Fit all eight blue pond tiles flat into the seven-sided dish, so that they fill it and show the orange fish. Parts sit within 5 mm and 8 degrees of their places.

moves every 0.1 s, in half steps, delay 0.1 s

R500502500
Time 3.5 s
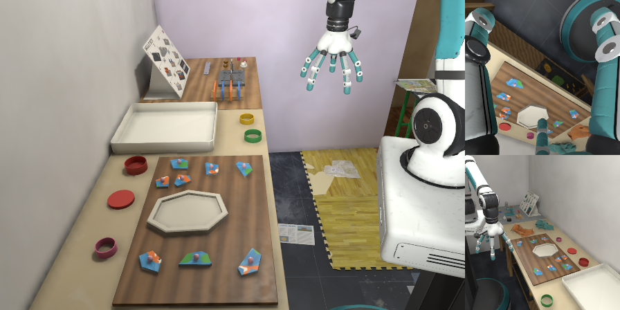C534 R574607508500600500469500405158t500410647i585472647m553573647r447573647l415472647e596499420

B504497500
B515489500
B527480500
B533475500
B530477500
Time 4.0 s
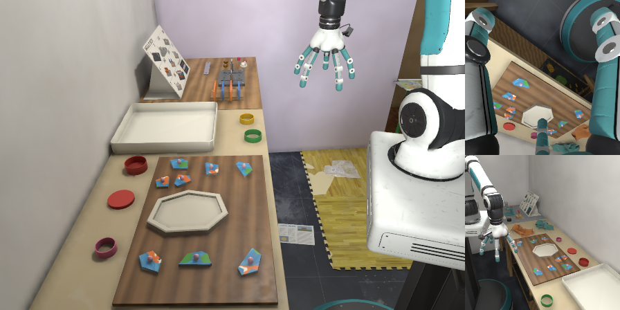C534 R566607518500600500469500405158t500410647i585472647m553573647r447573647l415472647e589499430

B519486500
hold
hold
hold
hold
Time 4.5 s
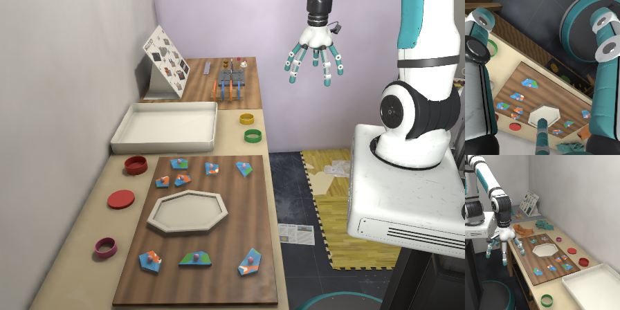C534 R563607523500600500469500405158t500410647i585472647m553573647r447573647l415472647e586499435

hold
hold
hold
R495502497500510500500t500503500i497501500m498498500r502498500l503501500
R489502495500522500500t500506500i494502500m496495500r504495500l506502500
R480502490500538500500t500509500i492503500m495493500r505493500l508503500
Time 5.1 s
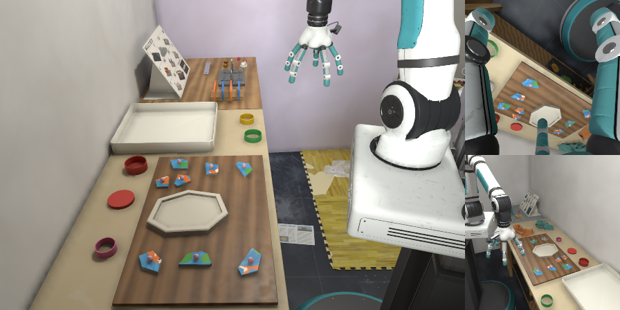C534 R563607523500600500466500406158t500411647i585472647m552572647r448572647l415472647e585499435

R473504487500554500500t500510500i491503500m494492500r506492500l509503500
R468506484500564500500t500509500i490503500m494492500r506492500l510503500
R465506485500570500500t500507500i490503500m494491500r506491500l510503500
R463506484500572500500t500505500i490503500m494491500r506491500l510503500
R463510484500572500500t500505500i490503500m494491500r506491500l510503500
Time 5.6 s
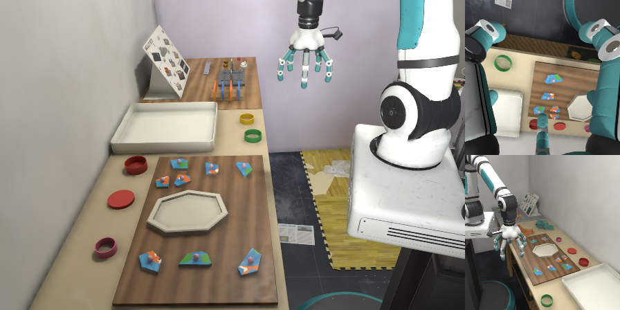C534 R555608519500600500424500436133t500425647i570477647m543560647r457560647l430477647e584499434

R464512483500572500500t500506500i490503500m494491500r506491500l510503500
R464512483500572500500t500507500i490504500m493491500r507491500l510504500
R463512484502572501500t500508500i489504500m493491500r507491500l511504500
R465514485502574501500t500509500i489504500m493491500r507491500l511504500
R466518483499574502500t500509500i489503500m493491500r507491500l511503500
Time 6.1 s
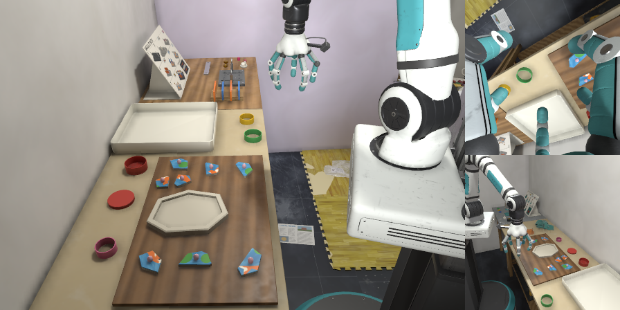C534 R544611515500600501400500500105t500435647i555482647m534547647r466547647l445482647e581500434

R464520483499572502500t500509500i489503500m493491500r507491500l511503500
R463520484500572500500t500508500i489504500m493490500r507490500l511504500
R463522484500572500500t500509500i489504500m493490500r507490500l511504500
R465526485499572502500t500510500i489504500m493490500r507490500l511504500
R466528483501572503500t500511500i488504500m493490500r507490500l512504500
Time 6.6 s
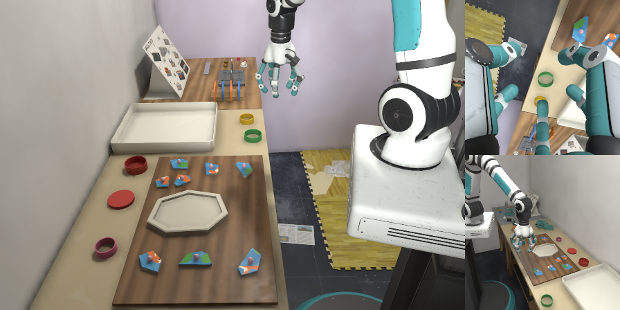C534 R534616511501600500424500565073t500448647i539487647m524533647r476533647l461487647e577501435

R464530483502572501500t500511499i488504499m493490499r507490499l512504499
R464530483500572500500t500511499i488504499m493490499r507490499l512504499
R463534484500572500500t500511500i494502500m496495500r504495500l506502500
R465538485499572502500t500511500i495501500m497496500r503496500l505501500
R465544485501574503500t500511500i497501500l503501500
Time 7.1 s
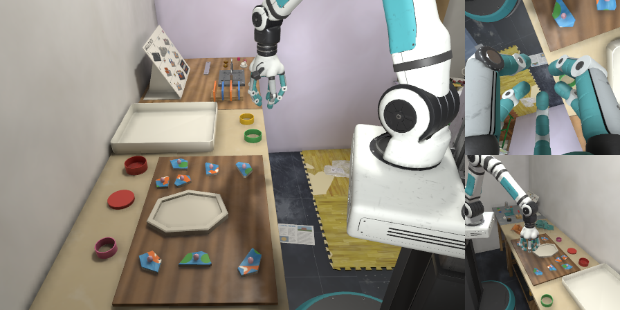C534 R524624507501600500483500599040t500465646i523493647m514520647r486520647l477493647e571503439

R463546484502574501500t500504500i498501499m499498499r501498499l502501499
R464552483500572500500t500507497i487504494m492489494r508489494l513504494
R466558483499570502500t500501500i499500500m499499500r501499500l501500500
R467564486501566503500t500504500m501501501r499501501
R469568487502562501500
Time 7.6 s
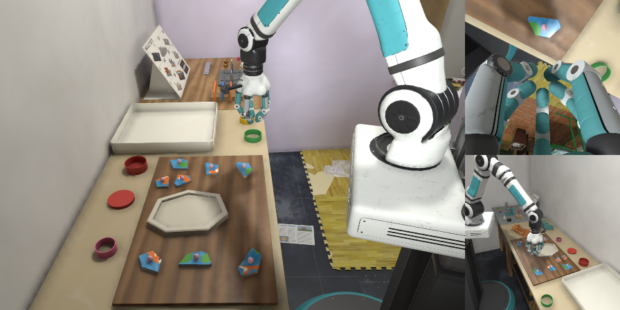C534 R513637502500600500551500586020t500477645i515495644m509512644r491512644l485495644e563508444

R475570488500554500500t500505497i493502496m496494496r504494496l507503496
R480570490500544500500t500513493i479507488m488483488r512483488l521507488
R484572492502536501500t500500501i502500501m501502501r499502501l498499501
R488574492501528503500
R494570495501516503500
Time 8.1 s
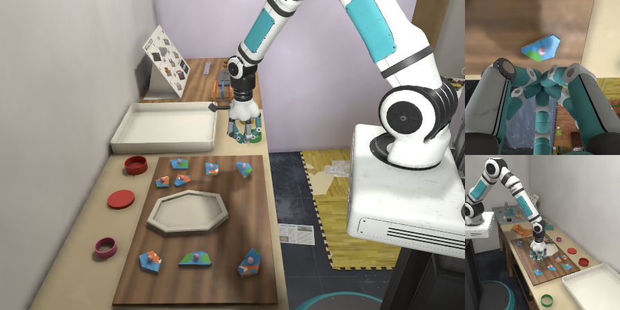C534 R506657500501600500585499553009t500485643i509496641m506509642r494509642l491496641e552517452

R496562498502508501500l495499502
R498546499500504500500i502499501
R501530498
R503514499
hold
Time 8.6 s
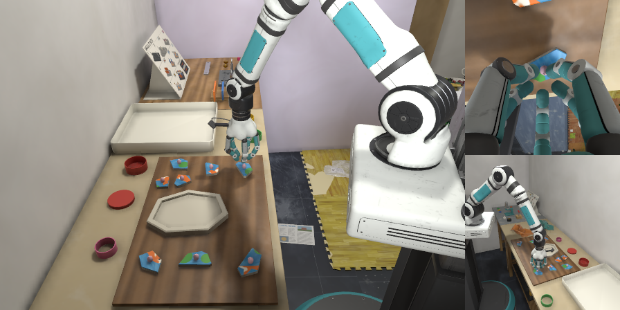C534 R505671499500600500589500545025t500479646i520494647m512517646r488517646l481493646e545526457

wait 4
R503502499
hold
hold
hold
R504514500
R508526502
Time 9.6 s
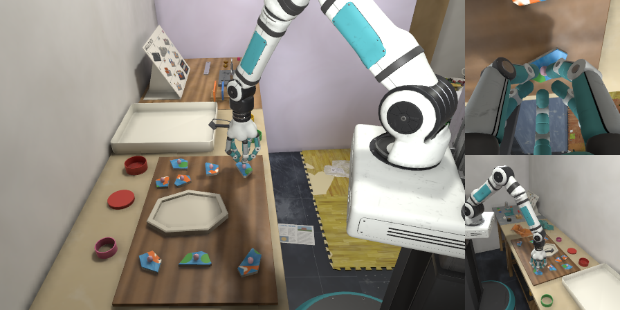C534 R505672499500600500589500545026t500479646i520494647m512517646r488517646l481493646e545526457

R505532503
R502534501
R500528500
R500518500
R503510499
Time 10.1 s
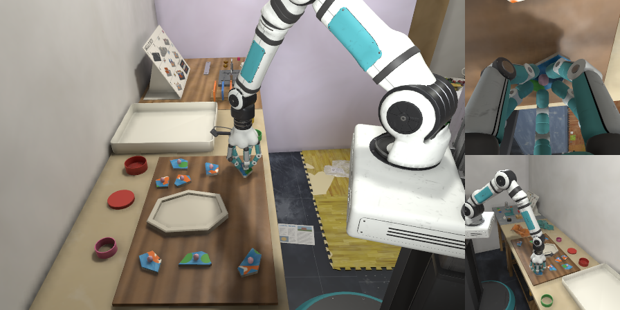C534 R506680499500600500589500545026t500479646i520494647m512517646r488517646l481493646e543531461

hold
hold
hold
Rt500501500i498501500m499499500r501499500l501501500
Rt500505500i495502500m498496500r502496500l504502500
hold
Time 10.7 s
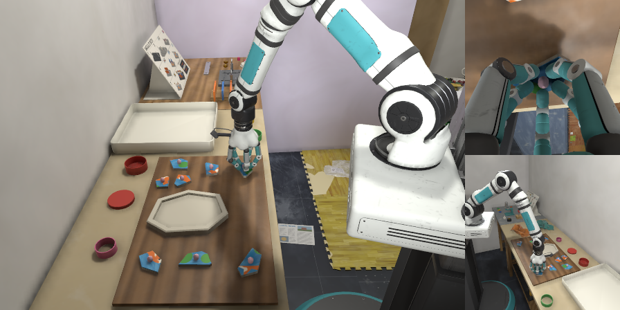C534 R506680499500600500589500545025t500480646i519494647m512516646r488516646l481494646e543531461

Rt500505500i495502500m497496500r503496500l505501500
Rt500505500i495502500m497496500r503496500l505501500
Rt500505500i495502500m497496500r503496500l505501500
Rt500505500i495502500m498498500r503496500l505502500
Rt500500499i500500499m500500499r500500499l505502500
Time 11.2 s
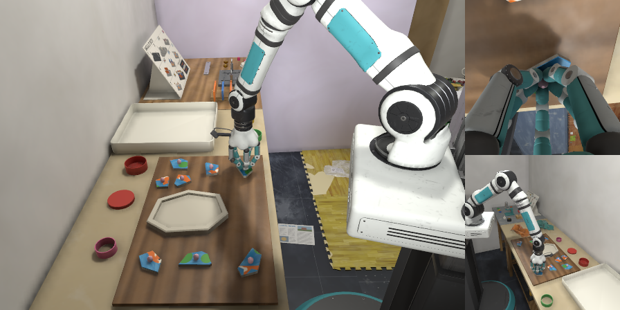C534 R506680499500600500589500545012t500487647i513496647m509512647r491511647l487496647e543531461

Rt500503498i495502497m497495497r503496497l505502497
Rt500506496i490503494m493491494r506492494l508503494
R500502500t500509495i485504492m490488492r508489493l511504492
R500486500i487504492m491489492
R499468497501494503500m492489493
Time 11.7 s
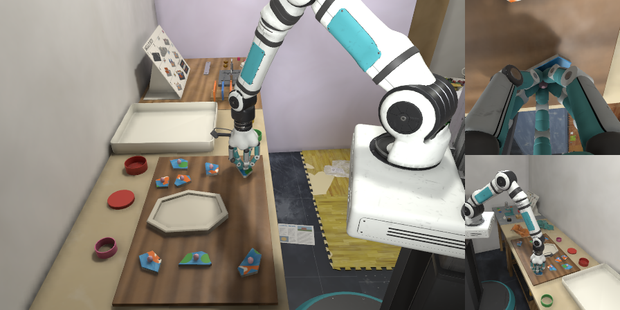C534 R506680499500600500589500545010t500488646i512496647m508511646r492510646l489496646e543531461

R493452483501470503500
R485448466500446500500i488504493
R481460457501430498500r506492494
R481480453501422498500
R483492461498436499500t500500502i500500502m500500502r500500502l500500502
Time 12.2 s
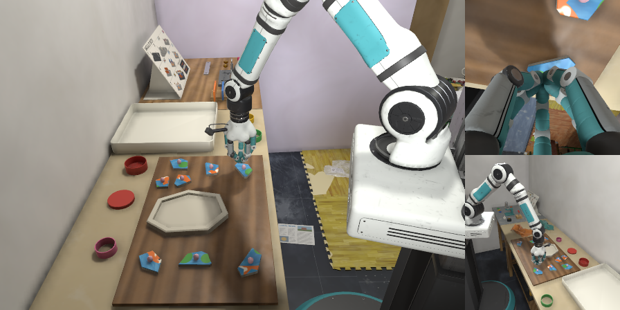C534 R502668492500600501561500579004t500490645i509497645m506508645r494508645l491497645e545523453

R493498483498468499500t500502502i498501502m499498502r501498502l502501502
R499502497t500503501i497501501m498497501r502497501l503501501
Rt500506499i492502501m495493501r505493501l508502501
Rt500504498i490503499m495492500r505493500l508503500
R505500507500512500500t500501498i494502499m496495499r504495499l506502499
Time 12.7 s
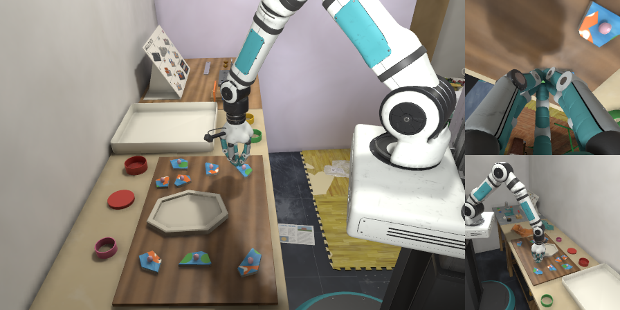C534 R500668488500600500542500591007t500489649i510497651m507509651r493509651l490497651e544522451

R509502518500528500500t500496498i502499498m501501498r499501498l498499498
R516508530500550500500t500491499i510497497m505507496r495508497l491497497
R524516543500570500500t500492499i511497496m508511498r494508496l490497496
R521522539500562500500i509498497m505507497r495507497
R515528525500540500500
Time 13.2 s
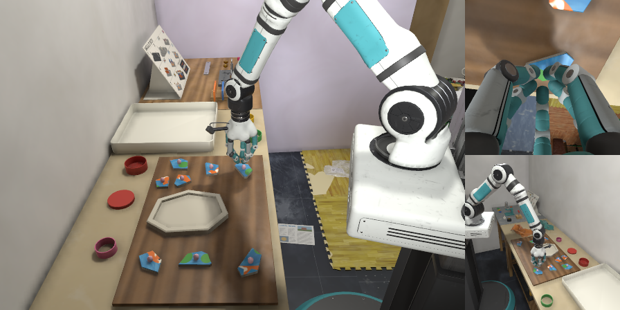C534 R504670496500600500576500565021t500481647i517494647m511515648r490514647l484494647e545523454

R508522511502522501500
R503510504l499500500
hold
hold
R500520500
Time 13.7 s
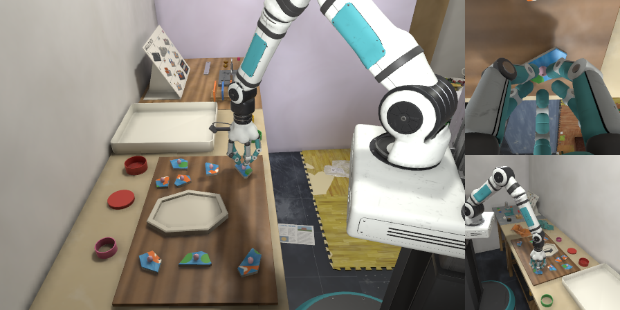C534 R506673498500600500585500553026t500479647i520494646m512517647r488517647l480493647e545526458

R500538500
R500536500
R501526498
R501514498
hold
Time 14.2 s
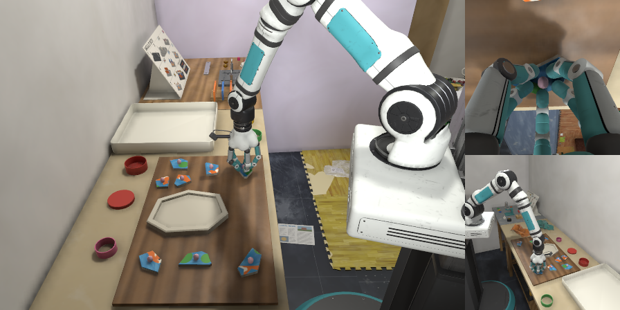C534 R506681498500600500585500553026t500479647i520494646m512517646r488517646l481493646e542531460

Rl499500500
hold
Rt500502499i499500500m499499500r501499500l501501500
Rt500506499i496501500m497496500r503496500l504501500
Rt500505500
Rt500504500i496501500m497496500r503496500l504501500
Rt500504500i496502500m497496500r503496500l504502500
Rt500505500i496502500m497496500r503496500l504502500
Ri495502500m500499500r501500500l505502500
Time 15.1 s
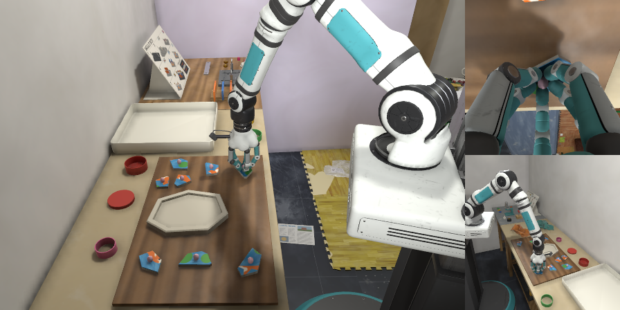C534 R505680498500600500585500553015t500486646i516495647m509512647r491512647l485495647e542531460

Rt500501500i495501500l505501500
Rt500499500i495501500r500501499l500500499
Rt500502499i497501498m497496498r502496498l503501498
Rt500506497i493502495m494492495r505492496l508502495
R503504499498500499500t500509495i489503493m492489493r508489493l513504493
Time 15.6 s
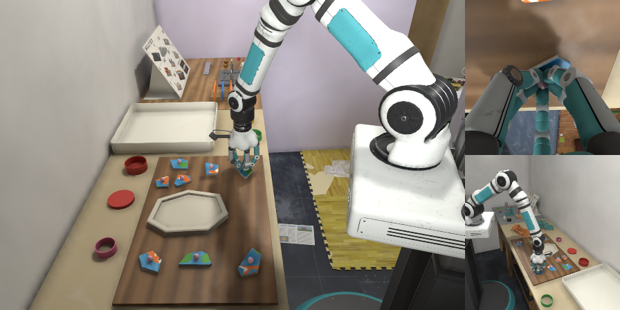C534 R505680498500600500585500553012t500488647i512497647m509511647r491512647l487496647e542531460

R503502499t500509495i488503493m492489493r509489493l514504493
R501488498l513504493
R500470496500494500500i488504493r508490493
R493452483500472500500
R486446469500448500500i489504493m491490493
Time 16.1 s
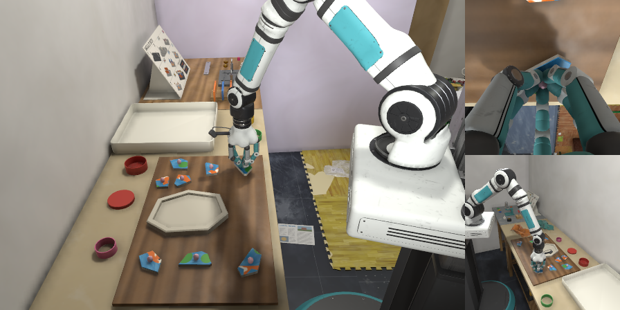C534 R505676497500600500582500558010t500489646i511497646m508510647r492511647l488496647e543529459

R482458460499432502500
R480478455498424499500
R478492454498422499500
R478498454500422500500
R480500455499420502500
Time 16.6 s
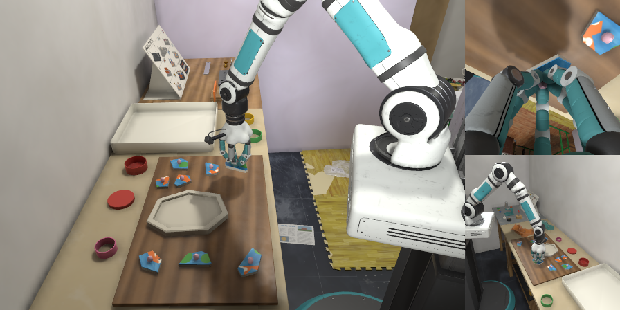C534 R499668486500600500527500596010t500489646i511497646m508510647r492511647l488496647e544522450

R480500455497420501500
R481502453500422500500
R481502453500422500500
R480500455497422501500
R477500456499422502500
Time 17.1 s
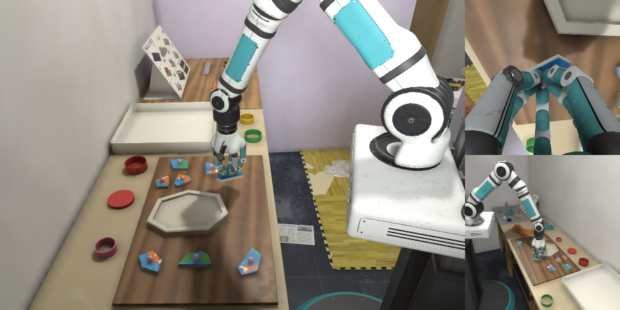C534 R493668473500600500452500588010t500489646i511497646m508510647r492511647l488496647e540521443

R478500454500422500500
R480500455500422500500
R480502455499422502500
R480502455497422501500
R480500455498422499500
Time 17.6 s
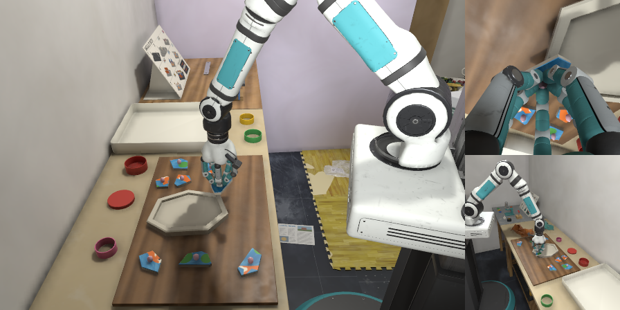C534 R487668460500600500405500531010t500489646i511497646m508510647r492511647l488496647e537520437

R480502455500422500500
R480508455499426502500
R483516461499434502500
R489526477500458500500
R495530491500482500500
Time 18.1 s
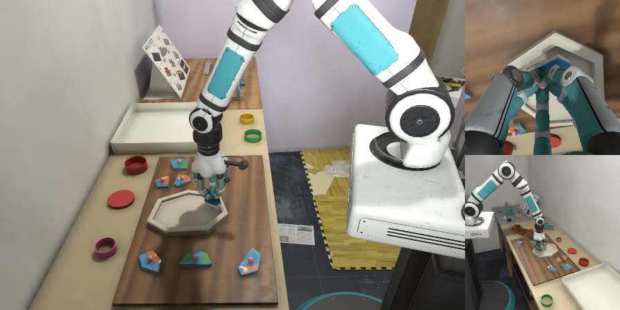C534 R481670449500600500406500465010t500489646i511497646m508510647r492511647l488496647e533521431

R501520498i489503494r508489493
hold
hold
hold
R502502501
R503506499
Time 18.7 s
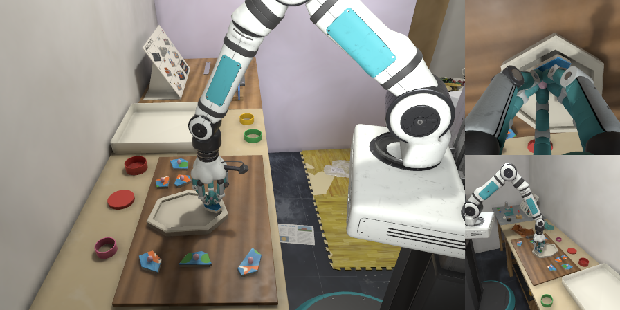C534 R480673448500600500408500461010t500489646i511496646m508510647r492511647l488496647e530524431

R501508498
R501510498
R502512501
R502512501
R502512501
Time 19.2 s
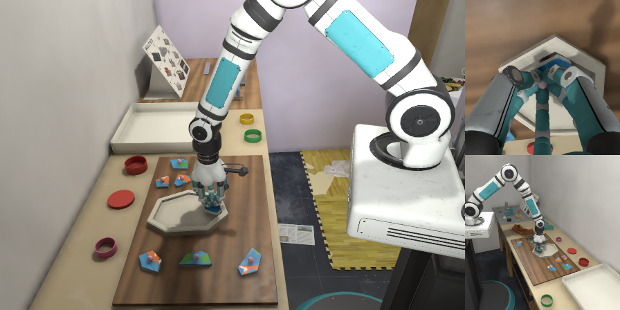C534 R481675448500600500408500461010t500489646i511496646m508510647r492511647l488496647e529525431

R502512501
R504510500t501509495i490503494r508489492l513505491
Rt501508496
R503500499
hold
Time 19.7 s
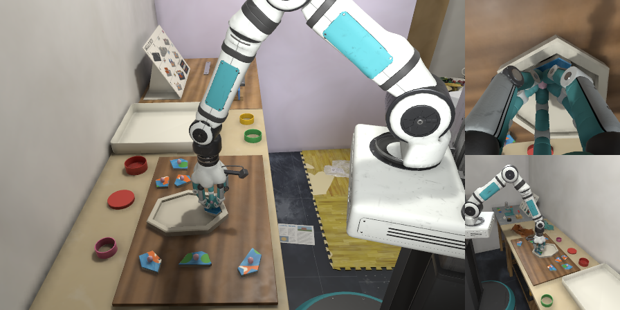C534 R480677448500600499408500461009t500489646i511497646m508510647r492511647l488496646e528527432

hold
Rt501508495l513505492
Rt501509495
Rt501509495
R503496499t501508495
R504484500t501508495
R503478499502500501500t501508495
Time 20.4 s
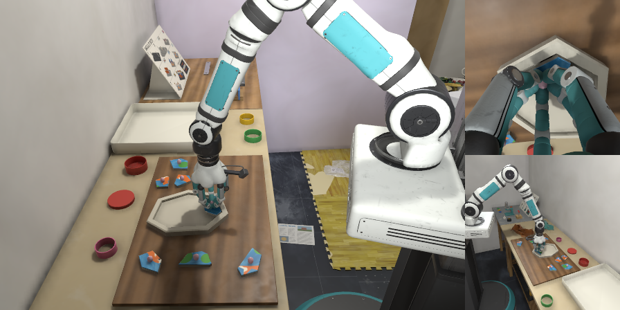C534 R481677448500600500408500461009t500489646i511497646m508510647r492511647l488496646e529526432

R502486501t501508495
Rt501509495
Rt501509495
Rt501508496i491502495
R502502501t501508495
R502506501t501509495i490503494
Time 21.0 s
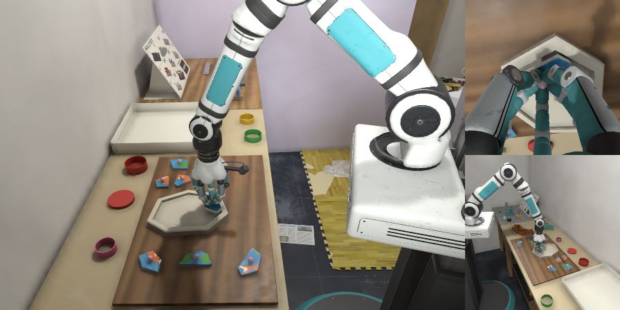C534 R481673448500600500408500461010t500489646i511496646m508510647r492511647l488496646e530524431

R501510503498498499500t501509495m492490492
R501512503t501509496l513504493
R500512500t501508496
R501512498t501508496
R503512499t501509495l513505492
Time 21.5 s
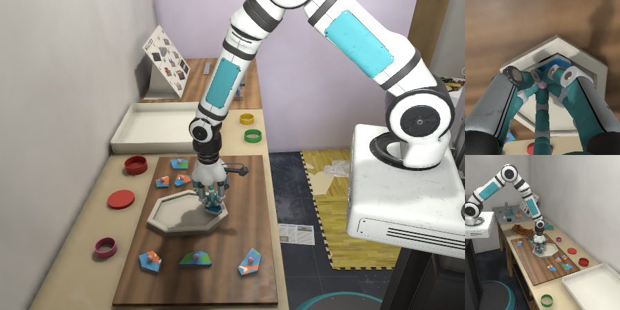C534 R481676448500600500408500460009t500489647i511496646m508510646r492511647l488496647e529526432

R502510501t501509495r509489492
Rt501509495i491502495
R503506499t501508495
Rt502508495
Rt502508495i490502494
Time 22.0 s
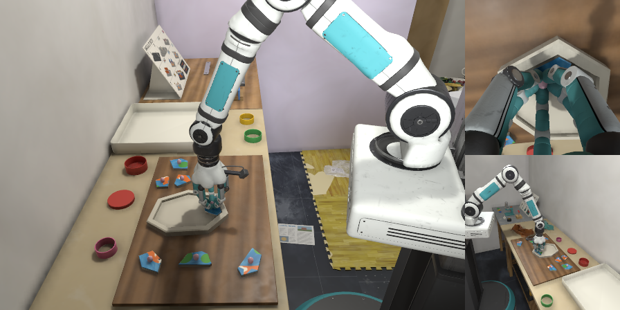C534 R481678448500600500408500460009t500489646i511496646m508510646r492511646l488496646e528527432

Rt502509496
R502500501t502509496
Rt502509496
Rt502509495
Rt502509495
Rt502508495i490502495m492490493r508490493l512504493
R501502498t501504498i495501498m496495497r504495497l506502497
R501504498t500500501i501500500m499500500r500499500l500500501
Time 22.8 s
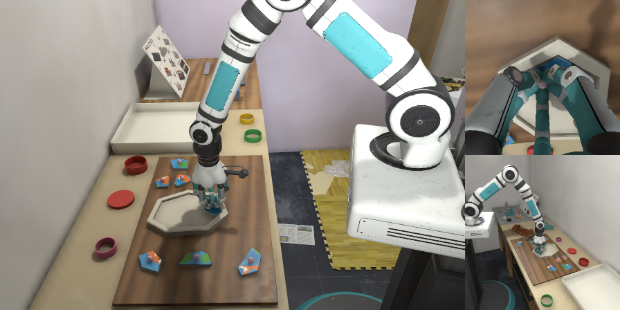C534 R481677448500600500408500460010t500489647i511496646m508510646r492511646l488496646e528527432

Rt500499500m500501500r500501500l499500500
Rm500501500r500501500
Rt500499499i501500499m501501499r500501499l499500499
R502504501t500498500i502499500r499502500l498500500
R502494501t500494500i505498500m503505500r497505500l495498500
R502476501t500489500i507498500m504506500r495508500l491497500
R499462524500502500500t500493500i505498500r496505500l494498500
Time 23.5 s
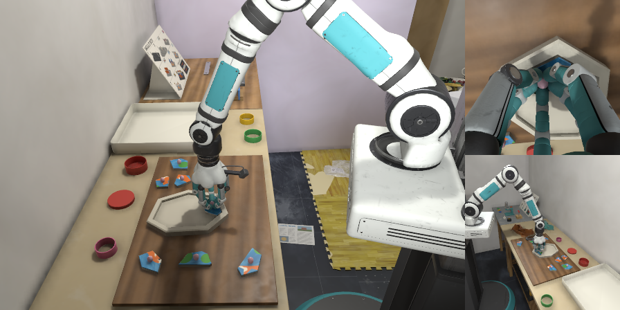C534 R481677448500600500408500460016t500485647i515495646m510513646r490513647l485495647e528526432

R499458562500504500500t500497500m501502500r499502500l497499500
R494470595500506500500r500499500
R493488616500506500500r501499500
R493500625500506500500
R493502625502506501500
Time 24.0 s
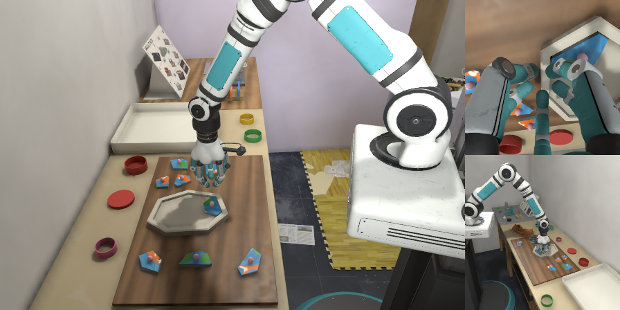C534 R479668468500600499407500464027t500479647i519494646m513517646r487517646l480493646e534525440

R493504621502506501500
R493506615502506501500
R495516584
R500530542
R500528513
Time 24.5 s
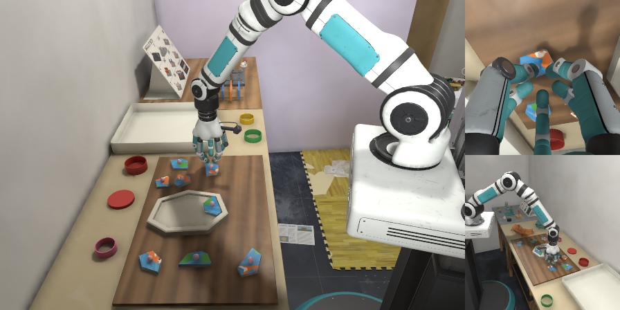C534 R478671500500600499405500468027t500479647i520493646m513517646r488517646l480493646e533537456

hold
hold
R501504498
R501520498
R500534500501502498500
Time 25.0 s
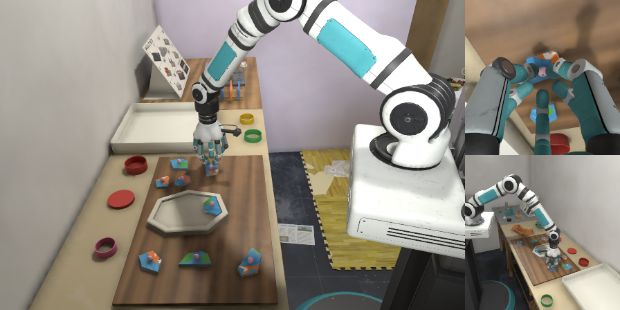C534 R478674501500600500405500468027t500479647i520493646m513517646r488517646l480493646e533538457

R500532500
R503524499500500500500
R503514499
hold
hold
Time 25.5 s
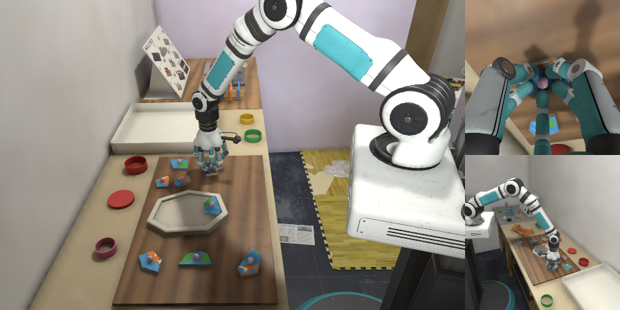C534 R478680501500600500405500469027t500479647i520493646m513517646r488517646l480493646e530542458

Rt500502500i499500500r500499500l501500500
Rt500505500i496501500m497497500r502496500l504501500
Rt500505500
Rt500505500i496502500m497497500r503496500l505502500
Rt500505500i496502500m497496500r503496500l505502500
Rt500505500i496502500r503496500l505502500
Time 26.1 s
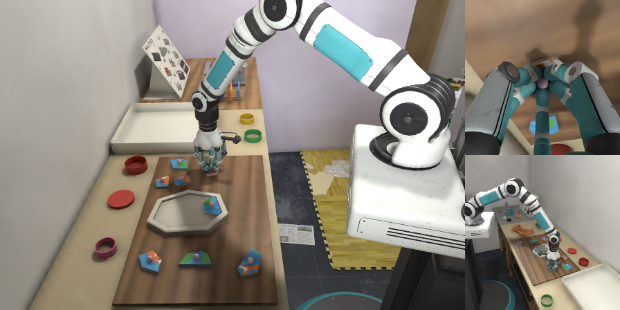C534 R477680501500600500405500469017t500484647i516495647m510514646r490513646l484495647e530542458

Rt500505500i495501500m497496500r503496500l505502500
Rt500501500i495501500m497496500r501500500l505502500
Rt500502499i498501499m499498499r502498499l503501499
Rt500506497i493502496m496494496r505494496l507502496
Rt500509495i489504493m494491493r507490493l511503493
Rt500510494i488504492m493490492r508489492l512504492
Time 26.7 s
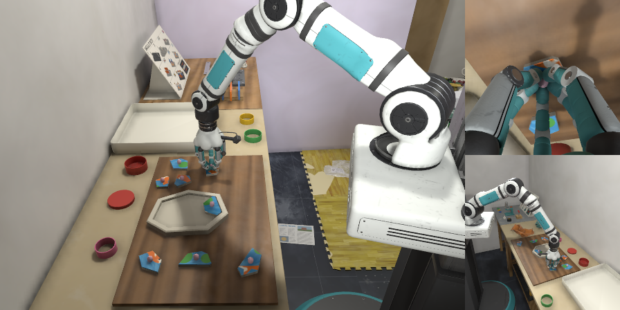C534 R477680501500600500405500469011t500488647i513496647m508511647r492511647l488496647e531542458

R503500499
R503486499
R500470496499496502500r507489493
R494450475499484502500
R487438449500468500500
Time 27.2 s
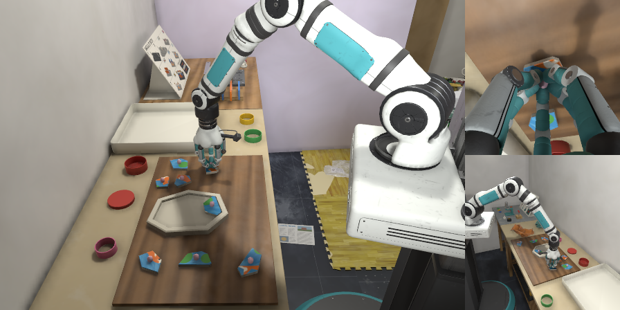C534 R478677500500600500405500468009t500489646i512496646m508511646r493511646l489497646e532540457

R479454419500448500500
R474482398500434500500
R472496389498430499500
R470498388498428499500
R471500390500428500500
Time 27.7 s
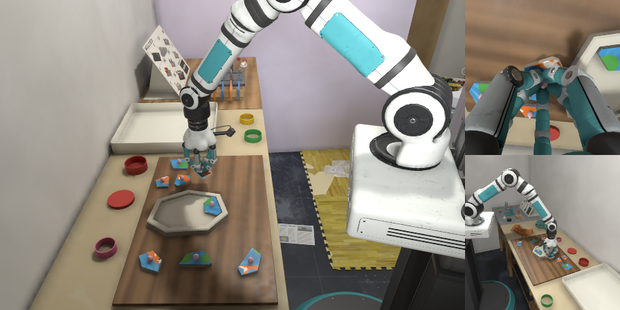C534 R471668477500600500433500426009t500489646i512496646m508511646r493511646l489497646e531530444

R471502390500428500500
R472500389500428500500
R471502390497430501500
R474508398497436501500
R479516414500444500500
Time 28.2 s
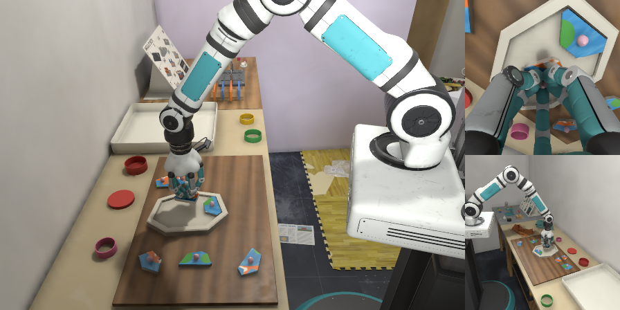C534 R461668444500600500503500400009t500489646i512496646m508511646r493511646l489497646e525529426

R487524449500466500500
R497530483
R503522499
hold
R502500501499500502500
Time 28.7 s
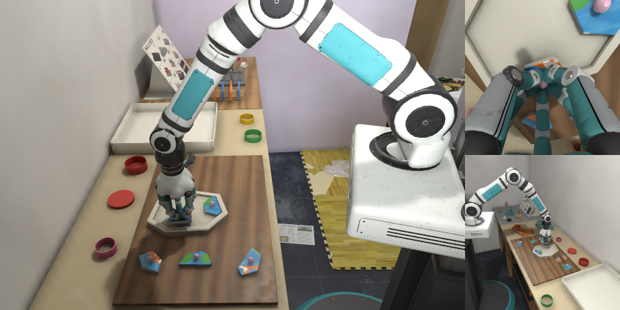C534 R458673434500600500524500403009t500489646i512496646m508511646r493511646l489497646e521532422

hold
hold
Rt500508495i489504493m493491494r506489493l512503493
R501504503
R500508504498502499500
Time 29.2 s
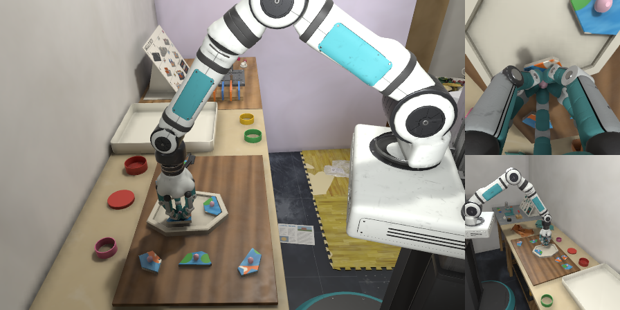C534 R458673434500600500524500403010t500488646i512496646m508511646r492510646l489496646e521532423

R501512503
R502512501
R503510499
R503510499
R501510498
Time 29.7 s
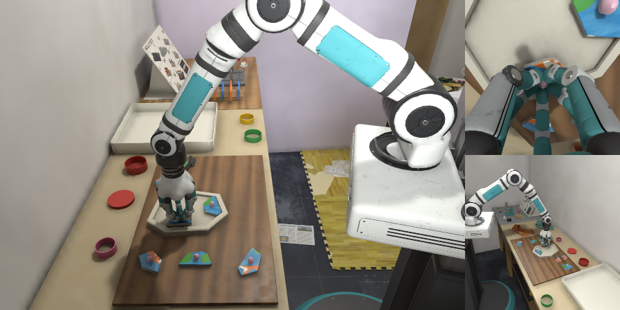C534 R458676435500600499523499403010t500488646i512496646m508511646r492510646l489496646e520534423

R500508500
R502506501
hold
hold
Rt500505497i493503496m496494496r504492495l508502495
Rt500501499i498501499m499498499r501498499l502501499
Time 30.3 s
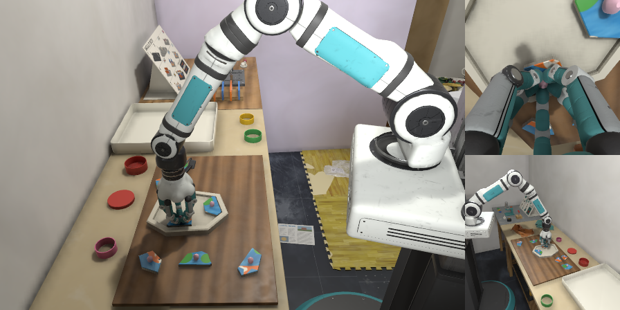C534 R458678434500600499523499403010t500488646i512496646m508511646r492510646l489496646e519535423

Rt500499500i501500500m500501500r500501500l499500500
Rm500501500r500501500
Rt500499500i501500500m501501500r499501500l499500500
R502500501l499500500
R502486501503500499500t500496500i504499500m502503500r498503500l496499500
R502470505t500493500i507498500m504505500r496506500l492497500
R497460534i506498500r497505500l494498500
R491460569m502502500r498503500
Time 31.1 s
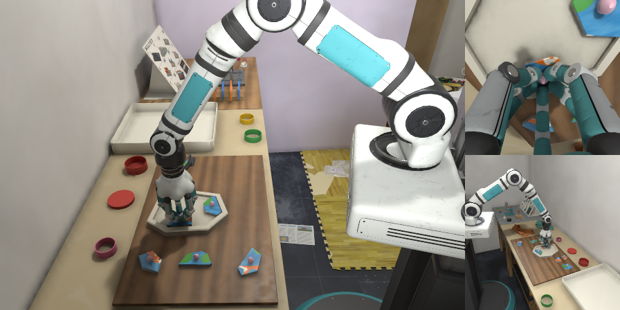C534 R458674435500600501523500403019t500483646i516495646m510515646r490514647l484495646e521533423

R486476598i501499500
R484492612500498500500
R484500619
R484502619
R484502619
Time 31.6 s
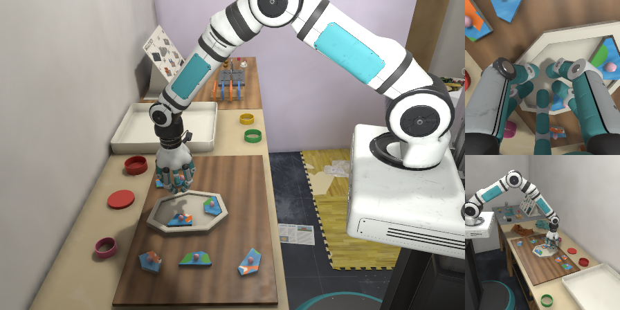C534 R454668461500600500524500403026t500479647i520494646m512517646r488517647l480494647e523535436

R483500618
R483500618502498501500
R485502617
R486506611
R489510597
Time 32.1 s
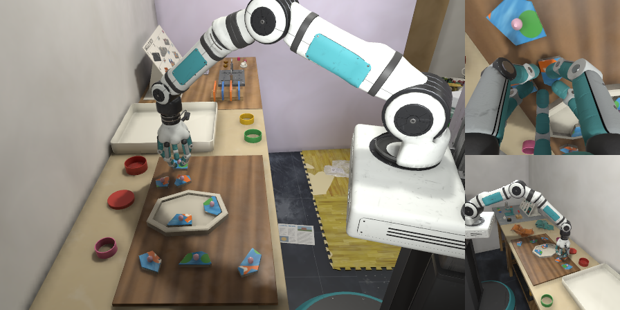C534 R450668495500600500525500403026t500479647i520493646m512517646r488517647l480494647e522549451

R493522561
R497528525
R500520504
R502506501
hold
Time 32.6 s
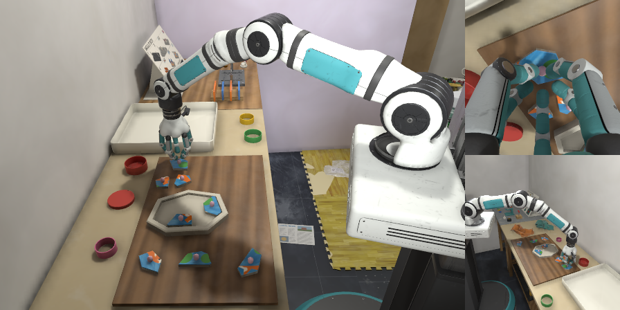C534 R448673509500600500525500403026t500479647i520493646m512517646r488517647l480494647e521561458

hold
R501520498
R500538496497500501500
R502538496
R500524500
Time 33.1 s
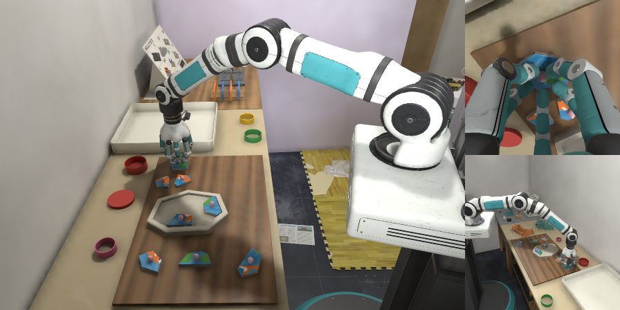C534 R448678509500600499525499403026t500479647i520493646m512517646r488517647l480494647e521564459

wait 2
R503502499
hold
Rt500501500i499501500m499499500r501499500l501500500
Rt500505500i496502500m497496500r503496500l504501500
hold
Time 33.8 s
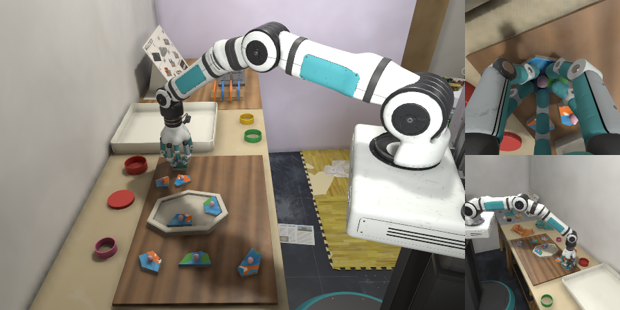C534 R448680509500600500525500403025t500480646i519494646m512516646r488517647l481494646e520567459

Rt500505500i495501500m497496500r503496500l505502500
Rt500505500i495501500m497496500r503496500l505502500
Rt500505500i495501500m497496500r503496500l505502500
Rt500499500i495502500m497496500r503496500l505502500
Rt500501499i498501499m499499499r501498499l502500499
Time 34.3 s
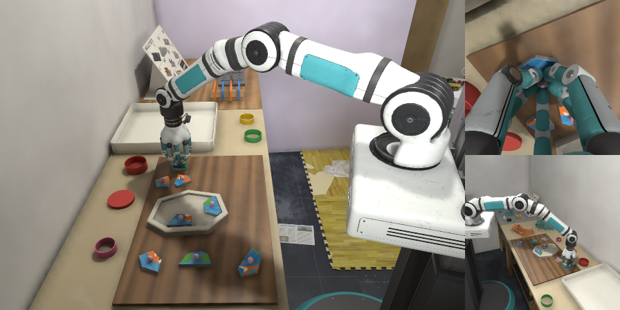C534 R448680509500600500525500403012t500487647i513496647m508511647r492511647l487496647e520567459

Rt500505498i495502497m497495497r503495497l505501497
Rt500509496i490503494m494492494r506492494l510503494
R500500500t500510495i487504492m492489492r508489492l513504492
R501488498
R501470494502500501500i488504493
R501448474502506501500m493490493r507490493
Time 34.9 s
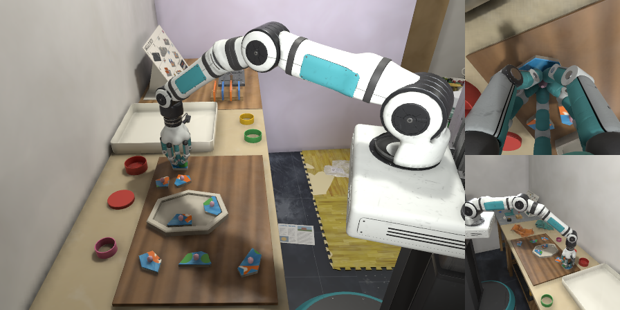C534 R448680509500600499525499403009t500488646i512496646m507510646r493510646l488496646e520566459

R501438447501512498500l511504493
R500454418501518498500
R500480395500524500500
R499496386500526500500
R499500386500526500500
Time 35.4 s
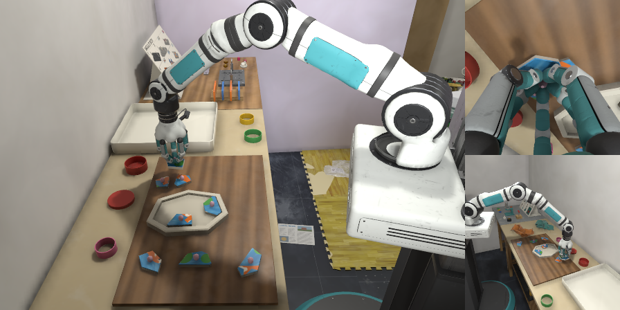C534 R447668491500600501511501401009t500488646i512496646m507510646r493510646l488496646e521549449

R499500386500526500500
R499500386500526500500
R500502385497526501500
R499502386497524501500
R499508397500522500500
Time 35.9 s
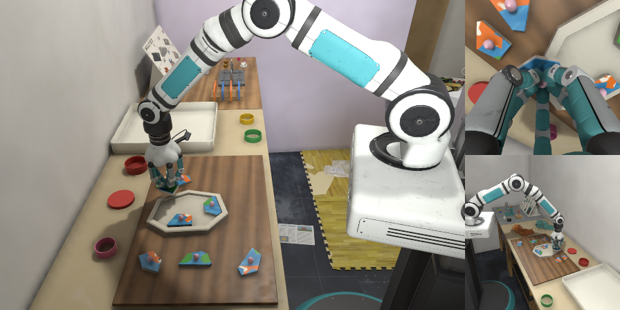C534 R446668459500600501486501401009t500488646i512496646m507510646r493510646l488496646e519539434

R500518413500520500500
R500526449498512499500
R502528481498504499500
R503518499
hold
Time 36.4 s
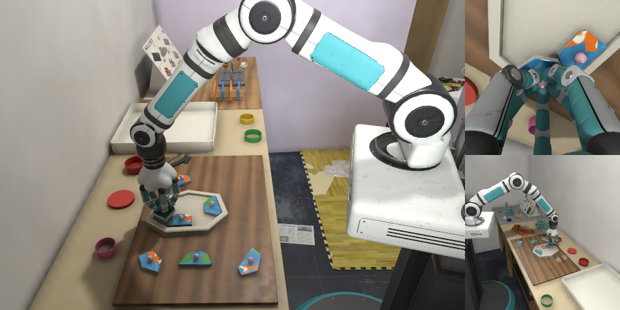C534 R446673441501600501472501404009t500488646i512496646m507510646r493510646l488496646e517540425

R502500501499500502500
hold
hold
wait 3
R503500504
Rt500510494i489504493m492491493r507491493l510504494
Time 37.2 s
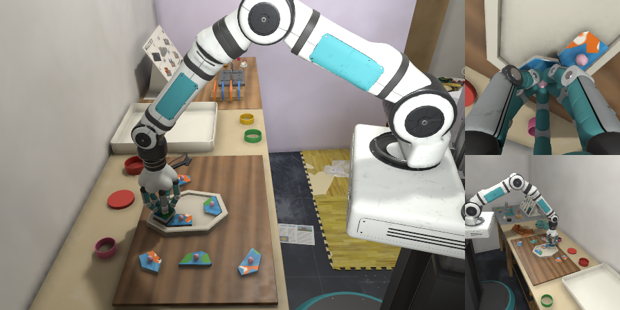C534 R446674441500600500472500404009t500488646i512496646m507510646r493510646l488496646e517540425

R502500501
hold
hold
R501502498
R499502497
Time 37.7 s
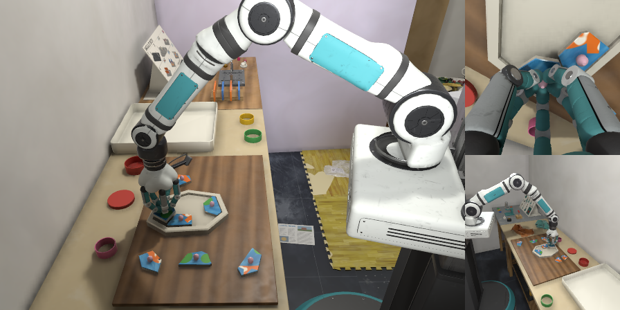C534 R446674441500600500472500404009t500488646i512497646m507511646r493511646l488497646e517540425

R499504497
R500508500
R502510501
R502512501
R502512501
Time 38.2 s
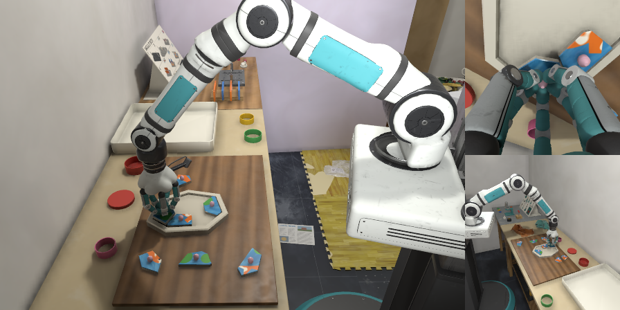C534 R445675440500600500472500404009t500488646i512497646m507511646r493511646l488497646e516541425

R502510501
R502508501
hold
hold
Rt500508496i491503495m494492495r507492495l509503495
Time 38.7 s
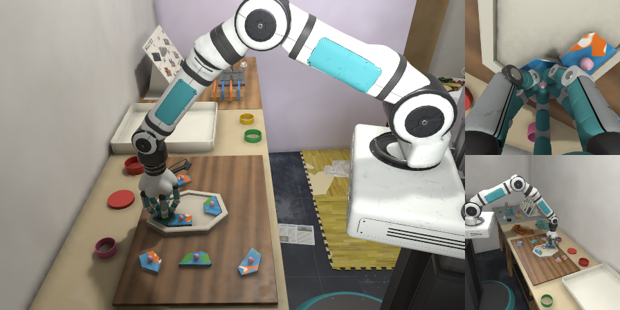C534 R445677440500600500472500404009t500488646i512497646m507511646r493511646l488497646e515543426

R502502501t500503498i496501498m497497498r503497498l504501498
Rt500499500i501500500m500501500r499500500l499500500
Rr499500500
Rm500501500r499501500l499500500
R502500501t500499500i501500500m501501500
R502488501t500498500i502499500m502502500r498502500l498499500
R502472505498500499500t500493500i506498500m504505500r496505500l494498500
R508460530
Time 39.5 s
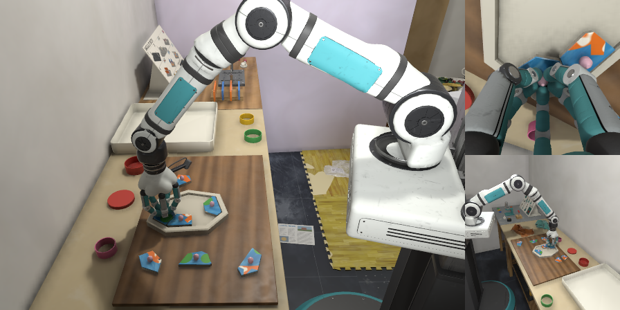C534 R445675441500600500472500404015t500485646i515496647m509513647r491513647l486496647e516542426

R512458562l495498500
R517474588500498500500i502499500
R520492605500496500500l499499500
R520500614
R520502614500498500500
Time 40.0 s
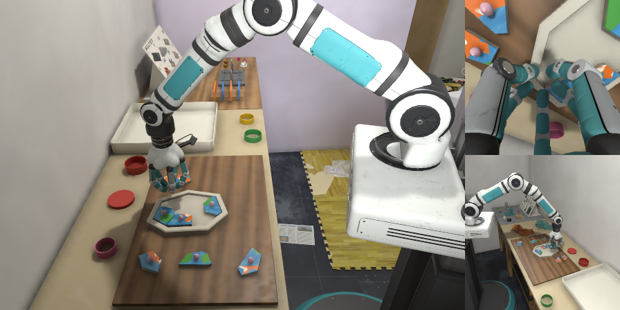C534 R449668462500600499473499404026t500479646i520494646m512517647r488517647l480494646e520538434

R520508605
R518514591502498501500
R511522556
R505528522
R503520504
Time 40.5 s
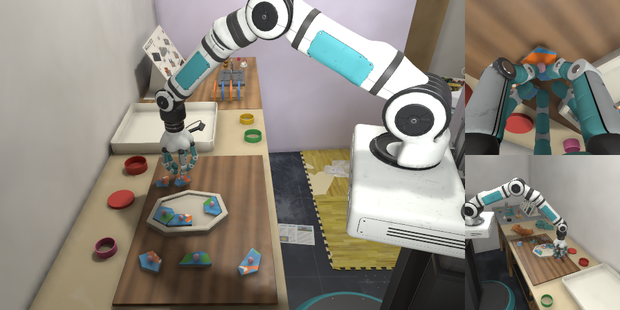C534 R453672485500600499475499403026t500479646i520494646m512517647r488517647l480494646e522544447

R503506499
hold
hold
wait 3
R501500498
hold
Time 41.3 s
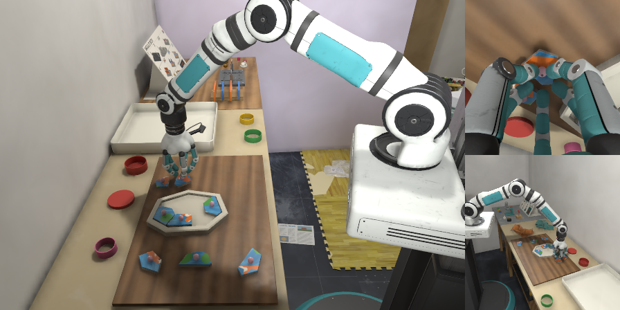C534 R453674485500600500475500403026t500479646i520494646m512517647r488517647l480494646e522546448

hold
hold
R500520500
R500536500
R503536499
R502524501
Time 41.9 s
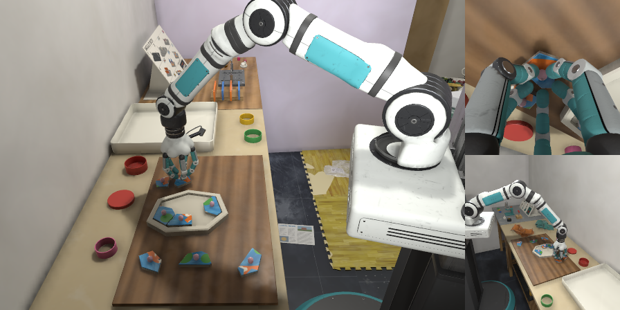C534 R453678485500600500475500403026t500479646i520494646m512517647r488517647l480494646e521548448

hold
hold
hold
Rt500503500i497501500m498497500r502497500l503501500
Rt500505500i496501500m497496500r503496500l504501500
Ri495501500m497496500r503496500l505501500
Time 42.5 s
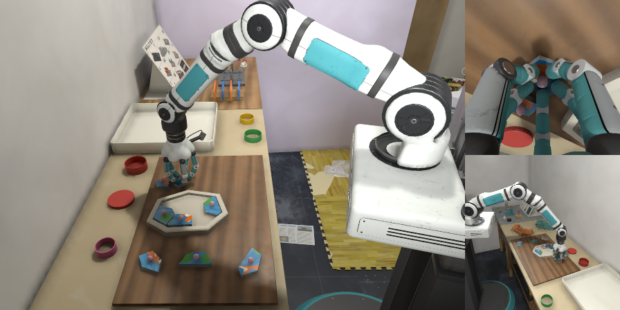C534 R453680485500600500475500403023t500481647i519494647m511516647r489516647l481494647e520550449

Rt500505500i495501500m497495500r503496500l505501500
Rt500505500i495502500m497496500r503496500l505502500
Rt500505500i495502500m497495500r503496500l505502500
Rt500499500i495502500m497495500r503495500l505502500
R501504498t500502498i497501498m498497498r502497498l503501498
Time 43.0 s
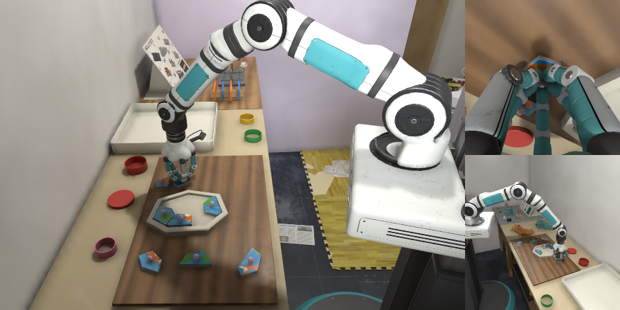C534 R453680485500600500475500403011t500487648i513496647m508511648r492511648l487496648e520550449

Rt500506496i493502495m495493495r504494495l507502495
Rt500510495i489504492m493491492r507491492l511504492
R502494501t500510495i488504492m492490492r507490493l512504492
R502480501m493490493
R503464495500514500500
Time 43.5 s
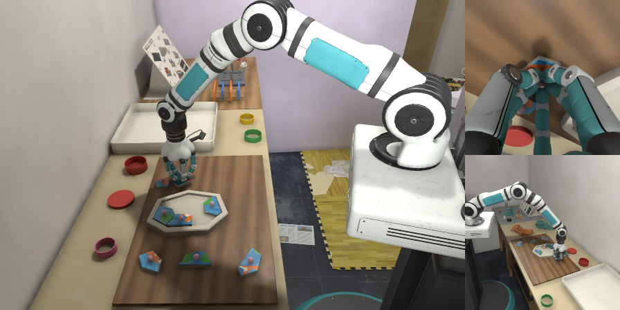C534 R453679485500600500475500403009t500487646i512496646m507510646r493510646l488496646e520550449

R504454482500538500500
R504456473500558500500
R506470470500568500500
R507482468500570500500
R507488468500572500500
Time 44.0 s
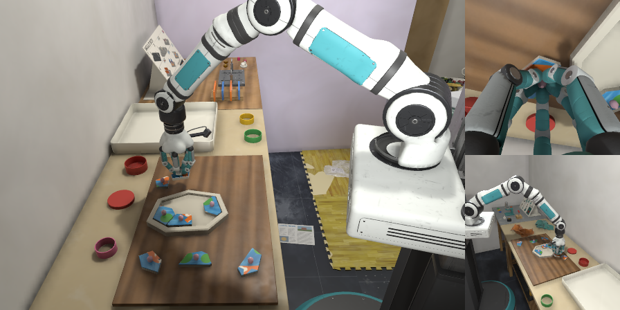C534 R454669479500600500434500425009t500487646i512496646m507510646r493510646l488496646e523541445

R506492470500572500500
R508498470498572499500
R507500468498572499500
R507500468500570500500
R507500468500570500500
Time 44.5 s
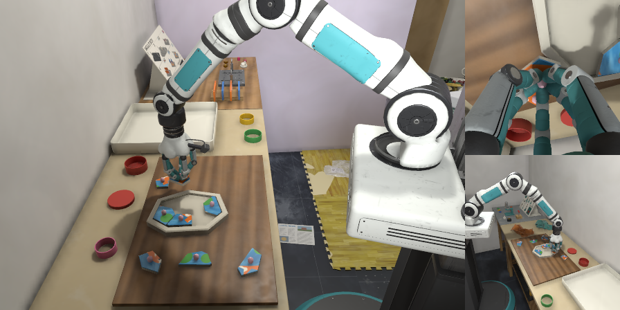C534 R455668470500600500401500485009t500487646i512496646m507510646r493510646l488496646e524537440

R506500470500572500500
R506500470500572500500
R506500470500572500500
R509502469500572500500
R507502468500572500500
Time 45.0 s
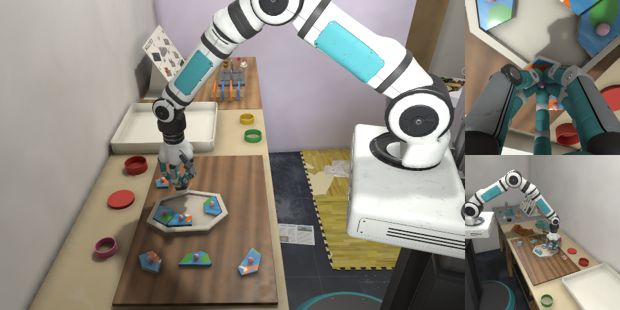C534 R456668461500600500414500551009t500487646i512496646m507510646r493510646l488496646e524534436

R507500468500572500500
R507500468500572500500
R506500470500572500500i489503494l512502494
R508502470500572500500
R508504470500570500500
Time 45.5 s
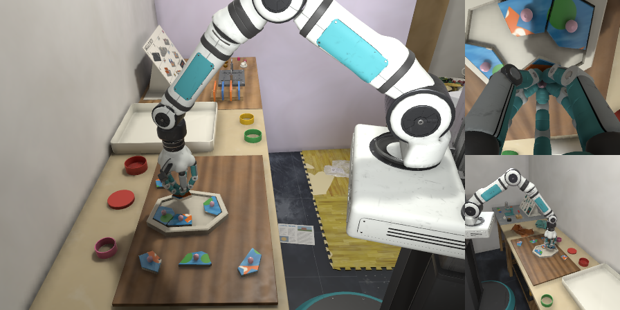C534 R458668453501600500467500594009t500487646i512496646m507510646r493510646l488496646e524532432

R508512470500566500500
R506520478500550500500
R503528488499526502500
R502526496499510502500
R503514499500502500500
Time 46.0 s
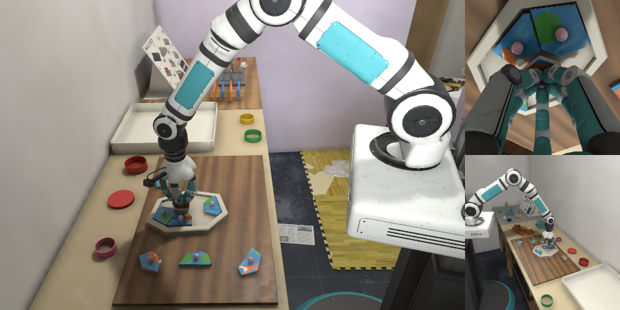C534 R459673447500600499511501599009t500487646i512496646m507510646r493510646l488496647e523532429

hold
hold
hold
R499504502
R498508504502502501500
R501510503
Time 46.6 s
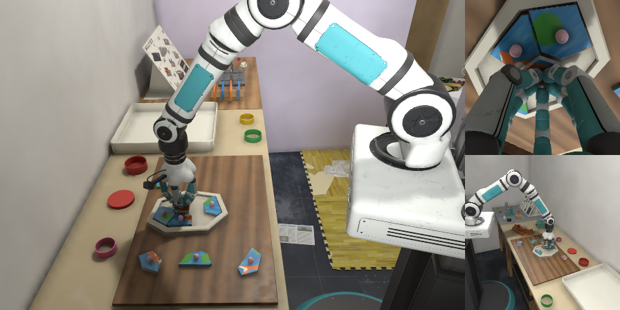C534 R458674447500600500512500599009t500487646i512496646m507510646r493510646l488496647e522534429

R502512501
R503512499
R503512499
R503510499
R502506501
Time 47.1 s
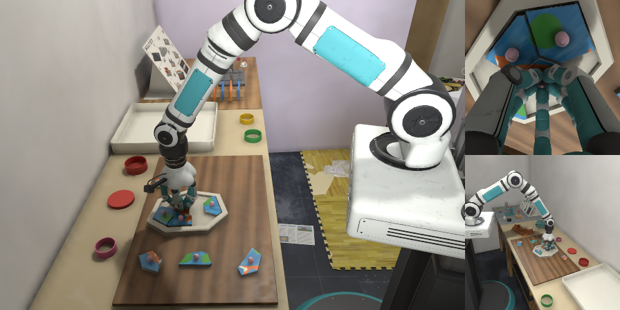C534 R458677447500600500512500599009t500487646i512496646m507510646r493510646l488496647e520536429

hold
R502502501
hold
hold
Rt500507496i490502494m494491494r506492494l511502494
Rt500503499i496501498m497496498r503497498l505501498
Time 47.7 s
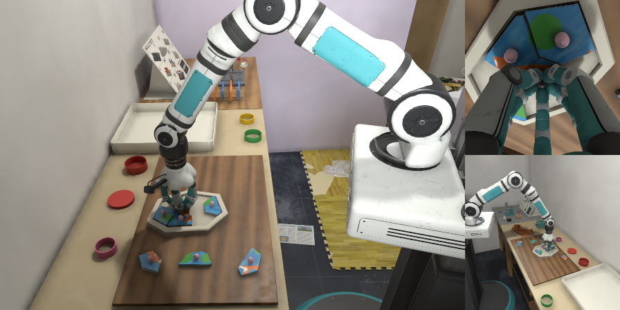C534 R458677447500600500512500599010t500487646i512496646m507510647r493510646l488496647e520536430

Rt500499500i501500500m500501500r500501500l499500500
hold
Rm500501500r499500500
R503500499t500499500i501500500m501501500r499500500l499499500
R503488499t500498500i502499500m502502500r499502500l498499500
R498474504499498502500t500493499i506498499m504505499r496506499l494498499
R487460523499496502500t500494500i506498500l494498500
R476456546500492500500t500496500m503504500r497504500
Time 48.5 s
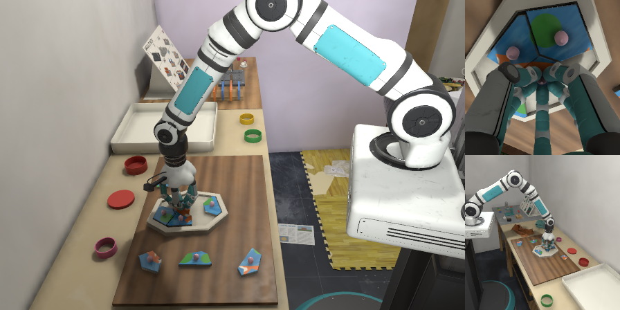C534 R458674447499600500512500599017t500483646i515495646m509513647r491513646l485495646e521534429

R460472569500488500500
R447492586500486500500l499500500
R444502593500484500500
R444504593500484500500
R450508585500486500500
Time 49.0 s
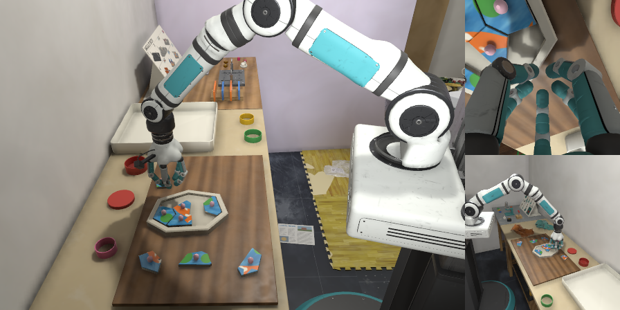C534 R445668470500600500498500600026t500479646i520493647m512517646r488517646l480493647e518545441

R459514571502488501500
R475522543502492501500
R491526518
R498518504
hold
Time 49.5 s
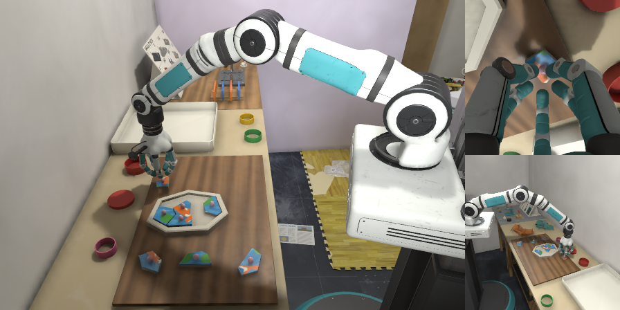C534 R437673483500600500491500600026t500479646i520493647m512517646r488517646l480493647e515558446

hold
hold
R503518499
R501536498
R500536500
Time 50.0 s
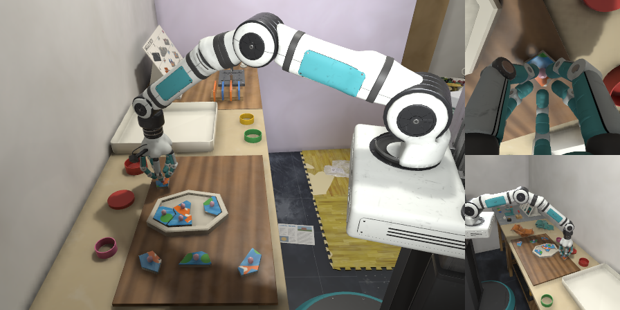C534 R437676483500600500491500600026t500479646i520493647m512517646r488517646l480493647e515558446

R502524501
hold
R503504499
hold
R503502499500498500500
hold
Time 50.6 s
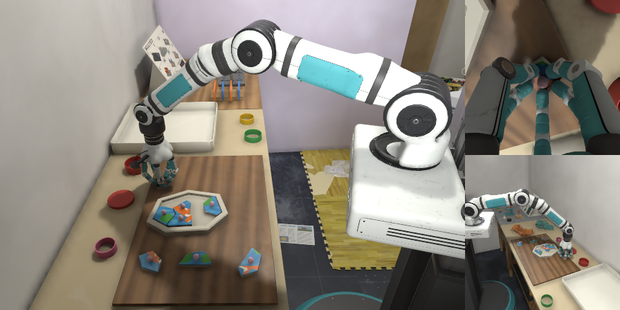C534 R437680483500600500491500600026t500479646i520493647m512517646r488517646l480493647e514562446

hold
R500500500t500501500i498501500m499499500r501499500l502501500
Rt500505500i495502500m497496500r503496500l505502500
hold
Rt500505500i495502500m497496500r503496500l505502500
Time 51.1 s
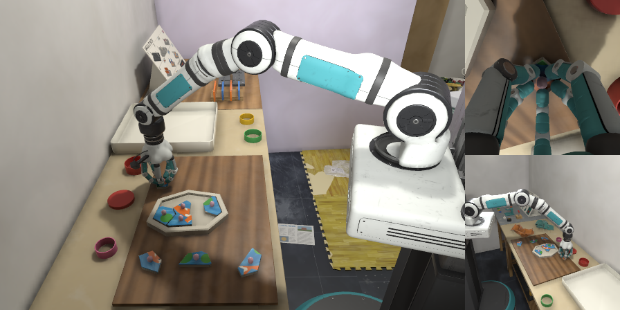C534 R437680483500600500490500599021t500482647i517494647m511515647r489515647l482494647e514562446

Rt500505500i495502500m497496500r503496500l505502500
Rt500505500i495502500m497496500r503496500l505502500
Rt500505500i494502500m497496500r500499500l506502500
Rt500500499i496501499m500499499l501500499
Rt500503497i494501496m497495496r504494496l506502496
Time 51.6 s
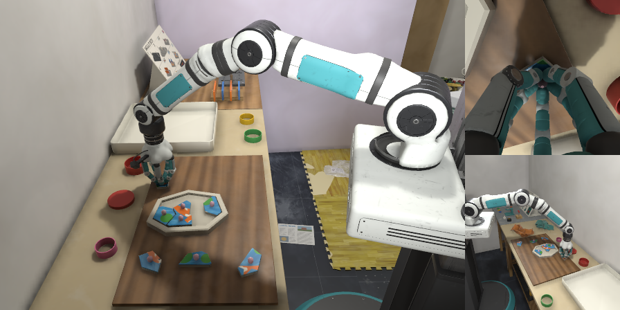C534 R437680483500600500490500599012t500487647i512496648m508511648r491512648l487496648e514562446

Rt500507496i490503493m494491494r507490494l511503493
R503500499t500507497i491503494m494492495
R503484499t500506497r506492495
R504468497500494500500l510503495
R512454488500470500500
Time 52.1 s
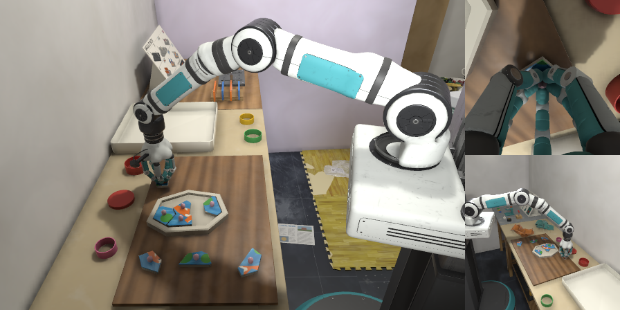C534 R437678483500600500489500599010t500488646i511496647m507510646r492511647l488496647e514561446

R522448477500444500500
R527458471500428500500
R531476468498422499500t500507496i490504494m493492494r507491494l511504493
R532490467498420499500t500508496i489504493m493491493r508490493l513504492
R531496468500420500500i488504493m492490493r508489493
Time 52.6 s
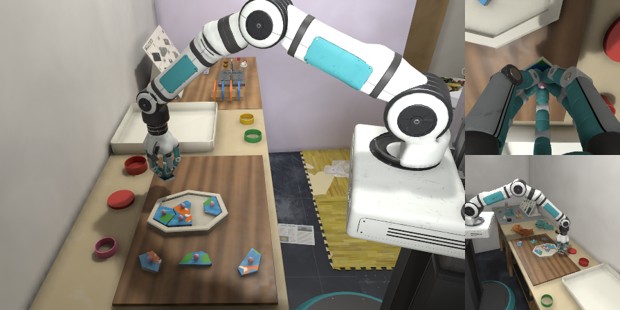C534 R444668474499600500429500571010t500488646i511497647m507510646r492511647l488496647e519545442

R532498467501420498500
R532500467499420497500
R531502468498420499500
R531500468500420500500
R532500467500420500500
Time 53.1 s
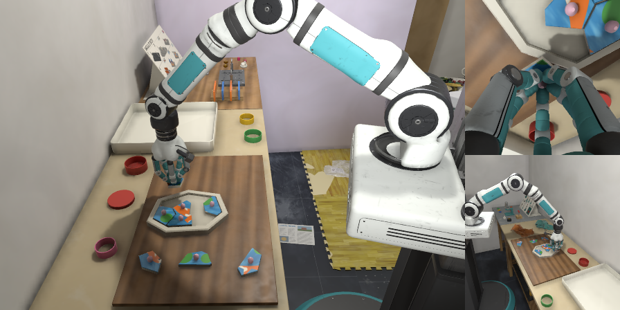C534 R451668466500600500400500509010t500488646i511496647m507510646r492511647l488496647e522538438

R530500466498420499500
R531500468498420499500
R531500468500420500500
R532500467500420500500
R532502467500420500500
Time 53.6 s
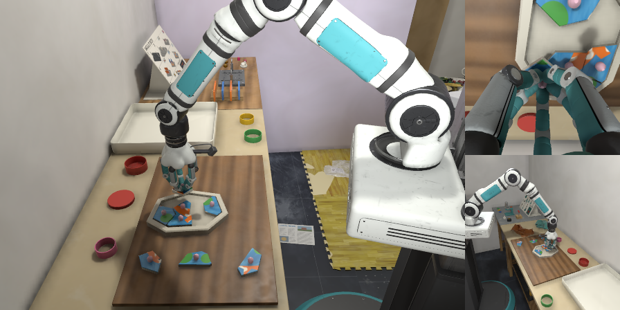C534 R459667457500600500423500436010t500488646i511496647m507510646r492511647l488496647e525532434

R531500468500420500500
R531502468498420499500
R528508469498424499500
R526516473500432500500
R519524483500456500500
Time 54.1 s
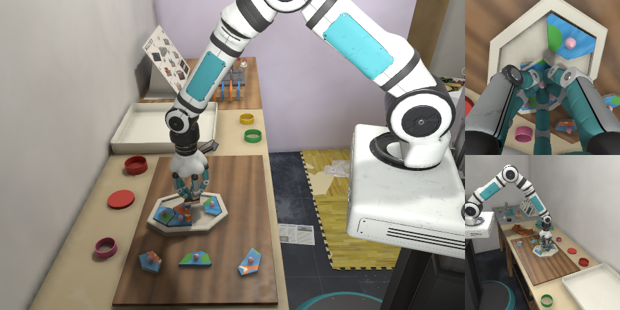C534 R467669448500600500487500401010t500488646i511496647m507510646r492511647l488496647e527527430

R508530493500480500500
R504522497
hold
hold
hold
hold
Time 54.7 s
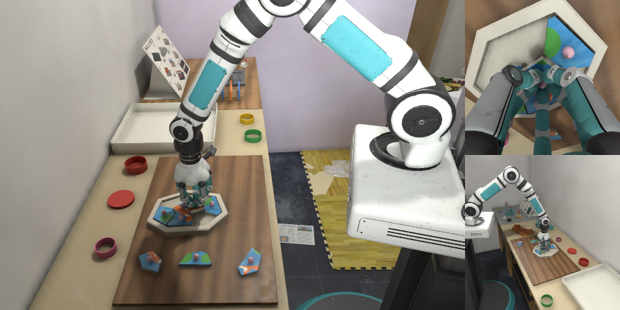C534 R469673446500600500502500400010t500488646i511496647m507510646r492511647l488496647e526528429

R504504502500498500500
R504508502
R504512502
R502512501
R502512501
R503512499
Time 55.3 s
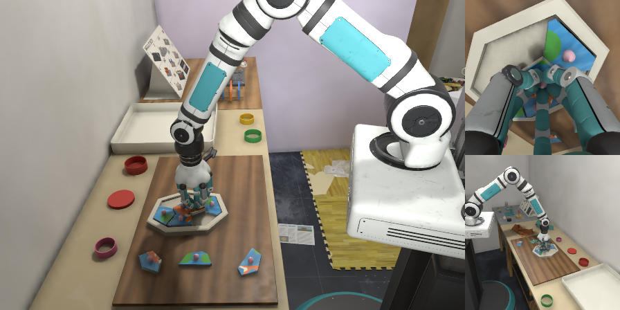C534 R469675446500600500503500400009t500488646i511496647m507510646r492511647l488496647e525530430

R503512499
R500508500
R502504501
hold
hold
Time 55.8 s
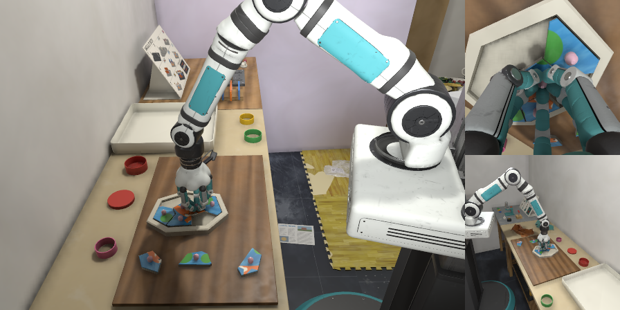C534 R469677446500600500503500400009t500488646i511496647m507510646r492511647l488496647e524531430

Ri488505492m492491493
hold
hold
R502502501
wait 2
Rt500504498i494502496m496496497r504494496l507502496
Rt500499500i499500500m500499500r500499500l501500500
Ri501500500m500501500r500501500l499500500
Rt500499500m500501500r500501500
R502504501i501500499m500501499r499501499l499500499
R502502501t500499500r499501500l499499500
R502488501t500495500i505498500m503504500r497504500l495498500
R500472496499502502500t500493500i507497500m505506500r495506500l492497500
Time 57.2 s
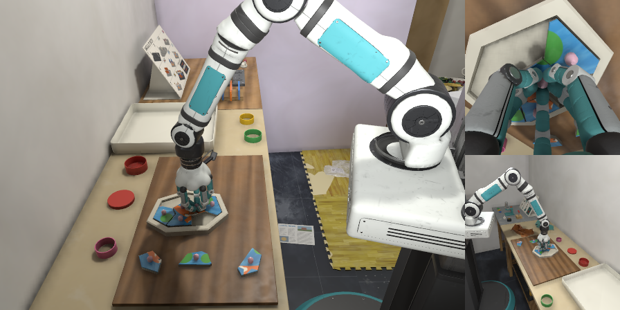C534 R469677446500600500503500400014t500486647i513496646m509512646r491513647l486496647e524531430

R488460474499514502500m504505500r497504500l494498500
R473460451500530500500m502503500l497499500
R461474430500542500500
R454492416500552500500
R451500409500556500500
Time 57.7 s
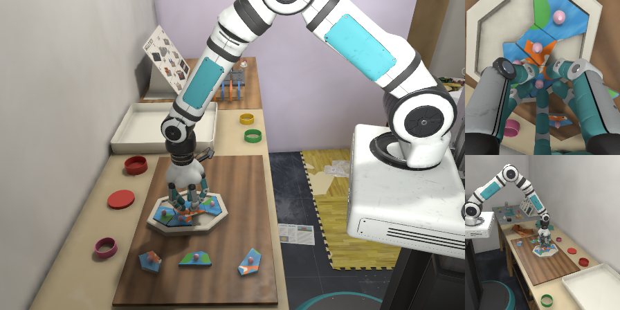C534 R463668436499600500482500402026t500479647i520493646m512517646r488517647l480493647e526527423

R449502409500556500500
R451502409499554502500
R451502412499554502500
R453506417499552502500
R462514428497546501500
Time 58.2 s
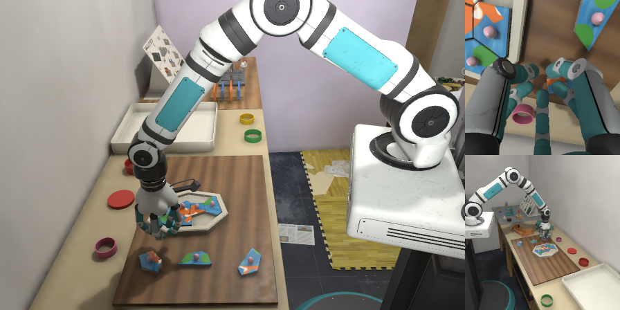C534 R449668411500600501435500424026t500479647i520493646m512517646r488517647l480493647e520533410

R477522456497528501500
R491526482500512500500
R497518496
hold
hold
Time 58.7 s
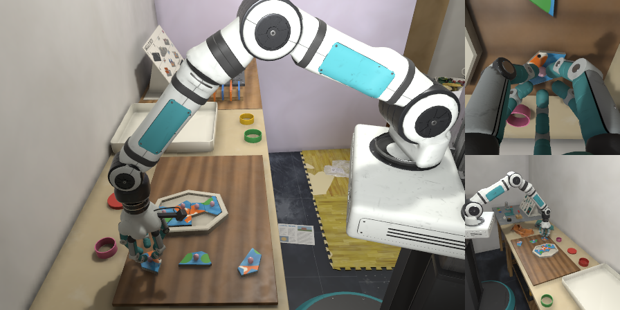C534 R442674400500600501419501442026t500479647i520493646m512517646r488517647l480493647e515540405

hold
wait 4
R502498501
hold
hold
hold
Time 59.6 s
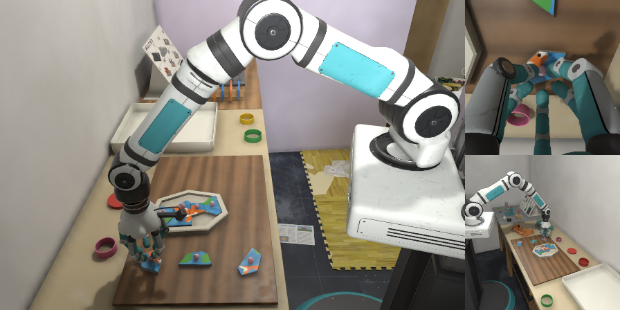C534 R442673400500600500419500442026t500479647i520493646m512517646r488517647l480493647e515540405

R501522503
R501538503
R501536503497500501500
R502524501
R504514502
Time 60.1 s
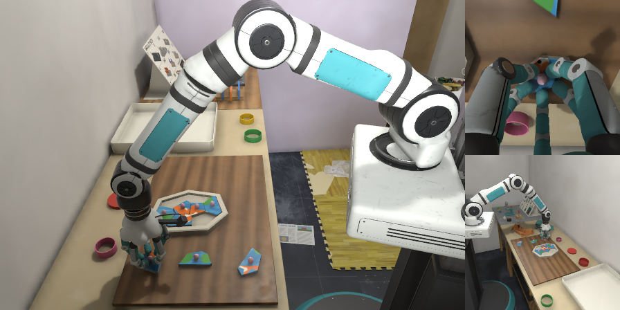C534 R442680401500600499419499441026t500479647i520493646m512517646r488517647l480493647e513544405

hold
hold
Ri497501500m498498500r502497500l503501500
Ri496502500m498497500r503496500l504501500
Ri496502500r503496500l505501500
Ri495502500m498496500r503496500l505502500
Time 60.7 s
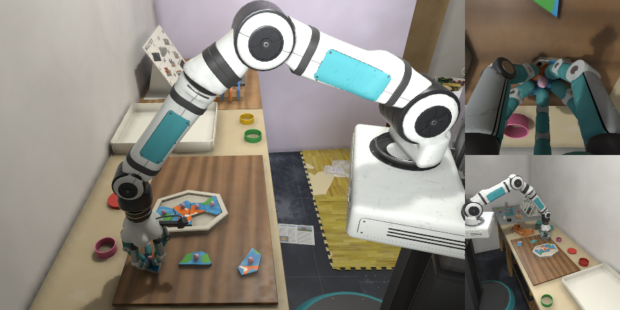C534 R442680401499600499419499441023t500479647i518494647m511515646r490515647l483494647e513545405

Ri495501500m497496500r503496500l505502500
Ri495501500r503496500l505502500
Ri495501500m497496500r503495500l505502500
Ri500500499m497496500r500499500l501500500
Rt500501500i497501499m499499500r501498499l502501499
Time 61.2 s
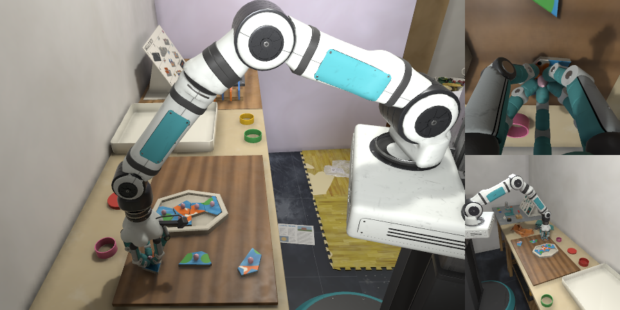C534 R442680401499600499419499442016t500479647i513495648m508511647r492511648l488496648e513545405

Rt500504498i493503496m497496496r504494496l507503496
Rt500507496i488504493m494492493r507490493l511504493
Rt500508496i486505492m493490492r509488492l514505492
Rr508489492
hold
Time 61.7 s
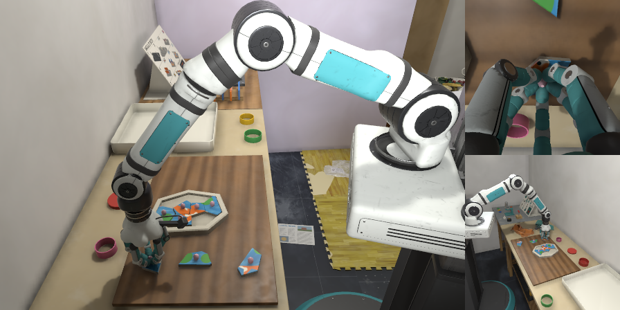C534 R442680401499600499419499441010t500486643i512495647m508510646r493509647l489496647e513545405

R504494502t500502499
R504476502503500499500
R512456512503488499500
R532440531500468500500
R546446551500450500500
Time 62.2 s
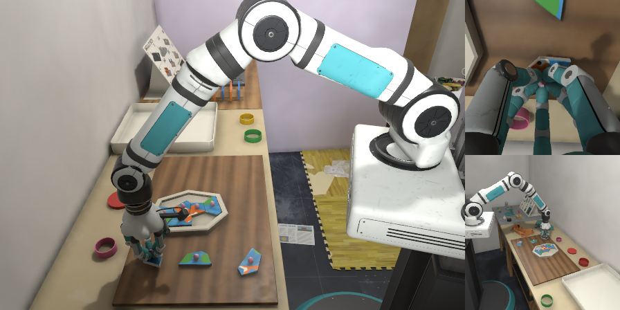C534 R444674403500600500423500436009t500486644i513495647m508510646r493509646l489496647e515541405

R556470563500440500500
R561492567501434498500
R563498568501432498500
R561500567501434498500m493492494
R561500567500434500500
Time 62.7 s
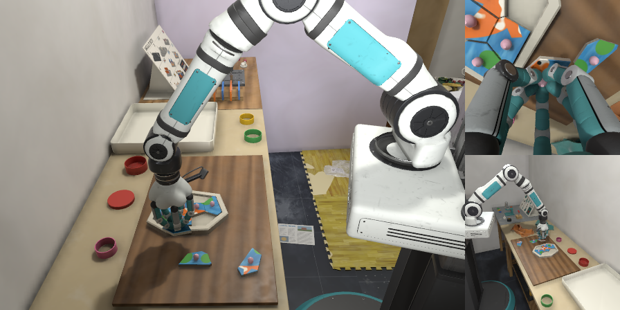C534 R460668420500600500473500404009t500486644i513495647m508510646r493509646l489496647e524528414

R560504565500434500500l513505492
R556510563501438498500
R544520548501452498500
R522530524500476500500
R508528506
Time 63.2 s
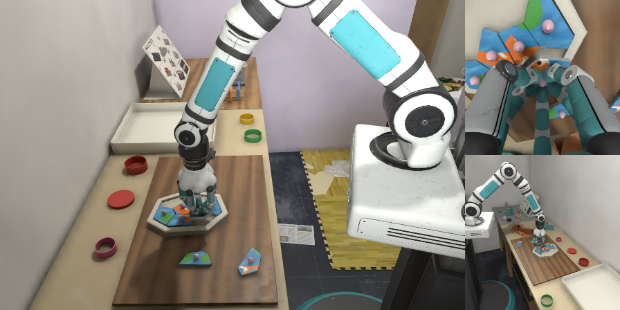C534 R474671435500600500525500403009t500486644i513495647m508510646r493509646l489496647e529523423

hold
hold
R500502500r508491493
hold
R500504500500498500500
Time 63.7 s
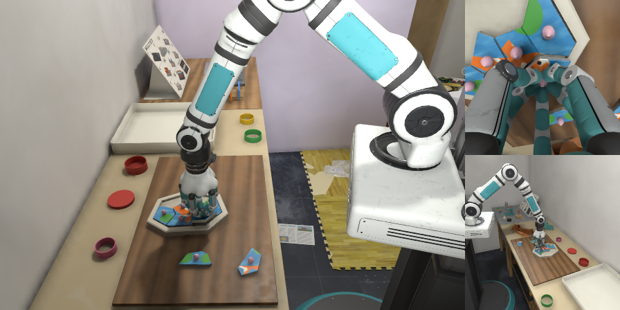C534 R474673435500600500526500403009t500486644i513495647m508510646r493509646l489496647e527525424

R501506498
R501508498
R500510500501500498500
R500512500
R502512501
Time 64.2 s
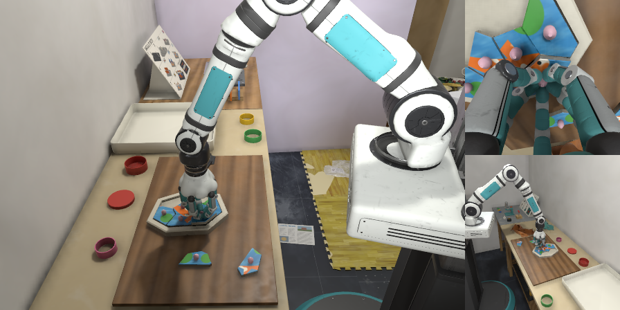C534 R473675435501600501527500404009t500486644i513495647m508510646r493509646l489496647e526526424

R502512501
R502510501
R502508501
hold
Ri486505492
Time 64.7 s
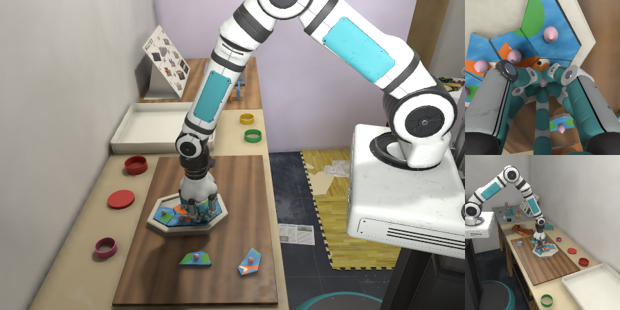C534 R473677435501600501527500404009t500486643i513495647m508510646r494509646l489496647e525528424

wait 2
R502500501
hold
Rl513506492
Ri486506492
R502502501i490504494m494494496r506493495l510504494
Rt500501499i496501498m498498498r502497498l503501498
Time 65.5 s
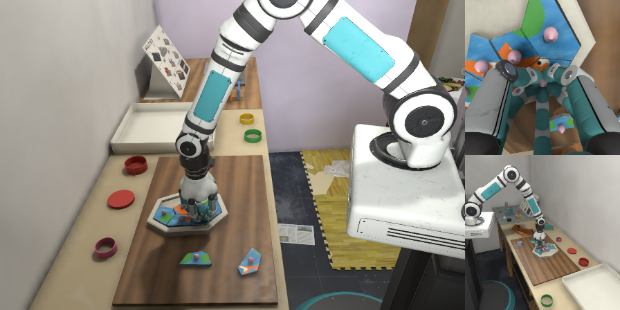C534 R473677435501600501527500404010t500486643i513495647m508510646r493509646l489496647e525528424

R503504499t500499500i501500500m500500499r499500500l499500500
Rm500501500
Rt500499500i501500500m500501500r500501500l499500500
Rt500499500i501500500m501501500r499501500l499500500
R502502501t500497500i503499500m502502500r498503500l497499500
R502488501499500502500t500497500i504499500m502502500r498504500l496499500
R503472495t500498500i504499500r498503500l496499500
R502462468t500498501i504499500m502503500r498503500l496499500
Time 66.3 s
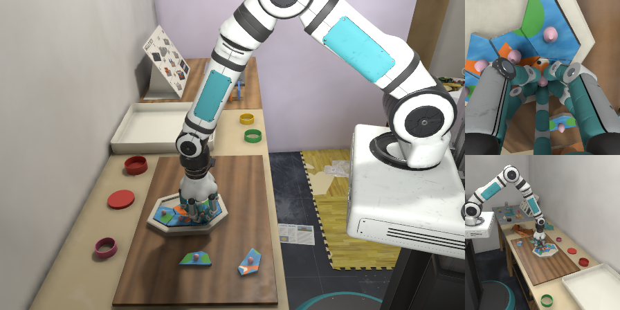C534 R473676435500600500527500404017t500482644i516494647m510512646r491512647l486495647e525527424

R498460435t500498502m502504500r497504500l495499500
R498474408498502499500t500498502i502500500m502503501
R497492392t500499502m501502501l498500500
R498506390500502500500
R500512404499502502500
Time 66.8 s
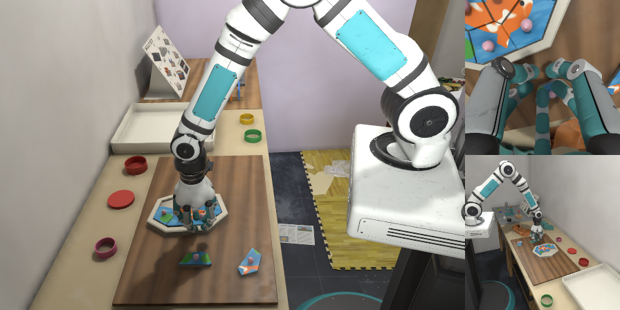C534 R473668416500600500526500403025t500479646i520493647m512516646r488516646l480493646e529522413

R500522440
R501528476
R500520496
hold
hold
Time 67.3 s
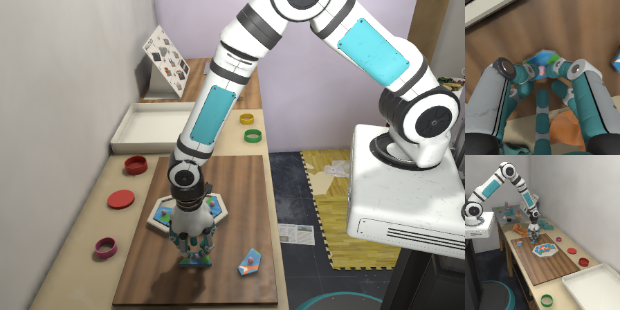C534 R472674401499600500525500403026t500479646i520493647m512517647r488517647l480494646e526525405

hold
R502520501501500498500
R501536503
R501536503
R501524503
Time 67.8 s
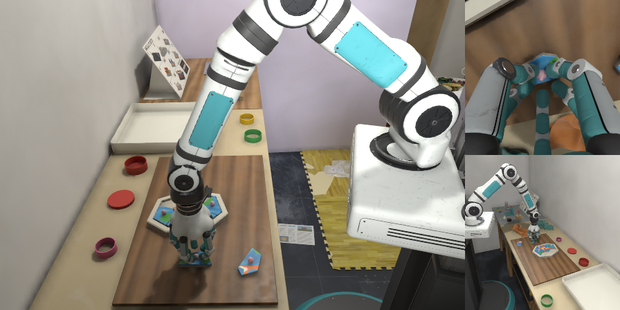C534 R472677401500600500525500403026t500479646i520493647m512517647r488517647l480494646e524528405

R502512501
hold
hold
Rt500502500i498501500m499499500r501499500l501500500
Rt500505500i495502500m497496500r503496500l504501500
hold
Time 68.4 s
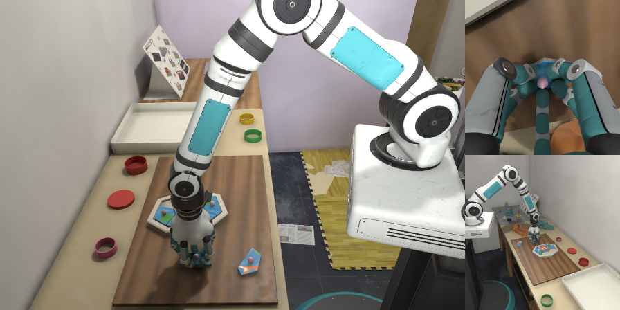C534 R472680401500600500525500403024t500480647i519494647m512516647r488516647l480494646e522530405

Rt500505500i495502500m497496500r503496500l505502500
Rt500505500i495502500m497496500r503496500l505502500
Rt500505500i495502500m497496500r503496500l505502500
Rt500505500i494502500m497495500r503495500l505502500
Rt500500499i499500499m499499499r500499499l506502499
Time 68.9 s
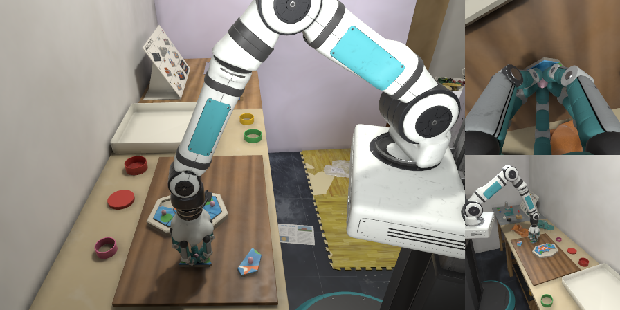C534 R472680401500600500525500403012t500487647i513496648m508511648r492512647l487496647e522530405

Rt500504497i494502496m496495496r503495496l505501497
Rt500507495i490503493m494491493r506491493l509503493
R502500501t500510495i486504492m491488492r508488492l512504492
R502486501500502500500r508489493
R503468504500506500500
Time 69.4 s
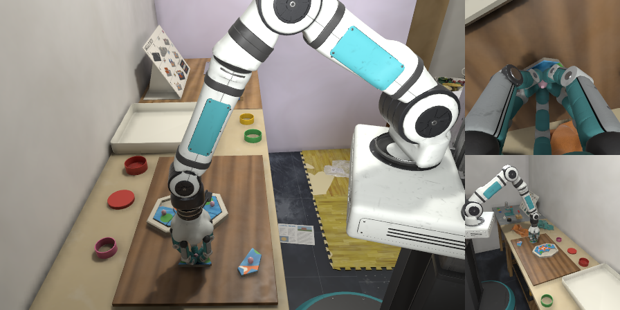C534 R472680401500600500525500403009t500488646i512496647m507510647r492510646l488496646e522530405

R500454518500528500500
R499448535499556502500
R499460544500572500500
R498476546500578500500
R497490547500578500500
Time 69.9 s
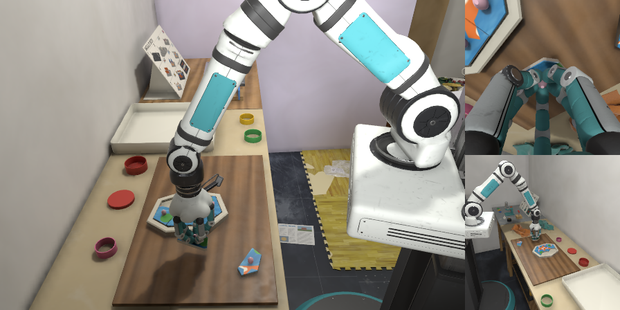C534 R471669409500600500480500402009t500488647i511496647m507510647r492510647l488496646e528522409

R499498548500578500500
R497500547500580500500
R497500547500580500500
R500502547500578500500
R500502547502578501500
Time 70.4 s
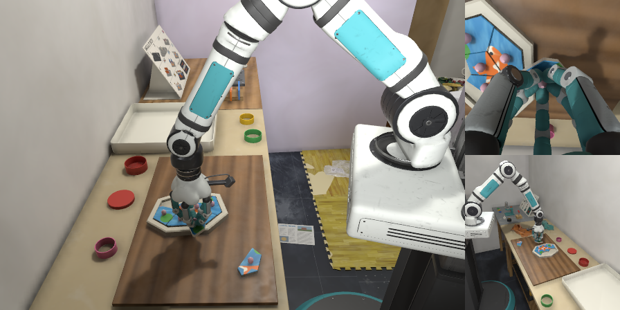C534 R471668422500600499418500443009t500488647i511496647m507510647r492510647l488496646e529522416

R497500547502580501500
R497500547500580500500
R499500548500580500500
R500500547500580500500
R498502546500580500500
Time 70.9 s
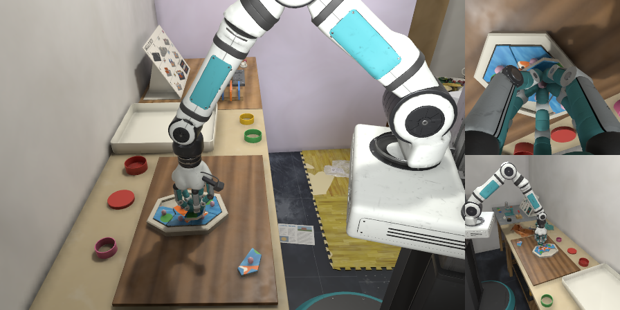C534 R470667435500600500401500516009t500488647i511496647m507510647r492510647l488496646e529523422

R497502547500578500500
R499502548502578501500
R500500547502580501500
R498500546500580500500
R498502546500578500500
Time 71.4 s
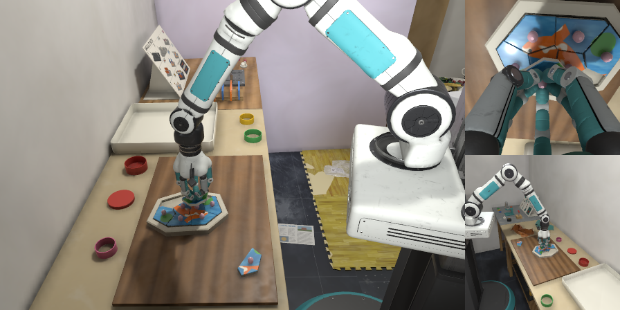C534 R469668450500600500447500585009t500488647i511496647m507510647r492510647l488496646e529525430

R499508544502576501500
R501516540502568501500
R499524526500544500500
R501530512500518500500
R501522503
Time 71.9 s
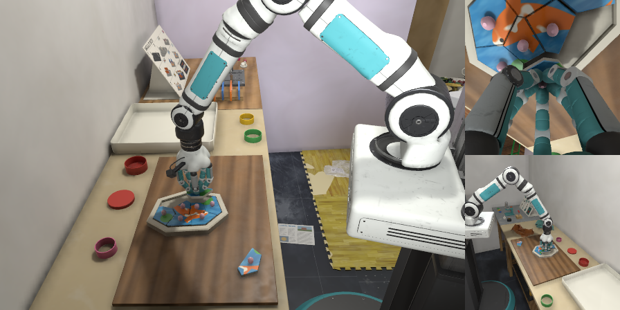C534 R469672458501600500494500600009t500488647i511496647m507510647r492510647l488496646e527529435

hold
hold
hold
R503500499500502500500
Rm493489492r508491493l512503493
R501504498
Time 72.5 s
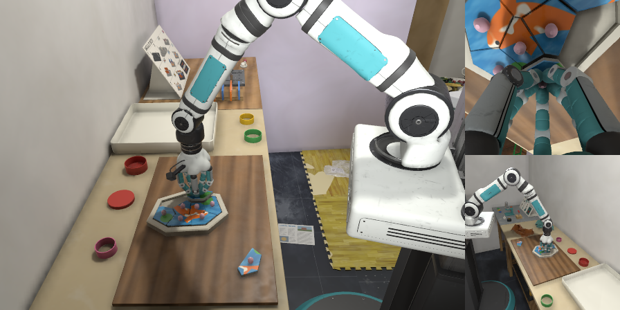C534 R469673458500600500495500600009t500488647i511496647m507510647r492510647l488496646e526530435

R500508500499500502500
R500512500
R502512501
R501512498
R501512498
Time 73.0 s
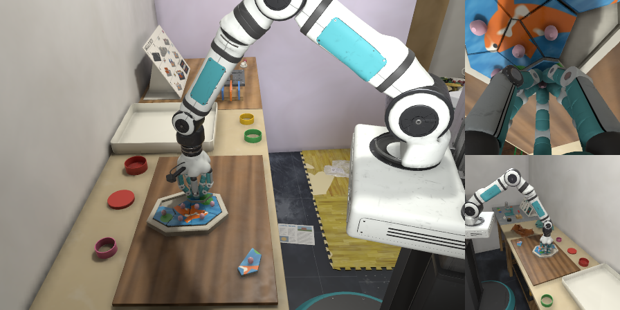C534 R468676458500600500495500600009t500488647i511496647m507510647r493511646l488496646e525532436

R502510501
R502506501
hold
hold
hold
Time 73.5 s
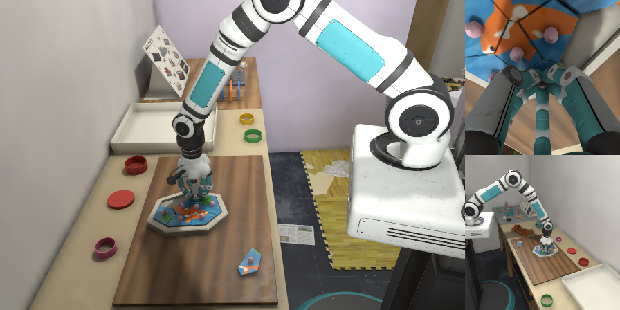C534 R468677458500600500495500600009t500488647i511496647m507510647r493511646l488496646e524533436

hold
R503504499
hold
hold
R502500501
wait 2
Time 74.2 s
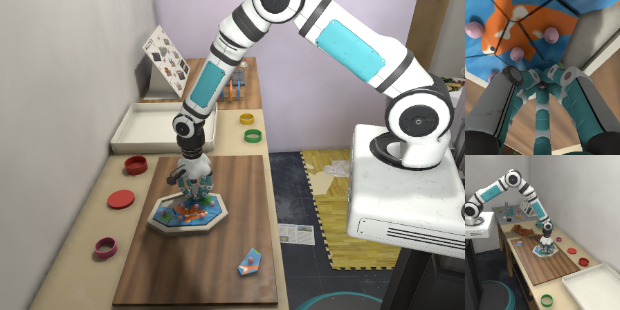C534 R468677458500600500495500600009t500488647i511496647m507510647r493511646l488496646e525533436

hold
R501502498t500507496i491503495m495492495r506493495l508502495
R501504498t500502499i497501499m498498499r502498499l503501499
Rt500499500i501500500m501500500r500501500l499500500
Rm501500500
R503504499t500499500i501499500m501501500r500501500
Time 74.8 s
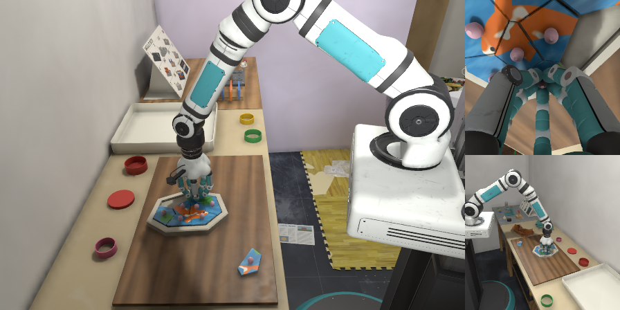C534 R468677458499600500495500600012t500487647i513496647m508511647r492512647l487496647e524533436

R503502499t500499500i501499500r499501500l499499500
R503488499t500496500i504499500m502503500r498503500l497499500
R504474495501500498500t500493499i508497499m505506499r495506499l493497499
R519460474t500494500i507498500m504505500r496505500l494498500
R536458449i504498500r498503500
R552474425500498500500
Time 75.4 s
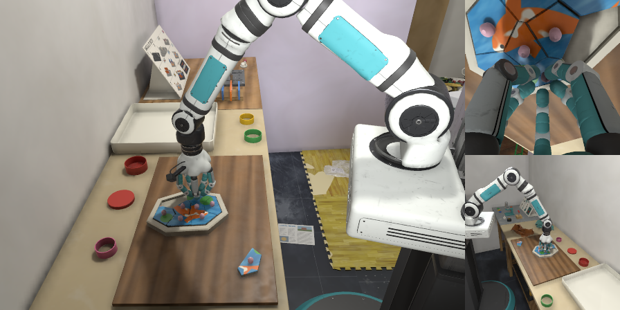C534 R470672455500600500495500600024t500480646i519494646m512516646r488516646l482494646e527528434

R560492409
R565500403498498499500
R565502403
R564502404500498500500
R564502404
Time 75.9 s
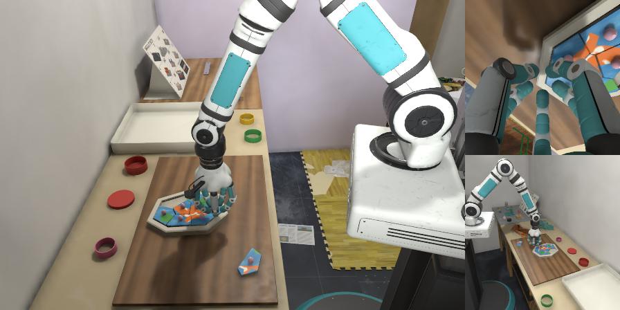C534 R486668430500600500494500600026t500479647i520493647m513517647r488517646l480493647e534518421

R565500403498498499500
R566502405498498499500
R561506412498498499500
R553512423
R532524451498498499500
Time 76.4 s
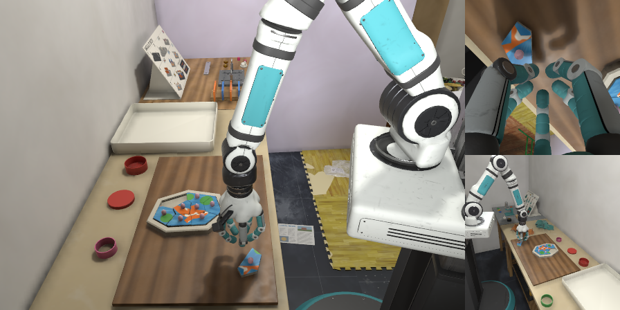C534 R503669404500600501492499600026t500479647i520493647m513517647r488517646l480493647e540512406

R514530480
R504520497
hold
hold
hold
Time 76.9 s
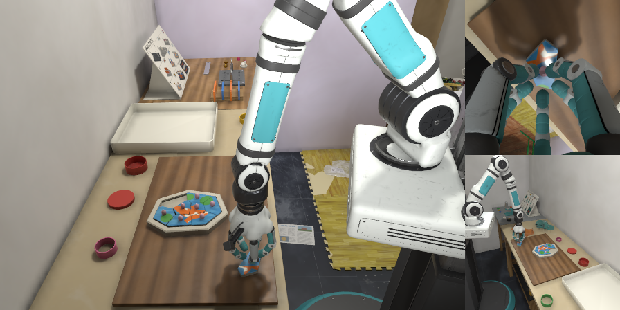C534 R507673397501600500491500600026t500479647i520493647m513517647r488517646l480493647e538514402

hold
hold
R499502502
hold
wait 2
R502520501499500502500
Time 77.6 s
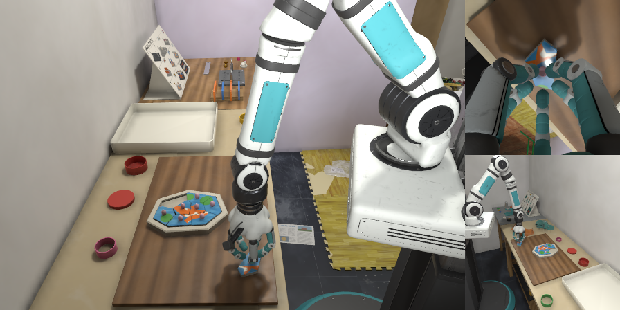C534 R507673397501600500491500600026t500479647i520493647m513517647r488517646l480493647e538515402

R501538503
R501536503
R502524501
R502512501
hold
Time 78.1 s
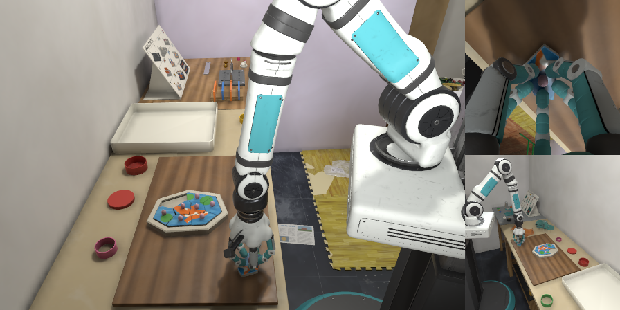C534 R507680397500600500491500600026t500479647i520493647m513517647r488517646l480493647e532519401

hold
Rt500504500i497502500m497497500r502497500l503501500
Rt500506500i496502500m496496500r503496500l505502500
Ri495502500m496496500
Rt500506500i495502500m496495500r503496500l505502500
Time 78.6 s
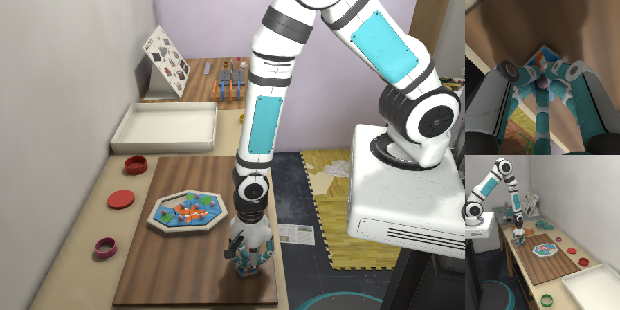C534 R507680397500600500491500600019t500483647i517494647m510514647r490515647l483494647e532520401

Rt500506500i495502500m497495500r503496500l505502500
Rt500506500i495502500m497495500r503496500l505502500
Rt500501499i494502499m499499499l506502499
Rt500502498i498500499m498497498r501498499l502500499
Rt500507496i494501496m495493495r504494496l506502496
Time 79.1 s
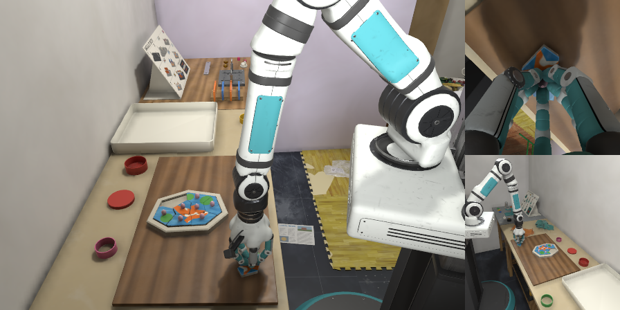C534 R507680397500600500491500600012t500487648i512496648m508511648r492512648l487496648e532519401

Rt500510495i490503493m492489493r506491493l510503493
Rt500512494i487504492m491487491r508488492l513504492
hold
R500494500m491488492r508489493
R500480500
R492460512500504500500
R475442528500508500500
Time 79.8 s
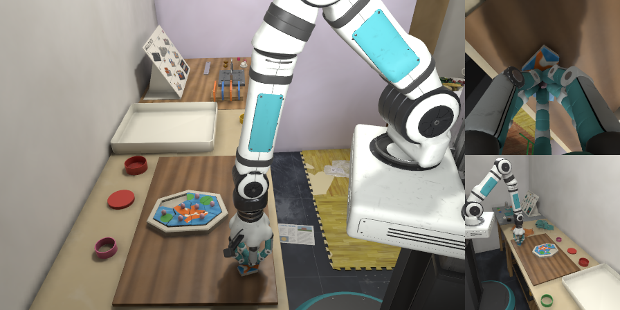C534 R507678397500600500491500600009t500489647i511497646m507510647r492511647l488496647e534518401

R454446549500514500500
R434470568500520500500
R422490578500524500500
R421498582502524501500
R421500582502524501500
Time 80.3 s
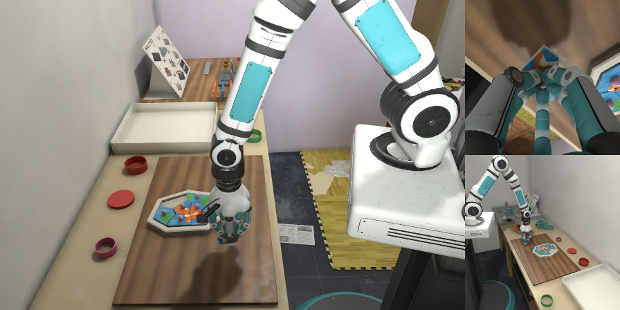C534 R492668412500600499506501600009t500489647i511497646m507510647r492511647l488496647e538514411

R421502582502524501500
R421502582502524501500
R421500582502524501500
R421500580500524500500
R423500581499526502500
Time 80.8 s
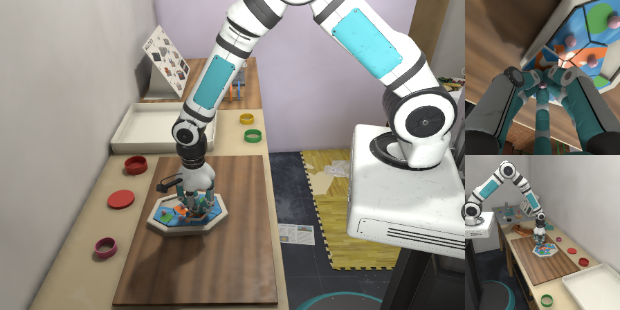C534 R470667435500600500529500596009t500489647i511497646m507510647r492511647l488496647e529523423

R427504578501524503500
R433512570502520501500
R451522550502514501500
R478530523
R496524505501502503500
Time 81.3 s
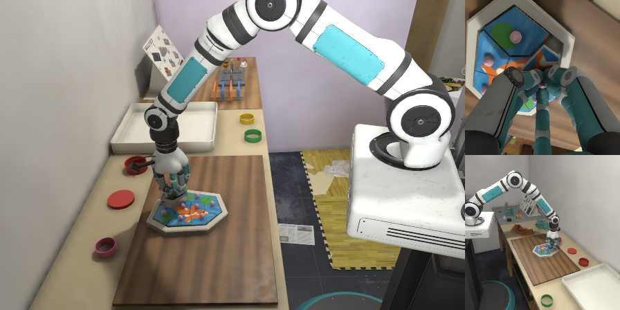C534 R451670455500600500548500588009t500489647i511497646m507510647r492511647l488496647e521537432

R501512498
hold
hold
hold
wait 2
R504500500
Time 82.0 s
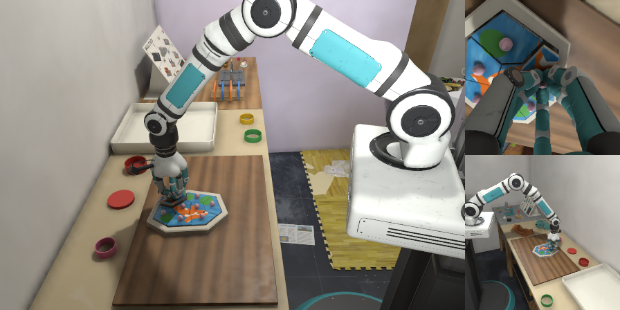C534 R451673455499600500549500587009t500489647i511497646m507510647r492511647l488496647e519539433

Rt500510495r509489492
hold
hold
R501502498
R501506498501500498500
R500510500
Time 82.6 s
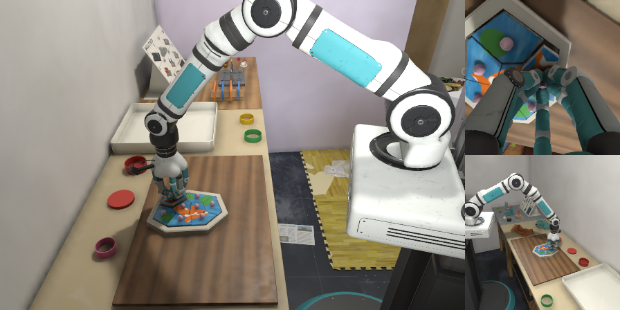C534 R451673455500600500549500587009t500489647i511497646m507510647r492511647l488496647e519539433

R500510500
R502510501
R503512499
R502512501
R500510500
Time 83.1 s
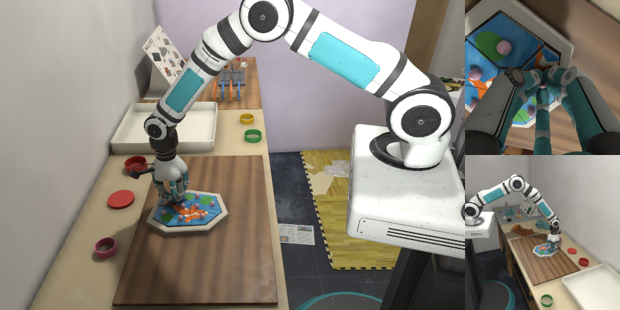C534 R451676455500600500549500587009t500489647i511497646m507510647r492511647l488496647e518541433

R502506501
R503504499
hold
Ri489504494r509488492
hold
Rt500509495i490504494m492489493r508489492l511503494
Rt500504498i495502497m496495497r504495497l505501497
Rt500499500i500500499m500501500r500500499l499500500
Ri501500500r500501500
Rt500499500i501500500m501501500r500501500
Rt500499500r500501500l499500500
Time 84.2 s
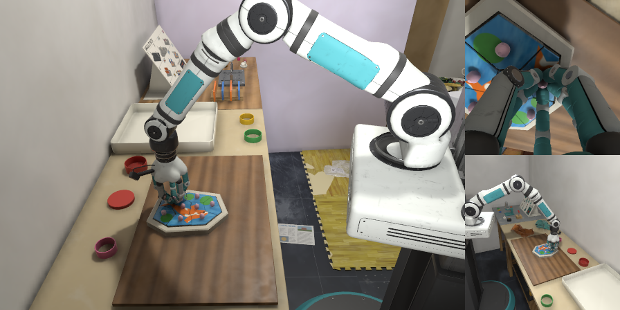C534 R450677455500600500549500587013t500487647i513497647m508512647r491513647l486496647e518542433

Rt500498500i502499500m501502500r499501500l498499500
R502492501t500493500i505498500m504505500r496504500l495498500
R502476501t500488499i508497500m506508499r494508499l492497500
R507444499t500491499i507497500m505506499r495506499
R512414497t500496500m503503500r498503500l496498500
R528400493498500499500m501501500
R548402488r500499500
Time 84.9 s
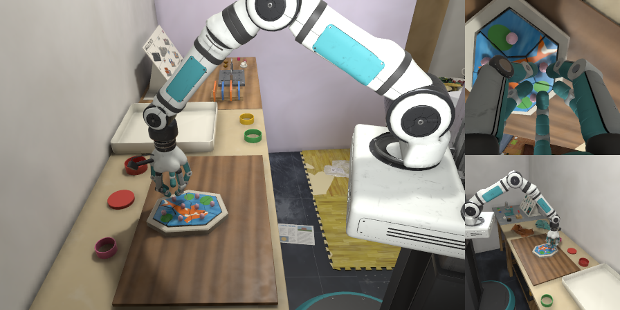C534 R452665455500600500549500587031t500477646i521493647m513519646r486519646l479493647e523533432

R567418481
R580438477
R570464479
R552486485
R528498493
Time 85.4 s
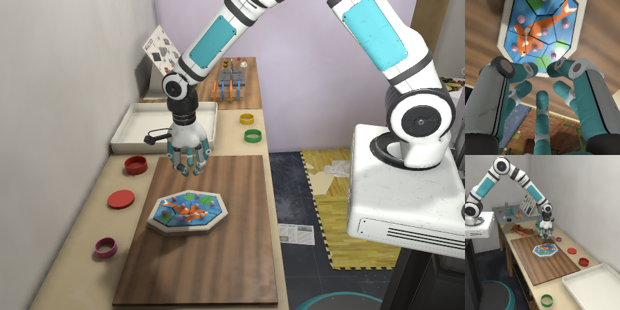C534 R469645449500600500549500587031t500477647i521493647m514519646r486518646l478493647e540514426

R510502498
hold
hold
hold
hold
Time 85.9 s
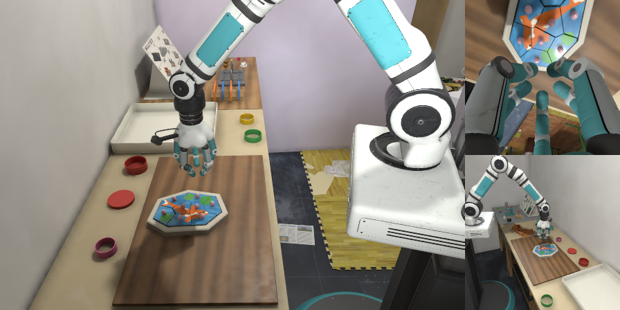C534 R472645448500600500549500587031t500477647i522493647m514519646r486518646l478493647e542513426

hold
hold
hold
hold
hold
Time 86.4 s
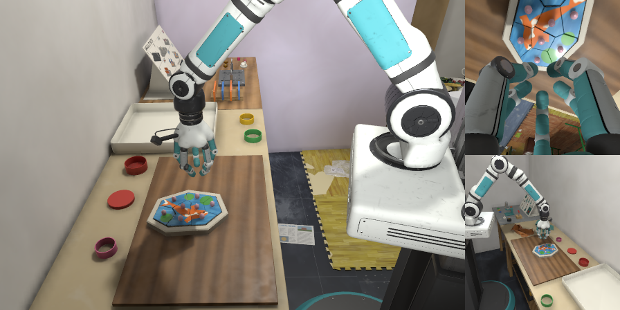C534 R472645448501600500549500587031t500477647i522493647m514519646r486518646l478493647e542513426

hold
hold
hold
hold
hold
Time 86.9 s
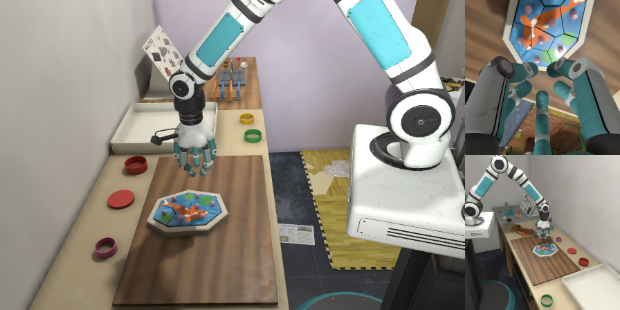C534 R472645448501600500549500587031t500477647i522493647m514519646r486518646l478493647e542513426

done
